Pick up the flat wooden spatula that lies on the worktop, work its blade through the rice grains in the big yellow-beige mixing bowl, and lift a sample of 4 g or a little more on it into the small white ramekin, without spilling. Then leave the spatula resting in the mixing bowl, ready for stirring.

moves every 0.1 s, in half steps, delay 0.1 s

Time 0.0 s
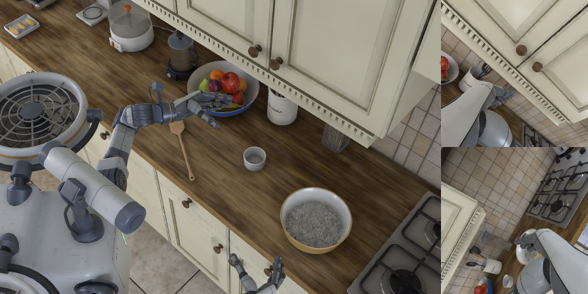C553 R511796389491506599596529507096t515488623i521606624m504606625r487607622l472604602e457845327 L492774491593517468470487406096t515512623i521394624m504394625r487393622l472396602e416815518

hold
Lm500502500
Li498500500m500519499r500511501l500502501
Li496500500m500544485r500542494l502524507
Li495500500m501554462r502563467l506554496
Lm502539457r503549448l507560468
Li498500500m502516470l505537455
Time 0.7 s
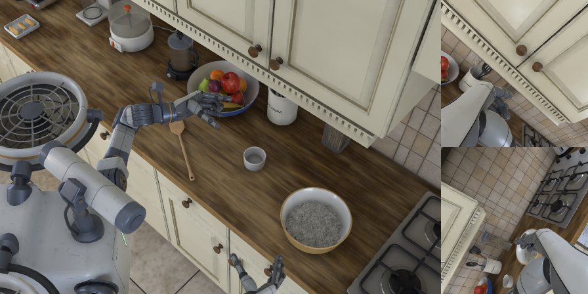C553 R511796389491506599596529507096t515488623i521606624m504606625r487607622l472604602e457845327 L492774491593517468470487406073t515512623i516396624m505453590r489458589l477452596e416815518

Lm501504488l501510466
Lm500501494
Lt500499500i500501500m500500496r500499495l500499494
L502504501502500501500t500488501i500511501
L502508504503502503500t500485501i500513501
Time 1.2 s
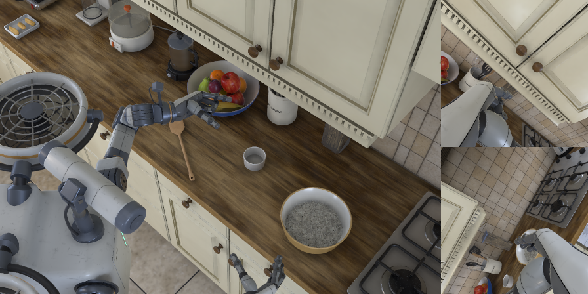C553 R511796389491506599596529507096t515488623i521606624m504606625r487607622l472604602e457845327 L492774491593518468470487405066t515508624i515399625m506456575r490460567l478461560e416815518

L502518510509504505500t500487498i500515494
L503528515515506507500t500489492i500514486
L505538522520508511500t501488484i501513484
L506546528525510513500t501490485i501510489
L504552529529510516500t500489490i501510496
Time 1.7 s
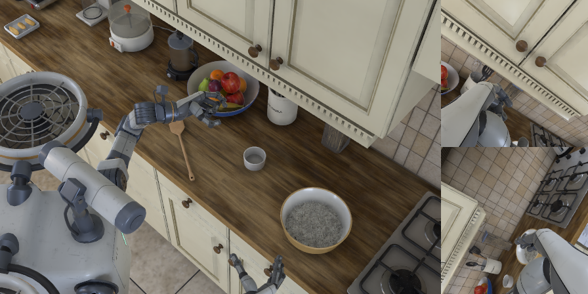C553 R511796389491506599596529507096t515488623i521606624m504606625r487607622l472604602e457845327 L493783496589530466464499407031t517486610i516424608m506456575r490459566l479461560e416827515

L502556533529510516500t500490497i500506499
L498556534531512515500t500494498i501504498m500500498r500500499l500499499
L495556535531512515500t500498500i500502500m500500499r500501500l500499500
L492556532530512517500
L489558532530510517500t501499500i500501501m500500501
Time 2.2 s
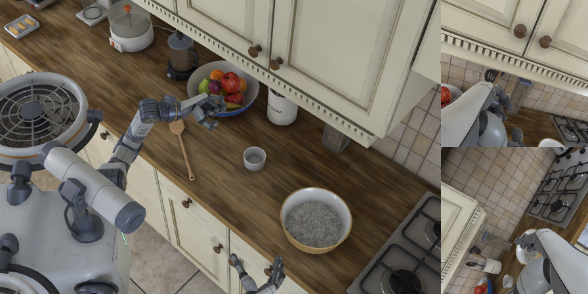C553 R511796389491506599596529507096t515488623i521606624m504606625r487607622l472604602e457845327 L492800506579553468453518414019t516477606i517431607m506456574r490460566l478461560e412841508

L485556531531510515500t501497499i501504499m500501500r500500499l501500500
L482558532531512515500t501490497i502510496m500500497r500500497l501500498
L479558532530512517500t500498500i500502500m500500499r500499500l500501500
L476556529530512517500t500502501i499496502m500500501e464522478
L473558527531512515500m500500502l500500501e461520475
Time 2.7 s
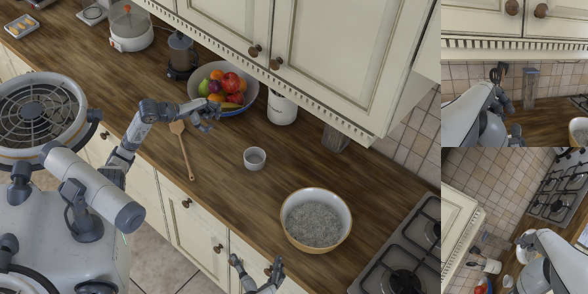C553 R511796389491506599596529507096t515488623i521606624m504606625r487607622l472604602e457845327 L486816515566572478440533427012t517473606i518435607m506457573r490460565l479461559e404849502

L470558524531512515500
L469558521530512517500i500499500m500500501
L468558520530510517500
L465560521530510517500
L462558518531512515500
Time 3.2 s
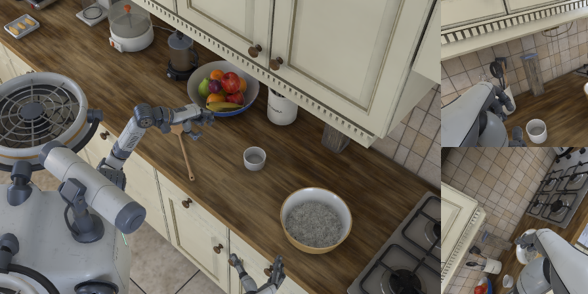C553 R511796389491506599596529507096t515488623i521606624m504606625r487607622l472604602e458845327 L476833521552585495427541445016t517475606i517431608m506457574r490459566l479461560e393854493

L462558515531512515500
L463558514529512516500
L463560511530512517500
L461560510530512517500
L462560508529512516500
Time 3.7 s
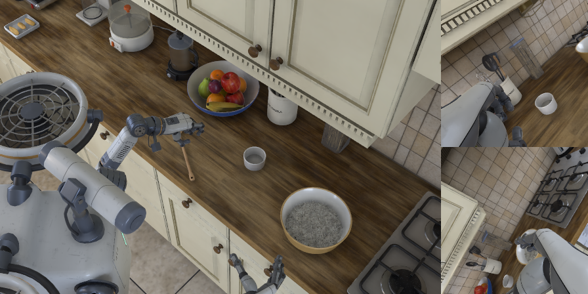C553 R511796389491506599596529507096t515488623i521606624m504606625r487607622l472604602e458845327 L465850526539591515416542466016t517475606i517431608m506457574r490459566l479461560e382857481

L464562509527510514500
L471564510521510515500
L480566512515508513500
L488560511510506510500
L495550509504504508500
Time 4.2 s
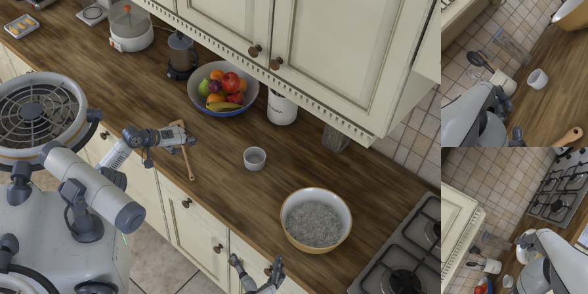C553 R511796389491506599596529507096t515488623i521606624m504606625r487607622l472604602e458845327 L458867529530591529409536481016t517475606i517431608m506457574r490459566l479461560e376858472

L501538508498502506500
L502526507
L502512504499500502500
hold
hold
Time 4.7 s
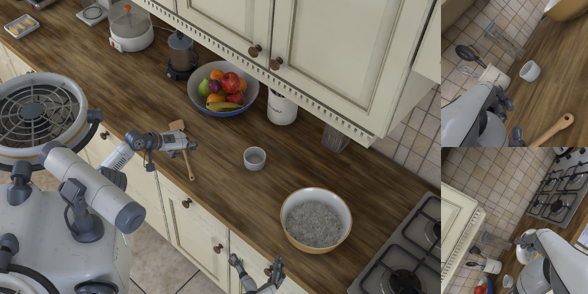C553 R511796389491506599596529507096t515488623i521606624m504606625r487607622l472604602e458845327 L458873531527592527407532481016t517475606i517431608m506457574r490459566l479461560e376858472

L500502500497500500500
L500512503493500502500
L502526507489498507500
L503542513483498512500
L504554517476500514500
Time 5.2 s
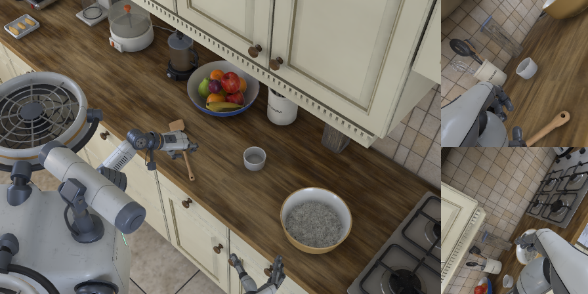C553 R511796389491506599596529507096t515488623i521606624m504606625r487607622l472604602e458845327 L458879532522596519406526478016t517475606i517431608m506457574r490459566l479461560e378858475

L503556515476500514500
L501552514480500512500
L501542508486500507500
L502534504495500503500
L502530501
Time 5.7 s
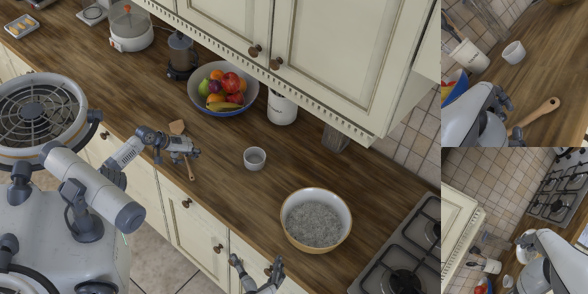C553 R511796389491506599596529507096t515488623i521606624m504606625r487607622l472604602e458845327 L458893534513599503404514475016t517475606i517431608m506457574r490459566l479461560e382857482

L500526500
L498522499
L500516500
hold
hold
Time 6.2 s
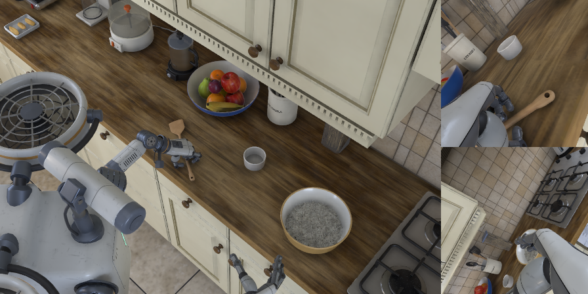C553 R511796389491506599596529507096t515488623i521606624m504606625r487607622l472604602e458845327 L458897534513599504404514475016t517475605i517431608m506457574r490459566l479461560e383858481

Lt500500501
L500506500
Lt500496501i500505500
L500508500t500496501
L500512500i500505500
Li501505500
Lt501498501i501505500
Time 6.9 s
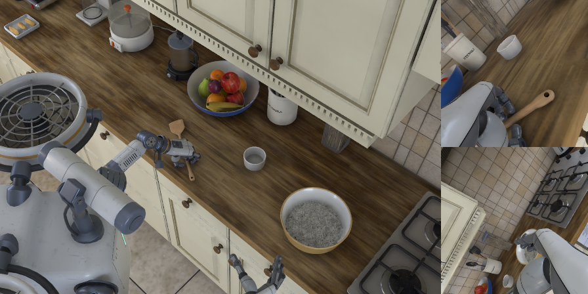C553 R511796389491506599596529507096t515488623i521606624m504606625r487607622l472604602e458845327 L458897534513599504404514475009t517471605i518437608m506457574r490459566l479461560e383858481

Lt501497501i501505500
Lt500497502i500505500
Lt500496502i500505500
Li500505500
Lt500501501i500501499
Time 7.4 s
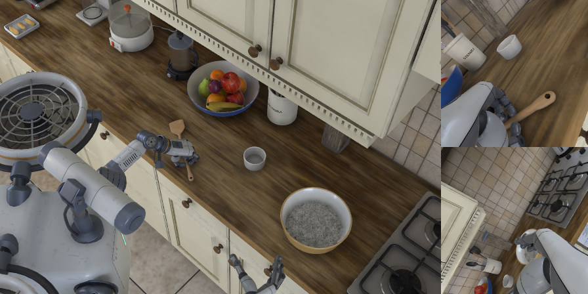C553 R511796389491506599596529507096t515488623i521606624m504606625r487607622l472604602e458845327 L458897534513599504404514475002t517467606i518444609m506457574r490459566l479461560e383858481

Lt501495498i501507495m500500498r500500499l500500499
Lt502488495i503512491m500500497r500500497l500500497
Lt503484493i504516489m500500497l501500497
Lt502486493m500500497r500500497
Lt502485493i504517490m500500497r500500497l501499498
Lm500500497l500500498
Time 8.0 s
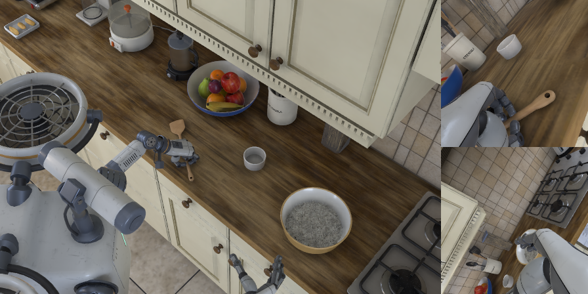C553 R511796389491506599596529507096t515488623i521606624m504606625r487607622l472604602e458845327 L458897535513599504404514475000t517465604i519444607m506457570r490459562l479461556e383858480

Li504517489m500500497r500500497l500500498
Lm500500497l500500498
Lm500500497r500499497l500499498
hold
Lm500499497r499499498l500499498
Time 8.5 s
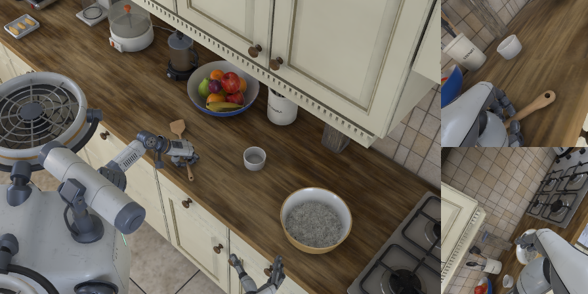C553 R511796389491506599596529507096t515488623i521606624m504606625r487607622l472604602e458845327 L458897535513599504404514475000t517465605i519444608m507457565r490459558l479460553e383858480

L500506500
L500498500502500501500
L501488498m500499499r500499499l500499499
L503468497506500502500
L502448494510500503500
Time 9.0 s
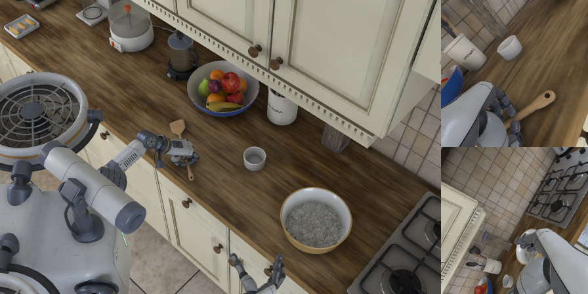C553 R511796389491506599596529507096t515488623i521606624m504606625r487607622l472604602e458845327 L458894534512599506404513475000t517465605i519444608m507455562r490458556l478458551e382857481

L514440480509502502500
L525442463506506499500
L538450444503510500500
L548460428500514500500
L556466419497516500500e528510507
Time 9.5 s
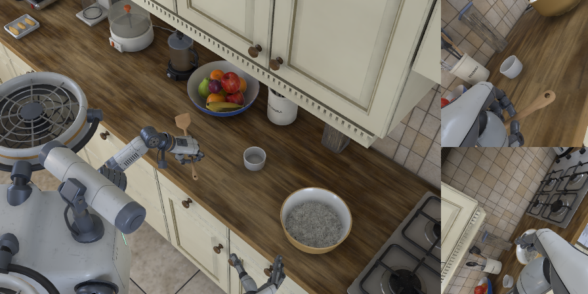C553 R511796389491506599596529507096t515488623i521606624m504606625r487607622l472604602e458845327 L466880522512599510403514482000t517465605i519445608m507455562r490458556l478458551e382856483

L560474415496516499500
L560478415497516497500
L558478413497516497500
L559478412497516497500
L560478415497516497500
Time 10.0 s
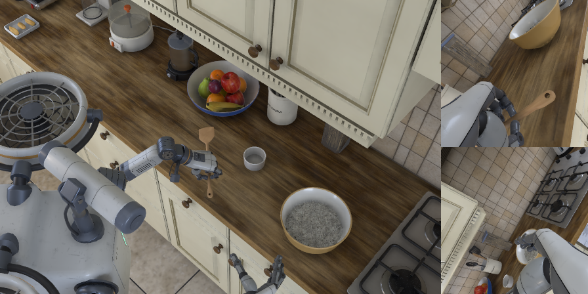C553 R511796389491506599596529507096t515488623i521606624m504606625r487607622l472604602e457845327 L483873498515599505401515497000t517465605i519445608m507455562r490458556l478458551e394859486

L560478415497516497500
L559478412496518499500
L561478413497518497500
L560480415497516497500
L560480415497516497500e584506483
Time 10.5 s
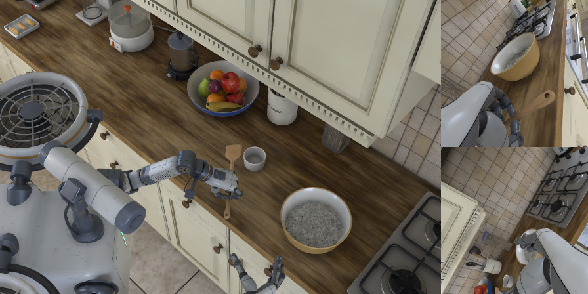C553 R511796389491506599596529507096t515488623i521606624m504606625r487607622l472604602e457845327 L500868474516599500402516512000t517465605i519445608m507455562r490458556l478458551e413860488

L561478413495516496500
L561478413495516496500
L560478415497516497500
L561478413497518497500
L561478413495518496500
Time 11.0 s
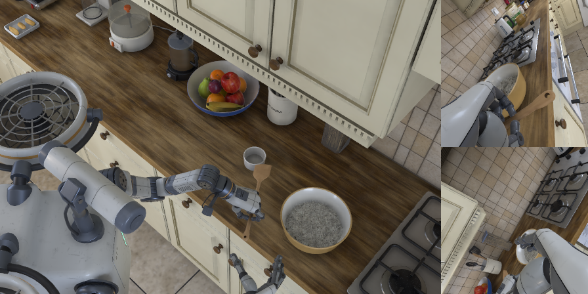C553 R511796389491506599596529507096t515488623i521606624m504606625r487607622l472604602e457845327 L517862450517598494405518526000t517465605i519444608m507455562r490458556l478458551e437860480

L560480415495516496500
L560482415495516496500
L561490413495516496500
L561500416494516495500
L555510424495514496500e539478465
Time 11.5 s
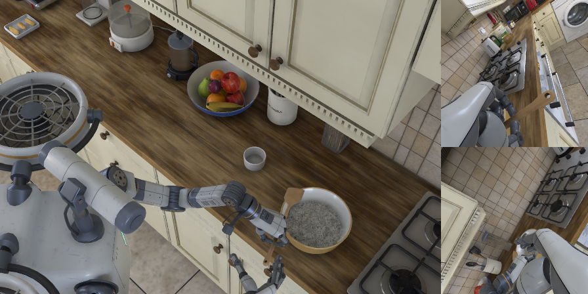C553 R511796389491506599596529507096t515488623i521606624m504606625r487607622l472604602e457845327 L534859426518598488411522540000t517465605i519444608m507455562r490458556l478458551e454854467

L544516437495512496500e531476487
L530514457494508498500e523480498
L519512477496504499500e513488500
L509506489
hold
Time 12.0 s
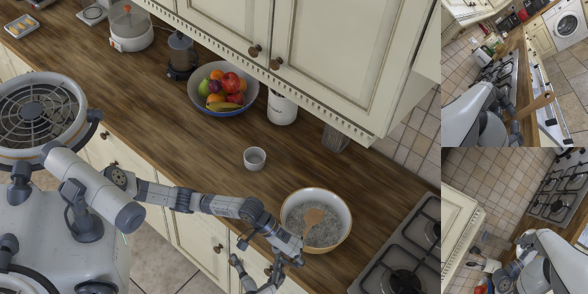C553 R511796389491506599596529507096t515488623i521606624m504606625r487607622l472604602e457845327 L541862415518597484414524545000t517465605i519444608m507455562r490458556l478458551e460849465

hold
L499502502
hold
L500498503499500504500
L502494504497500510500
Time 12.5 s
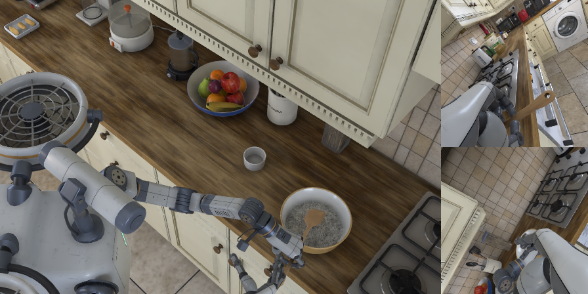C553 R511796389491506599596529507096t515488623i521606624m504606625r487607622l472604602e458845327 L541862416517597483414523545000t517465605i519444608m507455562r490458556l478458551e460849465

L502488504494502521500
L501486506490502528500e529464503
L502484507489502532500e532454508
L502484510488502534500e533454501
L501482508486502533500
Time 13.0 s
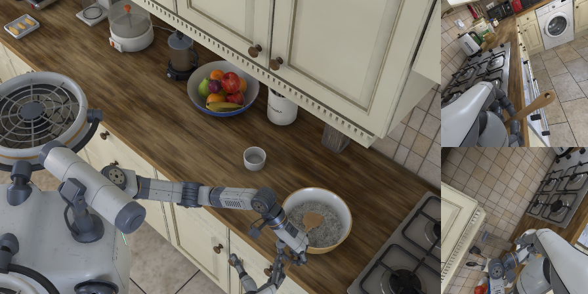C553 R511796389491506599596529507096t515488623i521606624m504606625r487607622l472604602e457845327 L541858417491596474411504545000t517465605i519444608m507455562r490458556l478458551e468839465

L501482506485502531500
L502482507482502529500
L504484508480504525500
L505488509478504521500
L507494514479502516500
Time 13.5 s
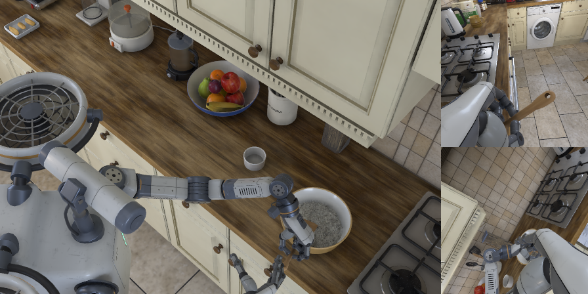C553 R511796389491506599596529507096t515488623i521606624m504606625r487607622l472604602e458845327 L540853418467584457413490548000t517465605i519444608m507455562r490458556l478458551e473830462

L510506519485500509500
L512516526492500504500
L512524526499500502500
L514526524506500499500
L512528523512500495500
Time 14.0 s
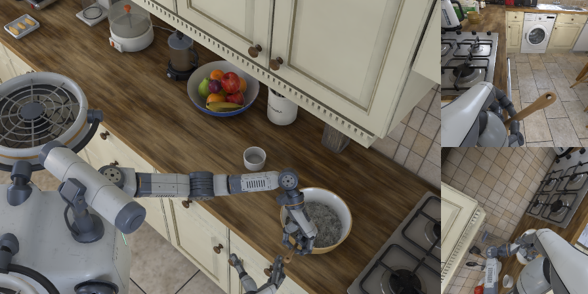C553 R511796389491506599596529507096t515488623i521606624m504606625r487607622l472604602e458845327 L543858424463580452414489549000t517465605i519445608m507455562r490458556l478458551e475824462

L512528523516500493500t502485491r500499500
L511528522519500492500
L509522518520500491500
L505518512523500491500
L504516508526502490500
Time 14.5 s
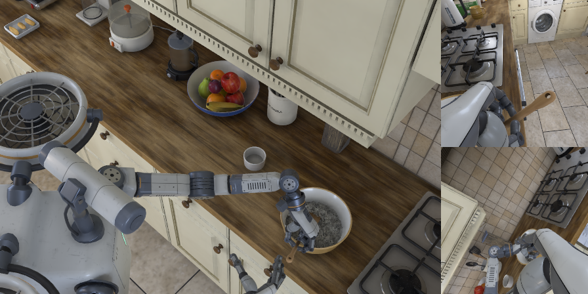C553 R511796389491506599596529507096t515488623i521606624m504606625r487607622l472604602e458845327 L546865430469590468413487548000t518465605i519444608m507455562r490457556l478458551e475825462

L502512501526502490500
L498508496526500490500
L496508492526500488500
L495508491526500488500
L493508489526500488500
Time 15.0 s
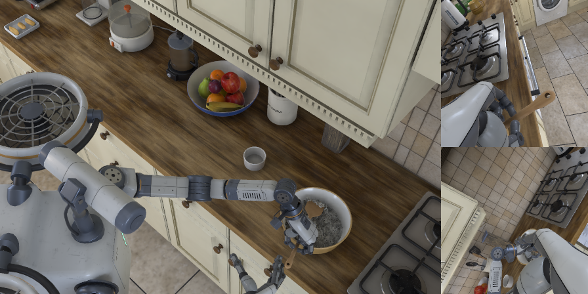C553 R511796389491506599596529507096t515488623i521606624m504606625r487607622l472604602e458845327 L546868430479597492412484545000t518465605i519444608m507455562r490457556l478458551e473830463

L495510488526500488500
L495508488523500488500
L495506488522500489500
L495504491516500493500
L496502492509500495500
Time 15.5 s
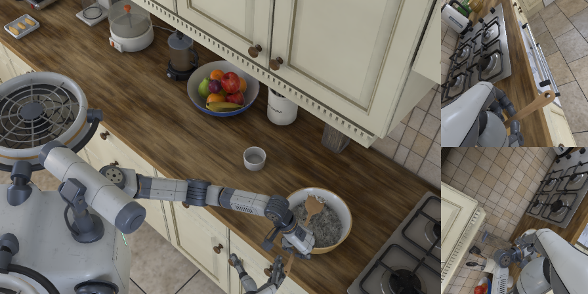C553 R511796389491506599596529507096t515488623i521606624m504606625r487607622l472604602e458845327 L545870428489599513410484541000t518465605i519444608m507455562r490457556l478458551e472834462

L498502496504500498500
hold
hold
hold
hold
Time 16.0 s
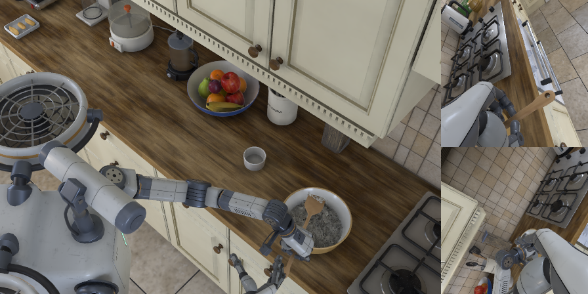C553 R511796389491506599596529507096t515488623i521606624m504606625r487607622l472604602e458845327 L545870427489598515410484541000t518465605i519444608m507455562r490457556l478458551e471834461

hold
hold
hold
hold
L500494497496500502500
L498488493491500505500
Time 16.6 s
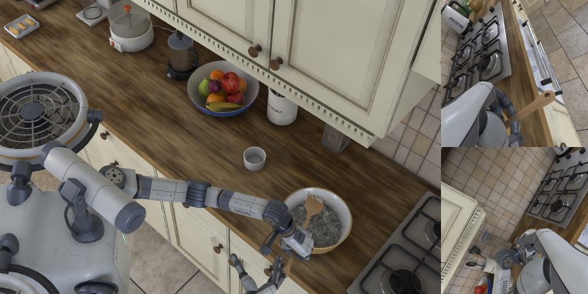C553 R511796389491506599596529507096t515488623i521606624m504606625r487607622l472604602e458845327 L545870427489598514410484541000t518465605i519444608m507455562r490457556l478458551e472834461

L497478487481500508500
L496470483474498510500
L495466481470498514500
L494466479469498516500
L494466479469498513500
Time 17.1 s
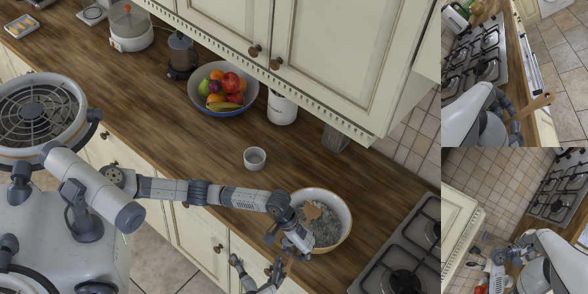C553 R511796389491506599596529507096t515488623i521606624m504606625r487607622l472604602e458845327 L543863422479598492411485543000t518465605i519444608m507455562r490457556l478458551e473831460

L495468481469498513500
L497472485467498515500
L498474490467498512500
L501480498468498510500
L504488508470500512500
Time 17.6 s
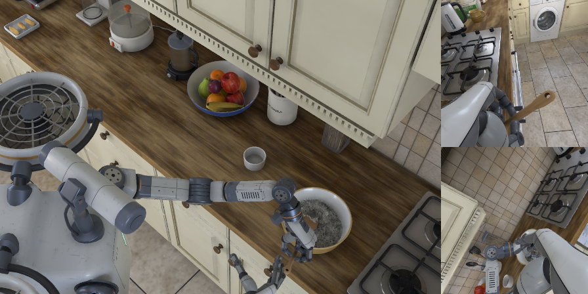C553 R511796389491506599596529507096t515488623i521606624m504606625r487607622l472604602e458845327 L542854417469587463412488546000t518465605i519444608m507455562r490457556l478458551e474829460

L509496518477500509500
L511506522484500507500
L512516526489500504500
L513522529
L511524527504498498500
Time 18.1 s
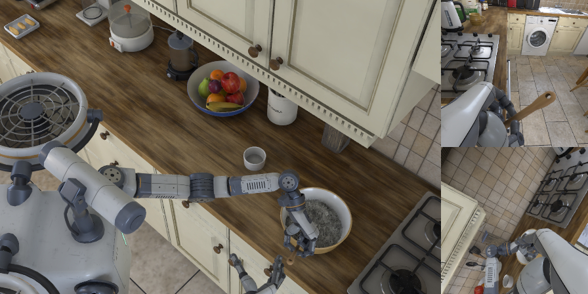C553 R511796389491506599596529507096t515488623i521606624m504606625r487607622l472604602e458845327 L544855422463577448413490548000t518465605i519444608m507455562r490457556l478458551e476823461

L509526523511498496500
L511528522515500494500
L511526522516500493500
L509524518519500492500
L505522512524502493500
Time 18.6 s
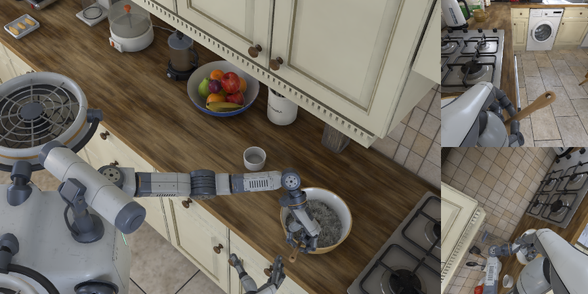C553 R511796389491506599596529507096t515488623i521606624m504606625r487607622l472604602e458845327 L547863428467584457412489546000t518465605i519444608m507455562r490457556l478458551e476822461

L503514505525502492500
L500510500528502492500
L498508499528500492500
L497508495526500490500
L496508492524500489500
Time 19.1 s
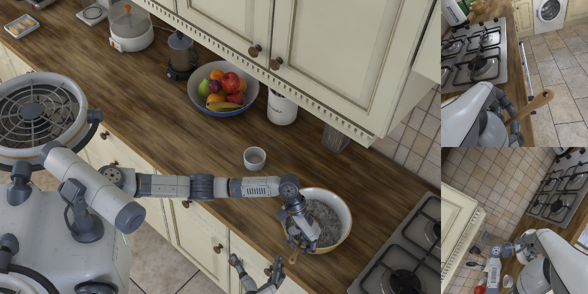C553 R511796389491506599596529507096t515488623i521606624m504606625r487607622l472604602e458845327 L547866429473594480412485544000t518465605i519444608m507455562r490457556l478458551e474827461

L496508489524500489500
L496508489524500489500
L495508488524500489500e496510502
L495508488524500489500
L495506488523500491500
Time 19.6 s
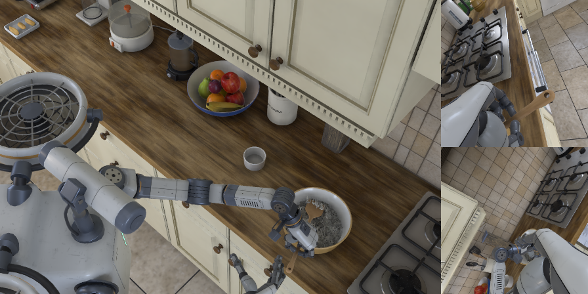C553 R511796389491506599596529507096t515488623i521606624m504606625r487607622l472604602e458845327 L547869428484599503410484540000t518465605i519444608m507455562r490457556l478458551e473831461

L496504489516500493500t501485491i504517489
L498502493509500495500
L497502497
L498500499503500500500
hold
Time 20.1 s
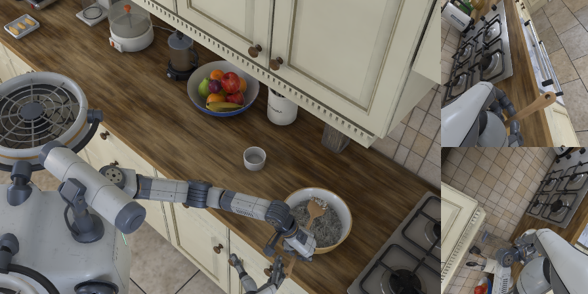C553 R511796389491506599596529507096t515488623i521606624m504606625r487607622l472604602e458845327 L546870426488598514409484539000t517465605i519444609m507455562r490457556l478458551e472832460

L500500500500500500500
hold
hold
hold
hold
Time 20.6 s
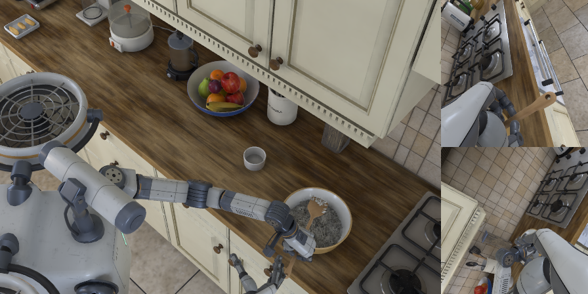C553 R511796389491506599596529507096t515488623i521606624m504606625r487607622l472604602e458845327 L546870426488598514409484539000t517465605i519444609m507455562r490457556l478458551e472832460

hold
hold
hold
hold
hold
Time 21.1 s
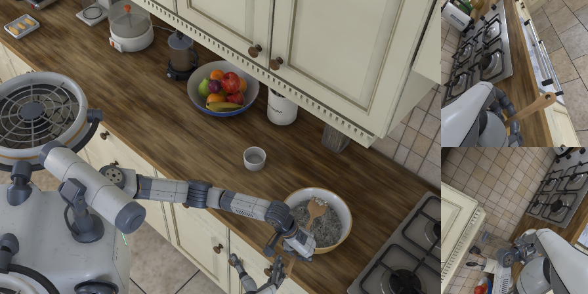C553 R511796389491506599596529507096t515488623i521606624m504606625r487607622l472604602e458845327 L546870426488598514409484538000t517465605i519444609m507455562r490457556l478458551e472832460

L500494497495500503500
L499484492488500505500
L497474485479498506500
L495466481471498510500
L495462478467498512500
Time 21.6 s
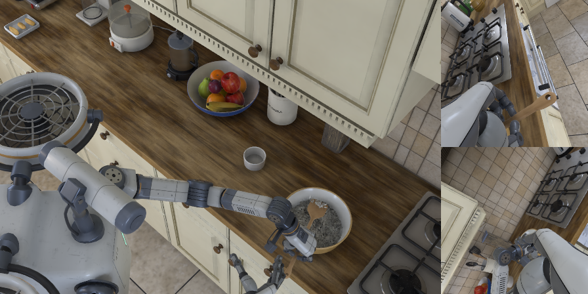C553 R511796389491506599596529507096t515488623i521606624m504606625r487607622l472604602e458845327 L545866423484599502409485539000t517465605i519444609m507455562r490457556l478458551e473831460

L495460478466498513500
L495462478466498513500
L497466482466498511500
L498472490464496512500
L500478500467496512500
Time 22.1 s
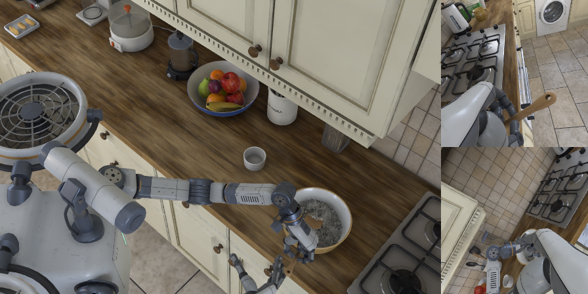C553 R511796389491506599596529507096t515488623i521606624m504606625r487607622l472604602e458845327 L544855416473591469410488542000t517465605i519444609m507455562r490457556l478458551e474829459

L505488509472498508500
L509498518476498507500
L514510524483498504500
L516520528489498501500
L513524529498498499500
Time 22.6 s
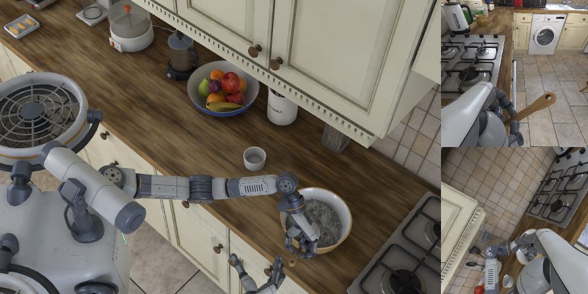C553 R511796389491506599596529507096t515488623i521606624m504606625r487607622l472604602e458845327 L546854420468580449410491542000t517465605i519444609m507455562r490457556l478458551e475826461

L512526526507498495500
L512528523511498493500
L512530523516500493500
L511528524519500492500
L511524522520500491500
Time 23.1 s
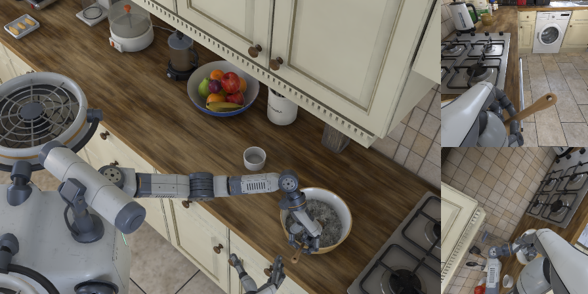C553 R511796389491506599596529507096t515488623i521606624m504606625r487607622l472604602e458845327 L549862427473586456409492541000t517465605i519444609m507455562r490457556l478458551e475826462

L507520516525502492500
L507516511526502493500
L505510504526502493500
L500506500528502494500
L497506495529502493500
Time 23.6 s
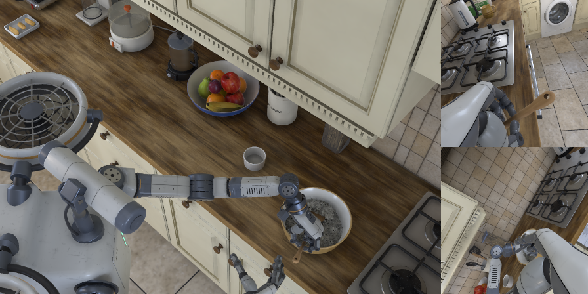C553 R511796389491506599596529507096t515488623i521606624m504606625r487607622l472604602e458845327 L551867431478595478409489541000t517465605i519444609m507455562r490457556l478458551e475827461

L496506492529502493500
L495506488528500492500
L493506484526500490500
L490508481527500489500
L489506478524500489500
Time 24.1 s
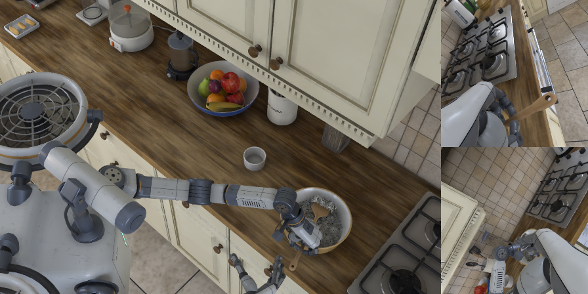C553 R511796389491506599596529507096t515488623i521606624m504606625r487607622l472604602e458845327 L550869429486599504409485538000t516465605i518444609m507455562r490457556l478458551e473831459

L492504481518500491500
L495502488511500496500
L497502495
hold
hold
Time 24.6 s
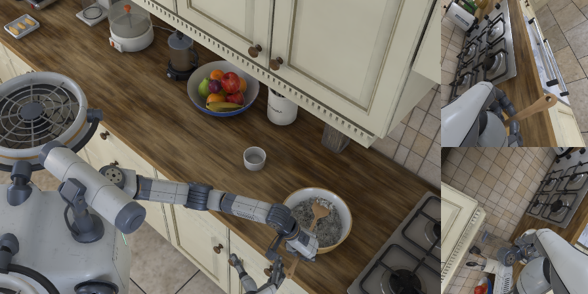C553 R511796389491506599596529507096t515488623i521606624m504606625r487607622l472604602e458845327 L548870426491598516408486536000t516465605i518444609m507455562r490457556l478458551e473832458

hold
L500498500501500498500
hold
hold
hold
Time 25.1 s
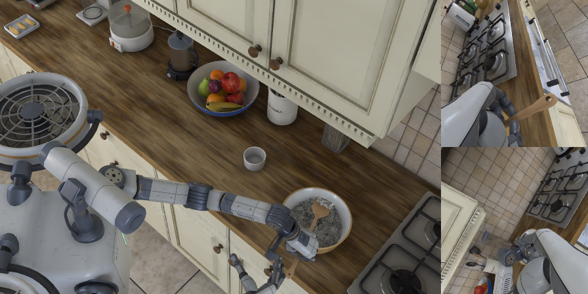C553 R511796389491506599596529507096t515488623i521606624m504606625r487607622l472604602e458845327 L548869426491598517408486536000t516465605i518444609m507455562r490457556l478458551e473832458

hold
hold
hold
hold
hold
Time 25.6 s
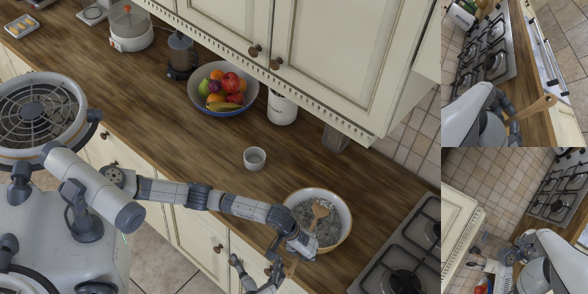C553 R511796389491506599596529507096t515488623i521606624m504606625r487607622l472604602e458845327 L548869426491598516408486536000t516465605i518444609m507455562r490457556l478458551e473832458

L500500500
hold
L497498503
L494496508
L489492514498500499500
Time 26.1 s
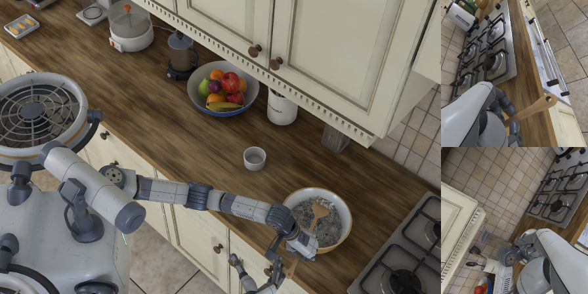C553 R511796389491506599596529507096t515488623i521606624m504606625r487607622l472604602e458845327 L548869426491598517408486536000t516465605i518444609m507455562r490457556l478458551e472833459

L485490519497500497500
L478490526
L471490533498502499500
L465490539
L463492545497500500500e475514552
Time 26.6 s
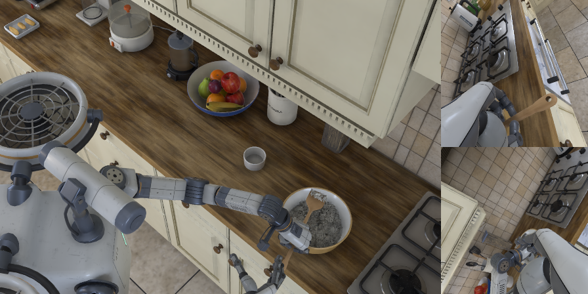C553 R511796389491506599596529507096t515488623i521606624m504606625r487607622l472604602e458845327 L542866433494599515408489537000t516465605i518444609m507455562r490457556l478458551e468838468

L462496546
L461500548
L461502548
L461504548
L461508548
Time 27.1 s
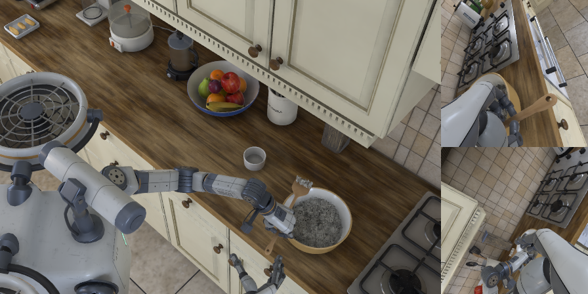C553 R511796389491506599596529507096t515488623i521606624m504606625r487607622l472604602e458845327 L531866446494599513408489537000t516465605i518444609m507455562r490457556l478458551e459841482

L462512546
L462516546
L462518546
L462520546499500502500
L463522545
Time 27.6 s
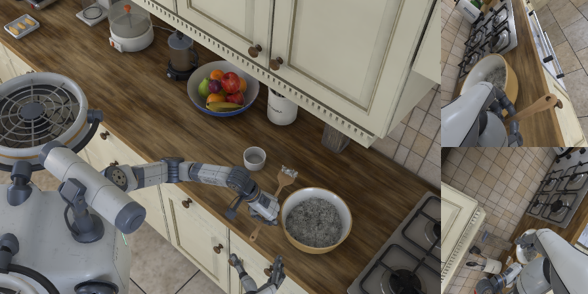C553 R511796389491506599596529507096t515488623i521606624m504606625r487607622l472604602e458845327 L520870459494599514408489537000t516465605i518444609m507455562r490457556l478458551e446844494

L464524543
L463524545
L463524545t504485491i504517488
L463524545
L463524545
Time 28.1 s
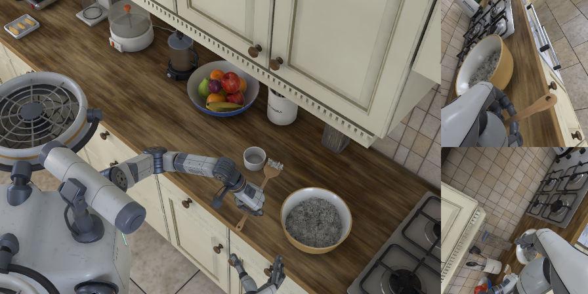C553 R511796389491506599596529507096t515488623i521606624m504606625r487607622l472604602e458845327 L510876472493599513408489537000t517465605i519444609m507455562r490457556l478458551e432843503

L463524545
L463524545
L464522543
L468520539
L473518532
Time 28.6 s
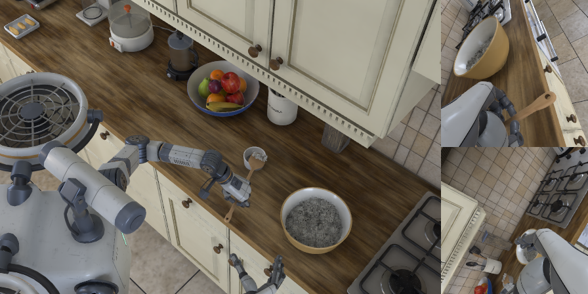C553 R511796389491506599596529507096t515488623i521606624m504606625r487607622l472604602e458845327 L500882484494599513408489537000t517465606i519444609m507455562r490457556l478458551e418837510

L478514526
L484510520499498502500
L489506514
L494504508
hold
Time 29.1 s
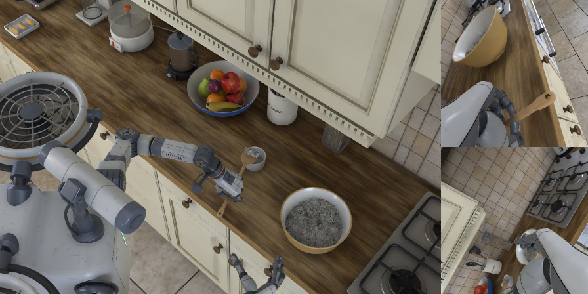C553 R511796389491506599596529507096t515488623i521606624m504606625r487607622l472604602e458845327 L495885490493599513408489537000t517465606i519444609m507455562r490457556l478458551e413834512

L500500500
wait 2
L500500500500502500500
L500500500500504500500
L502498501500506500500
L502496501499508502500
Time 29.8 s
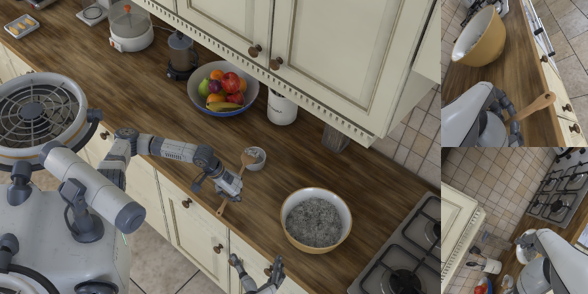C553 R511796389491506599596529507096t515488623i521606624m504606625r487607622l472604602e458845327 L495885490493599513409489539000t517465606i519444609m507455562r490457556l478458551e413834512

L503496500497506503500
L503496500496506505500
L502496501
L499496502497502503500
hold
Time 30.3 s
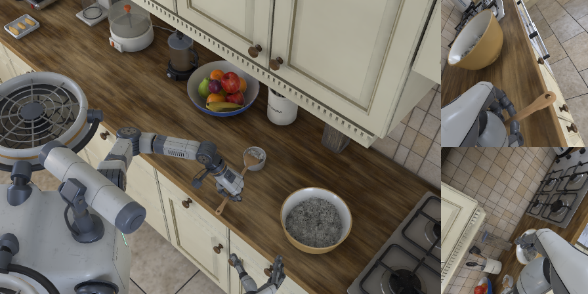C553 R511796389491506599596529507096t515488623i521606624m504606625r487607622l472604602e458845327 L495884490490599510411487544000t517465606i519444609m507455562r490457556l478458551e415834512

hold
hold
L502496501497500500500
L502492501496500502500
L500486503493500505500
L500480503488500508500
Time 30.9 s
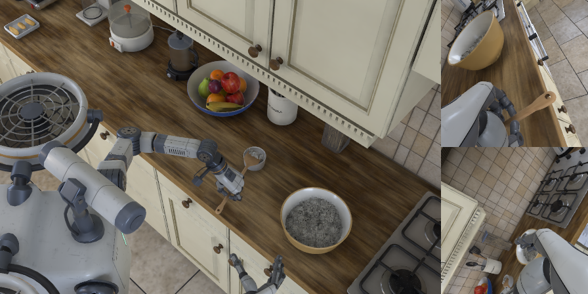C553 R511796389491506599596529507096t515488623i521606624m504606625r487607622l472604602e458845327 L496883490489599508411487544000t517465606i519444609m507455562r490457556l478458551e416833512

L502472504485500509500
L502470504484500507500
L503470505484500507500
L503470505485500509500
L503472505484500510500
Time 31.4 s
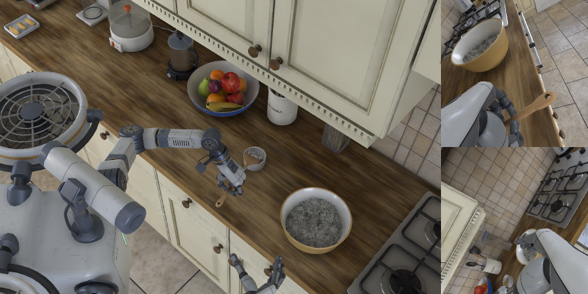C553 R511796389491506599596529507096t515488623i521606624m504606625r487607622l472604602e458845327 L496875491482598493412487546000t517465606i519444609m507455562r490457556l478458551e420832513

L505474507484500510500
L505476509484500510500
L507478511485500509500
L507478511485500509500
L505480512485500509500
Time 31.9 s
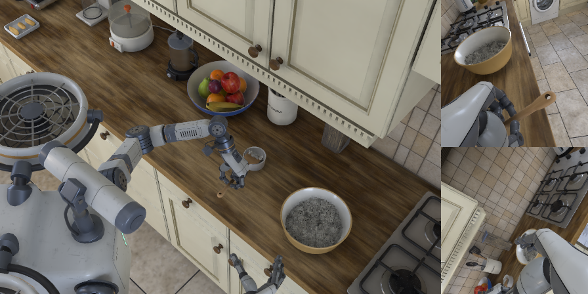C553 R511796389491506599596529507096t515488623i521606624m504606625r487607622l472604602e458845327 L497868492473594478413486548000t517465606i519444609m507455562r490457556l478458551e426832511

L505482512486500507500
L507482511488500505500
L507482511489500507500
L507482511489500507500
L508480512489500507500
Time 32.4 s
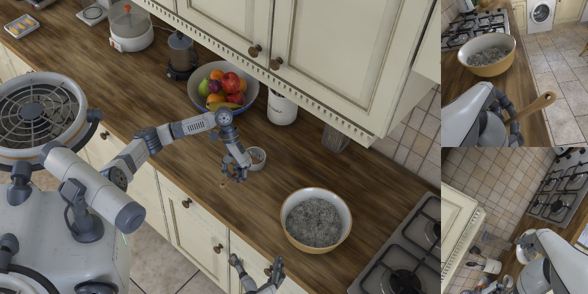C553 R511796389491506599596529507096t515488623i521606624m504606625r487607622l472604602e458845327 L498863495466588466414486549000t517465606i519444609m507455562r490457556l478458551e433831510

L507482511489500507500
L505482512489500507500
L505482512491500505500
L508484512491500505500
L508484512491500505500
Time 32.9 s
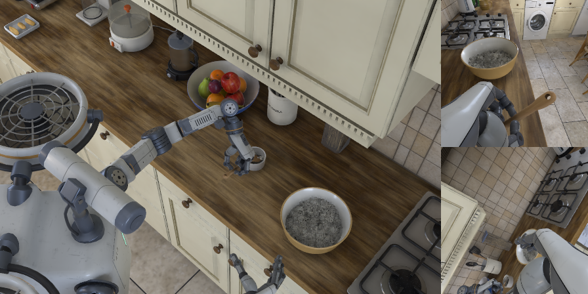C553 R511796389491506599596529507096t515488623i521606624m504606625r487607622l472604602e458845327 L500858498462582457415487551000t517465606i519444609m507455562r490457556l478458551e441828508

L507484511491500505500
L505486509492500504500
L502488507495500503500
L500492503
L501496498
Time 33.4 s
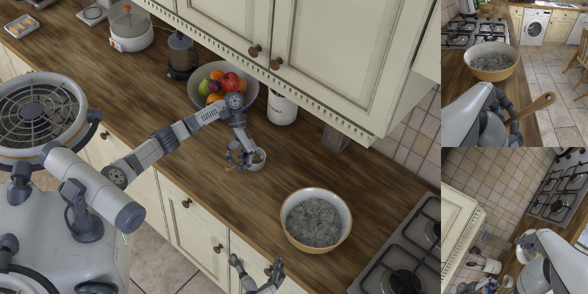C553 R511796389491506599596529507096t515488623i521606624m504606625r487607622l472604602e458845327 L501854500458576451415487552000t517465606i519444609m507455562r490457556l478458551e446825506

L498496496
L495498491507500495500
L488500483514500493500
L485508475520500488500
L483516470525500485500
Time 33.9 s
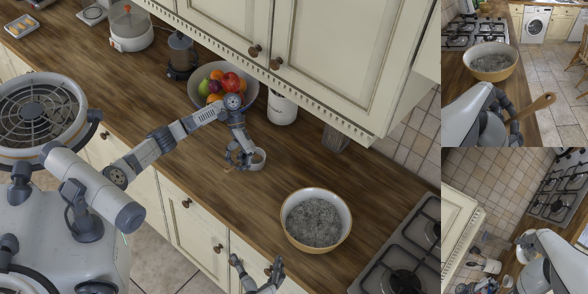C553 R511796389491506599596529507096t515488623i521606624m504606625r487607622l472604602e458845327 L499854497461581457415487551000t517465606i519444609m507455562r490457556l478458551e438828509

L481522469528500484500
L483522470528500484500
L486520473528500484500e449488518
L488516477525500485500
L491510482519500490500
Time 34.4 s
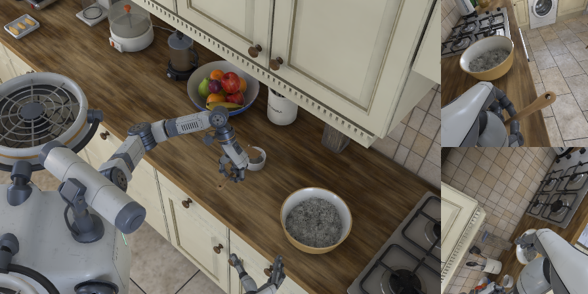C553 R511796389491506599596529507096t515488623i521606624m504606625r487607622l472604602e457845327 L496860491474595481413486547000t517465606i519444609m507455562r490457556l478458551e423827514

L493506489511500493500
L498502496505500497500
hold
hold
hold
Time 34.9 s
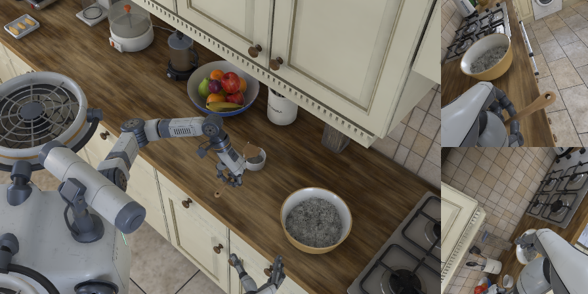C553 R511796389491506599596529507096t515488623i521606624m504606625r487607622l472604602e457845327 L495861489479597489412486546000t517465606i519445609m507455562r490457556l478458551e421826515

hold
hold
hold
L507498488
L517496473501500498500
L532492451501500496500
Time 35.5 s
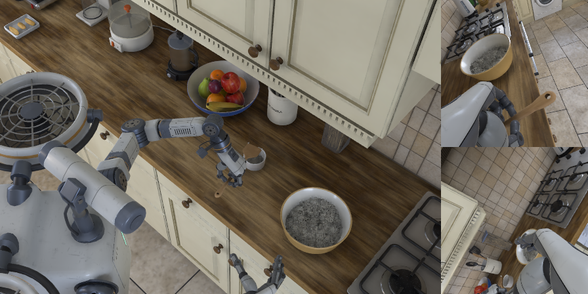C553 R511796389491506599596529507096t515488623i521606624m504606625r487607622l472604602e457845327 L496861487479597489412486546000t517465606i519445609m507455562r490457556l478458551e423828514

L543490432501498496500
L550488420501498496500
L554486415503498497500
L557486412503498497500
L555488411502498494500
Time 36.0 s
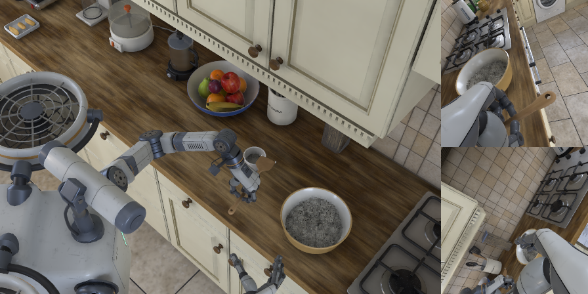C553 R511796389491506599596529507096t515488623i521606624m504606625r487607622l472604602e457845327 L509858467482598490411488545000t517465606i519445609m507455562r490457556l478458551e442834504

L555488411
L555488414501500496500
L557492412501498496500
L554496412501498496500
L555500411502498494500
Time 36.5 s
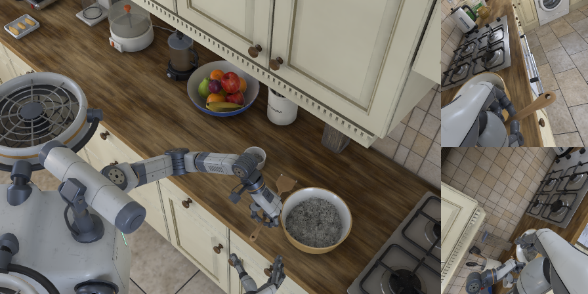C553 R511796389491506599596529507096t515488623i521606624m504606625r487607622l472604602e457845327 L525856443485598491411490543000t517465606i519445609m507455562r490457556l478458551e461835486

L557506412
L554516415501498496500
L551522423498498496500
L543518442493498499500
L535510464486498501500
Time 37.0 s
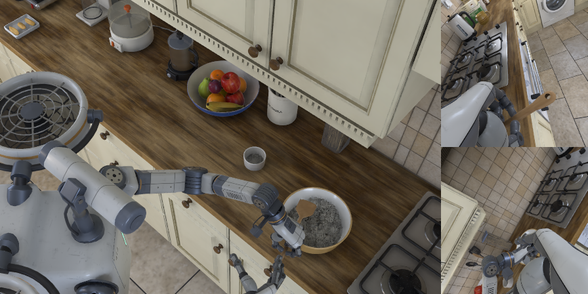C553 R511796389491506599596529507096t515488623i521606624m504606625r487607622l472604602e457845327 L539859420487599491410492542000t517465606i519445609m507455562r490457556l478458551e471832467

L526496490476498507500
L517484511471500510500
L512482523467500512500
L513486529467498512500
L514492530473498511500
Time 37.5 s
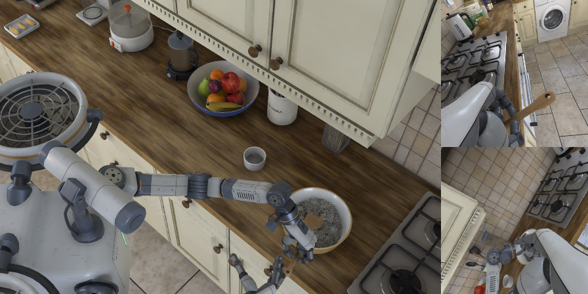C553 R511796389491506599596529507096t515488623i521606624m504606625r487607622l472604602e457845327 L545857419479592467410495543000t517465606i519445609m507455562r490457556l478458551e473829466

L516500531480498509500
L516510528488500505500
L514520527
L512522523501500498500
L512524520505498497500
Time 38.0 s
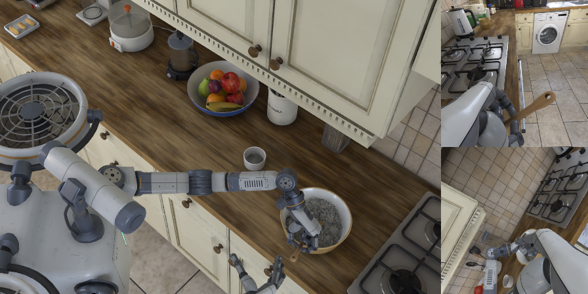C553 R511796389491506599596529507096t515488623i521606624m504606625r487607622l472604602e457845327 L548859426474585455410495543000t517465606i519445609m507455562r490457556l478458551e474825465

L509524518509498495500
L505522512512500495500
L505516509509500495500
L503512505505500497500
hold
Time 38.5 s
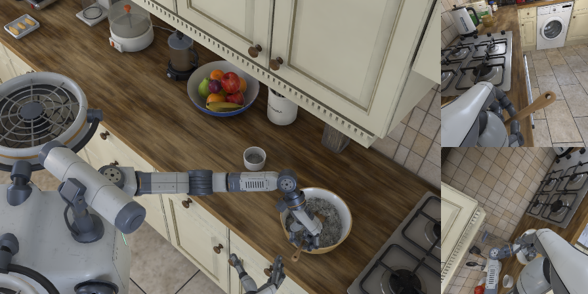C553 R511796389491506599596529507096t515488623i521606624m504606625r487607622l472604602e457845327 L550864430478590462410496542000t517465606i519445609m507455562r490457556l478458551e474826465

hold
hold
hold
hold
hold
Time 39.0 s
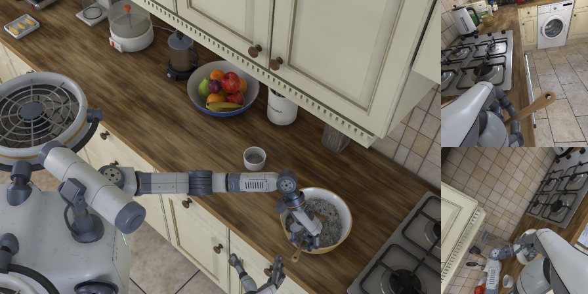C553 R511796389491506599596529507096t515488623i521606624m504606625r487607622l472604602e457845327 L550865430478590462410496542000t517465606i519445609m507455562r490457556l478458551e474826465

hold
hold
hold
hold
hold
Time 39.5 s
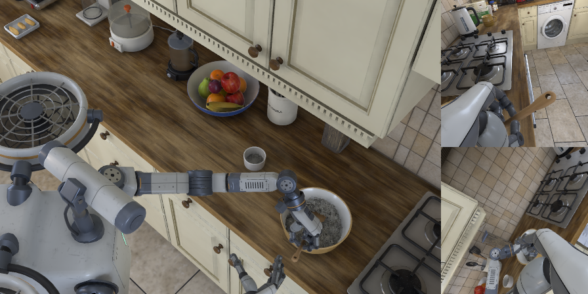C553 R511796389491506599596529507096t515488623i521606624m504606625r487607622l472604602e457845327 L550865430478590462410496542000t517465606i519445609m507455562r490457556l478458551e474826465

hold
hold
hold
hold
hold
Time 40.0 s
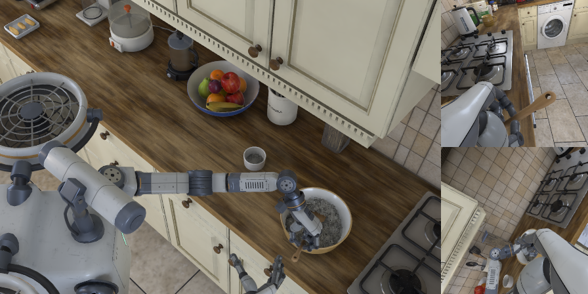C553 R511796389491506599596529507096t515488623i521606624m504606625r487607622l472604602e457845327 L550865430478590462410496542000t517465606i519445609m507455562r490457556l478458551e474826465

hold
hold
hold
hold
hold
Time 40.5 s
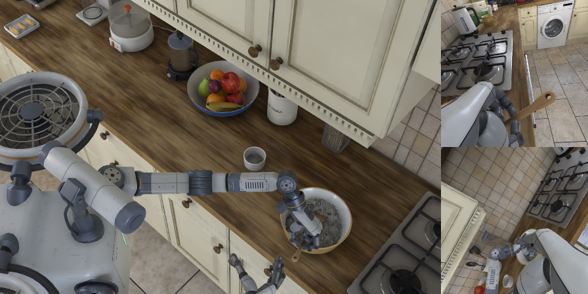C553 R511796389491506599596529507096t515488623i521606624m504606625r487607622l472604602e457845327 L550865430478590462410496542000t517465606i519445609m507455562r490457556l478458551e474826465

hold
hold
hold
hold
hold
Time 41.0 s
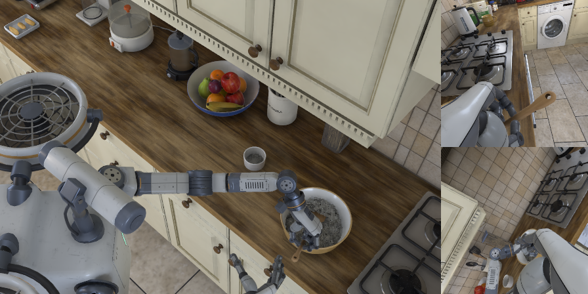C553 R511796389491506599596529507096t515488623i521606624m504606625r487607622l472604602e457845327 L550865430478590462410496542000t517465606i519445609m507455562r490457556l478458551e474826465

hold
hold
hold
hold
hold
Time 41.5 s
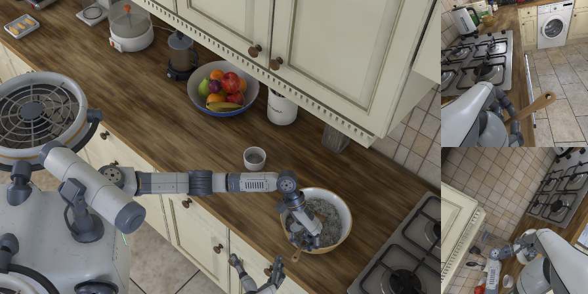C553 R511796389491506599596529507096t515488623i521606624m504606625r487607622l472604602e457845327 L550865430478590462410496542000t517465606i519445609m507455562r490457556l478458551e474826465

hold
hold
hold
hold
hold
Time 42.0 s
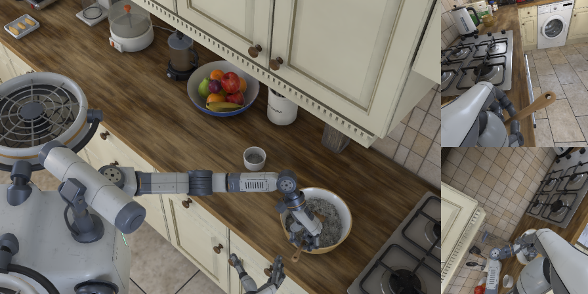C553 R511796389491506599596529507096t515488623i521606624m504606625r487607622l472604602e457845327 L550865430478590462410496542000t517465606i519445609m507455562r490457556l478458551e474826465

hold
hold
hold
hold
hold
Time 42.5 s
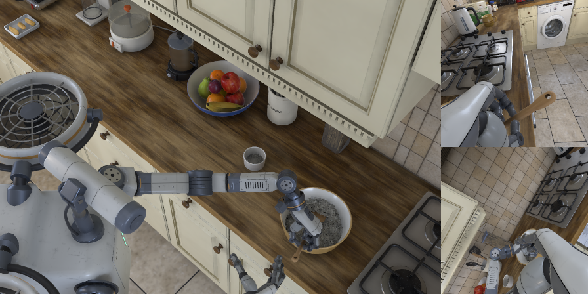C553 R511796389491506599596529507096t515488623i521606624m504606625r487607622l472604602e457845327 L550865430478590462410496542000t517465606i519445609m507455562r490457556l478458551e474826465

hold
hold
hold
hold
hold
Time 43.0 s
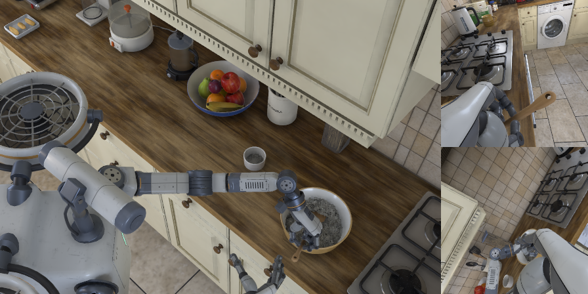C553 R511796389491506599596529507096t515488623i521606624m504606625r487607622l472604602e457845327 L550865430478590462410496542000t517465606i519445609m507455562r490457556l478458551e474826465

hold
hold
hold
hold
hold
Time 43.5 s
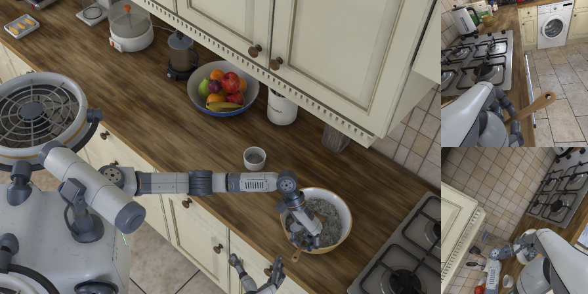C553 R511796389491506599596529507096t515488623i521606624m504606625r487607622l472604602e457845327 L550865430478590462410496542000t517465606i519445609m507455562r490457556l478458551e474826465

hold
hold
hold
hold
Lt502485490
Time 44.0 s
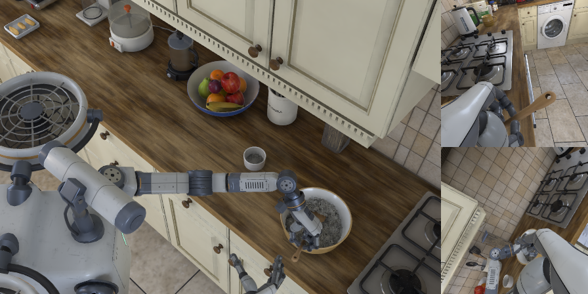C553 R511796389491506599596529507096t515488623i521606624m504606625r487607622l472604602e457845327 L550865430478590462410496542000t517465606i519445609m507455562r490457556l478458551e474826465

hold
hold
hold
hold
hold
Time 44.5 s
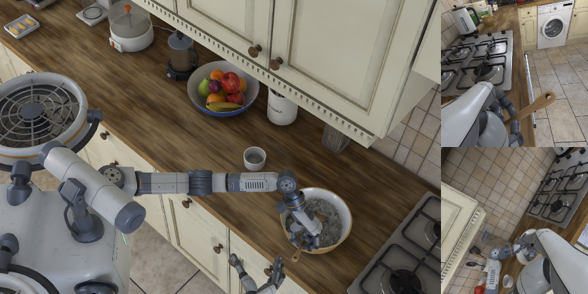C553 R511796389491506599596529507096t515488623i521606624m504606625r487607622l472604602e457845327 L550865430478590462410496542000t517465605i519444609m507455562r490457556l478458551e474826465

hold
hold
hold
hold
hold
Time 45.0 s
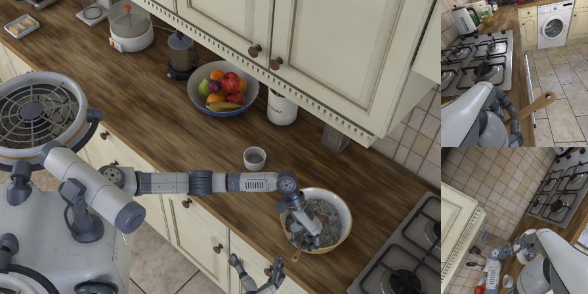C553 R511796389491506599596529507096t515488623i521606624m504606625r487607622l472604602e457845327 L550865430478590462410496542000t517465606i519444609m507455562r490457556l478458551e474826465

hold
hold
hold
hold
hold
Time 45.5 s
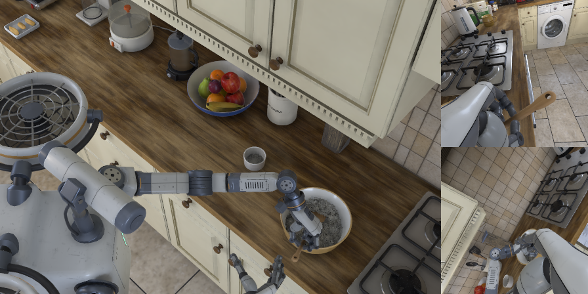C553 R511796389491506599596529507096t515488623i521606624m504606625r487607622l472604602e457845327 L550865430478590462410496542000t517465605i519444609m507455562r490457556l478458551e474826465

hold
hold
hold
hold
hold
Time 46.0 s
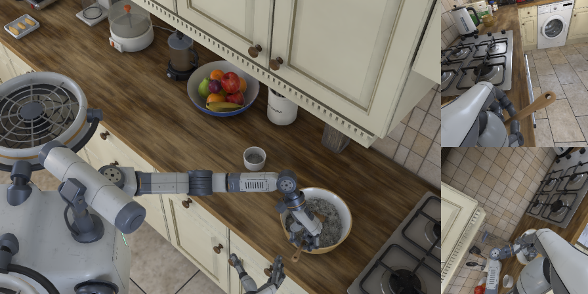C553 R511796389491506599596529507096t515488623i521606624m504606625r487607622l472604602e457845327 L550865430478590462410496542000t517465605i519444609m507455562r490457556l478458551e474826465

hold
hold
hold
hold
hold
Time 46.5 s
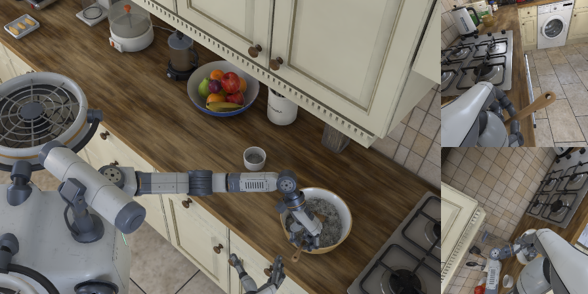C553 R511796389491506599596529507096t515488623i521606624m504606625r487607622l472604602e457845327 L550865430478590462410496542000t517465606i519444609m507455562r490457556l478458551e474826465

hold
hold
hold
hold
hold
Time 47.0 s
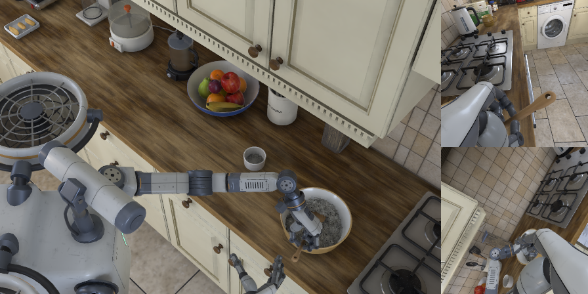C553 R511796389491506599596529507096t515488623i521606624m504606625r487607622l472604602e457845327 L550865430478590462410496542000t517465605i519444609m507455562r490457556l478458551e474826465

hold
hold
hold
hold
hold
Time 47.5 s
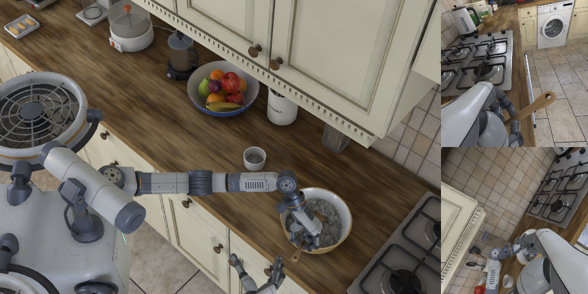C553 R511796389491506599596529507096t515488623i521606624m504606625r487607622l472604602e457845327 L550865430478590462410496542000t517465605i519444609m507455562r490457556l478458551e474826465

L502504501t500491495i502510494
L502506501t500499500i500501500
L500504500t500502500i500498500
Lt500504500i499496500
Lt500509500i499489499m500501502r500501502l500501501
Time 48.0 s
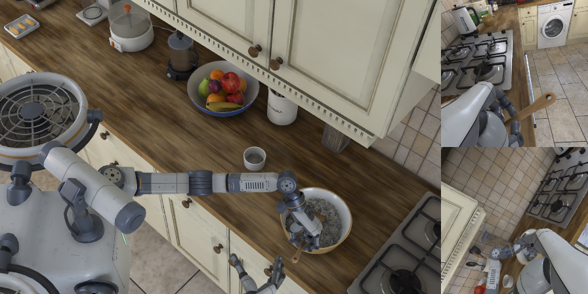C553 R511796389491506599596529507096t515488623i521606624m504606625r487607622l472604602e457845327 L550866430478590462410496542003t517466606i518443609m507455562r490457556l478458551e474826465

Lt499513501i498484499m500502507r500503503l500502504
Lt500509500i499489499m500502507r500501503l501503504
Lm500501507r500501506l501501505
L502492504m500500505
L504482508m500499504r500501504l500500503
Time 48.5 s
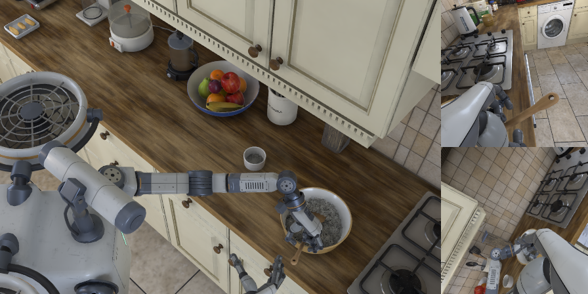C553 R511796389491506599596529507096t515488623i521606624m504606625r487607622l472604602e457845327 L550866431478590462410496542021t517479606i517428608m507457571r490459562l479461556e474826465

L505470512r500500502
L506462515r500500502l500500502
L492460516499500494500
L475462515499500489500
L459468513497500485500
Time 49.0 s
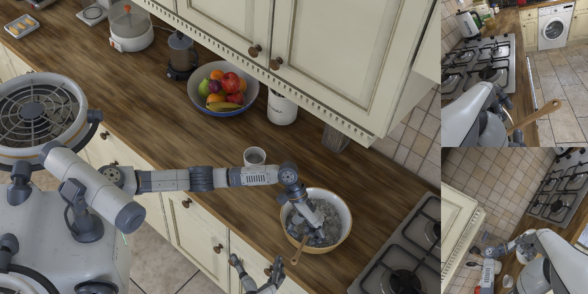C553 R511796389491506599596529507096t515488623i521606624m504606625r487607622l472604602e457845327 L550857434481590462409499542022t517479606i517428608m507456574r490460566l478461559e472827471

L448470509497500482500
L438472509495502481500
L430466510495502475500e436544562
L424462510494500472500
L419460511494500472500
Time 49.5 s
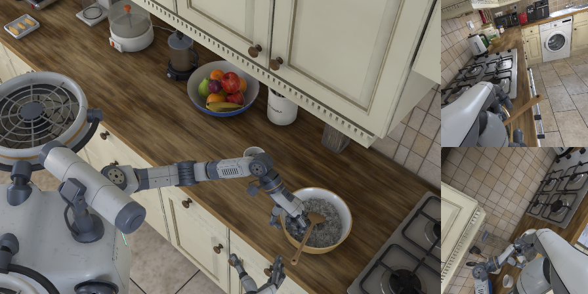C553 R511796389491506599596529507096t515488623i521606624m504606625r487607622l472604602e457845327 L535847437500591459411519542022t517479606i517428608m507456574r490460566l478461559e456840487

L424462510495502475500
L444472508495502481500
L465482505497502487500
L483490502
hold
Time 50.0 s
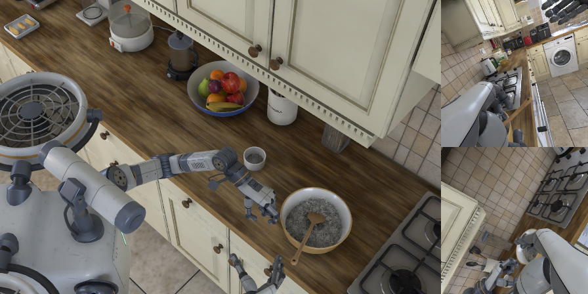C553 R511796389491506599596529507096t515488623i521606624m504606625r487607622l472604602e457845327 L520840439517588456417537541022t517479606i517428608m507456574r490460566l478461559e443844495

hold
hold
hold
hold
hold
hold
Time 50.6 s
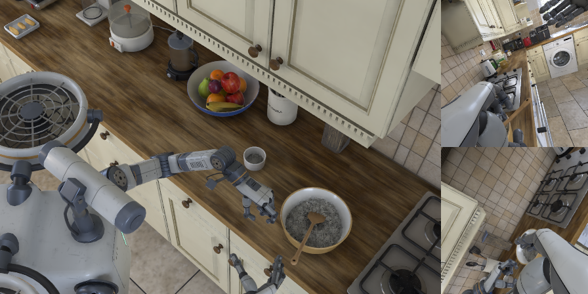C553 R511796389491506599596529507096t515488623i521606624m504606625r487607622l472604602e457845327 L520839439517588456417536542022t517479606i517428608m507456574r490460566l478461559e443844495

hold
hold
hold
hold
hold
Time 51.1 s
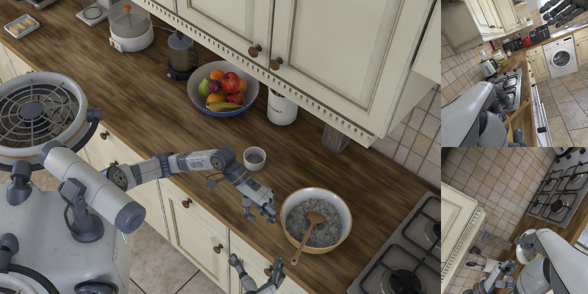C553 R511796389491506599596529507096t515488623i521606624m504606625r487607622l472604602e457845327 L520839439517588456417536542022t517479606i517428608m507456574r490460566l478461559e443844495

hold
hold
hold
hold
hold
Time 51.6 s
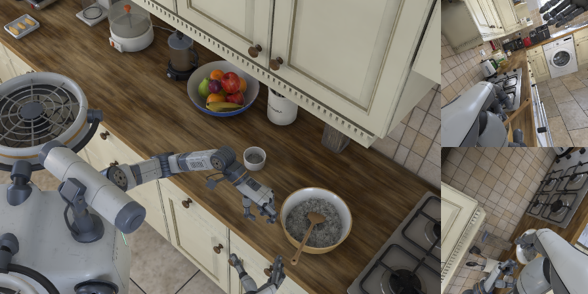C553 R511796389491506599596529507096t515488623i521606624m504606625r487607622l472604602e457845327 L520839439517588456417536542022t517479606i517428608m507456574r490460566l478461559e443844495

done
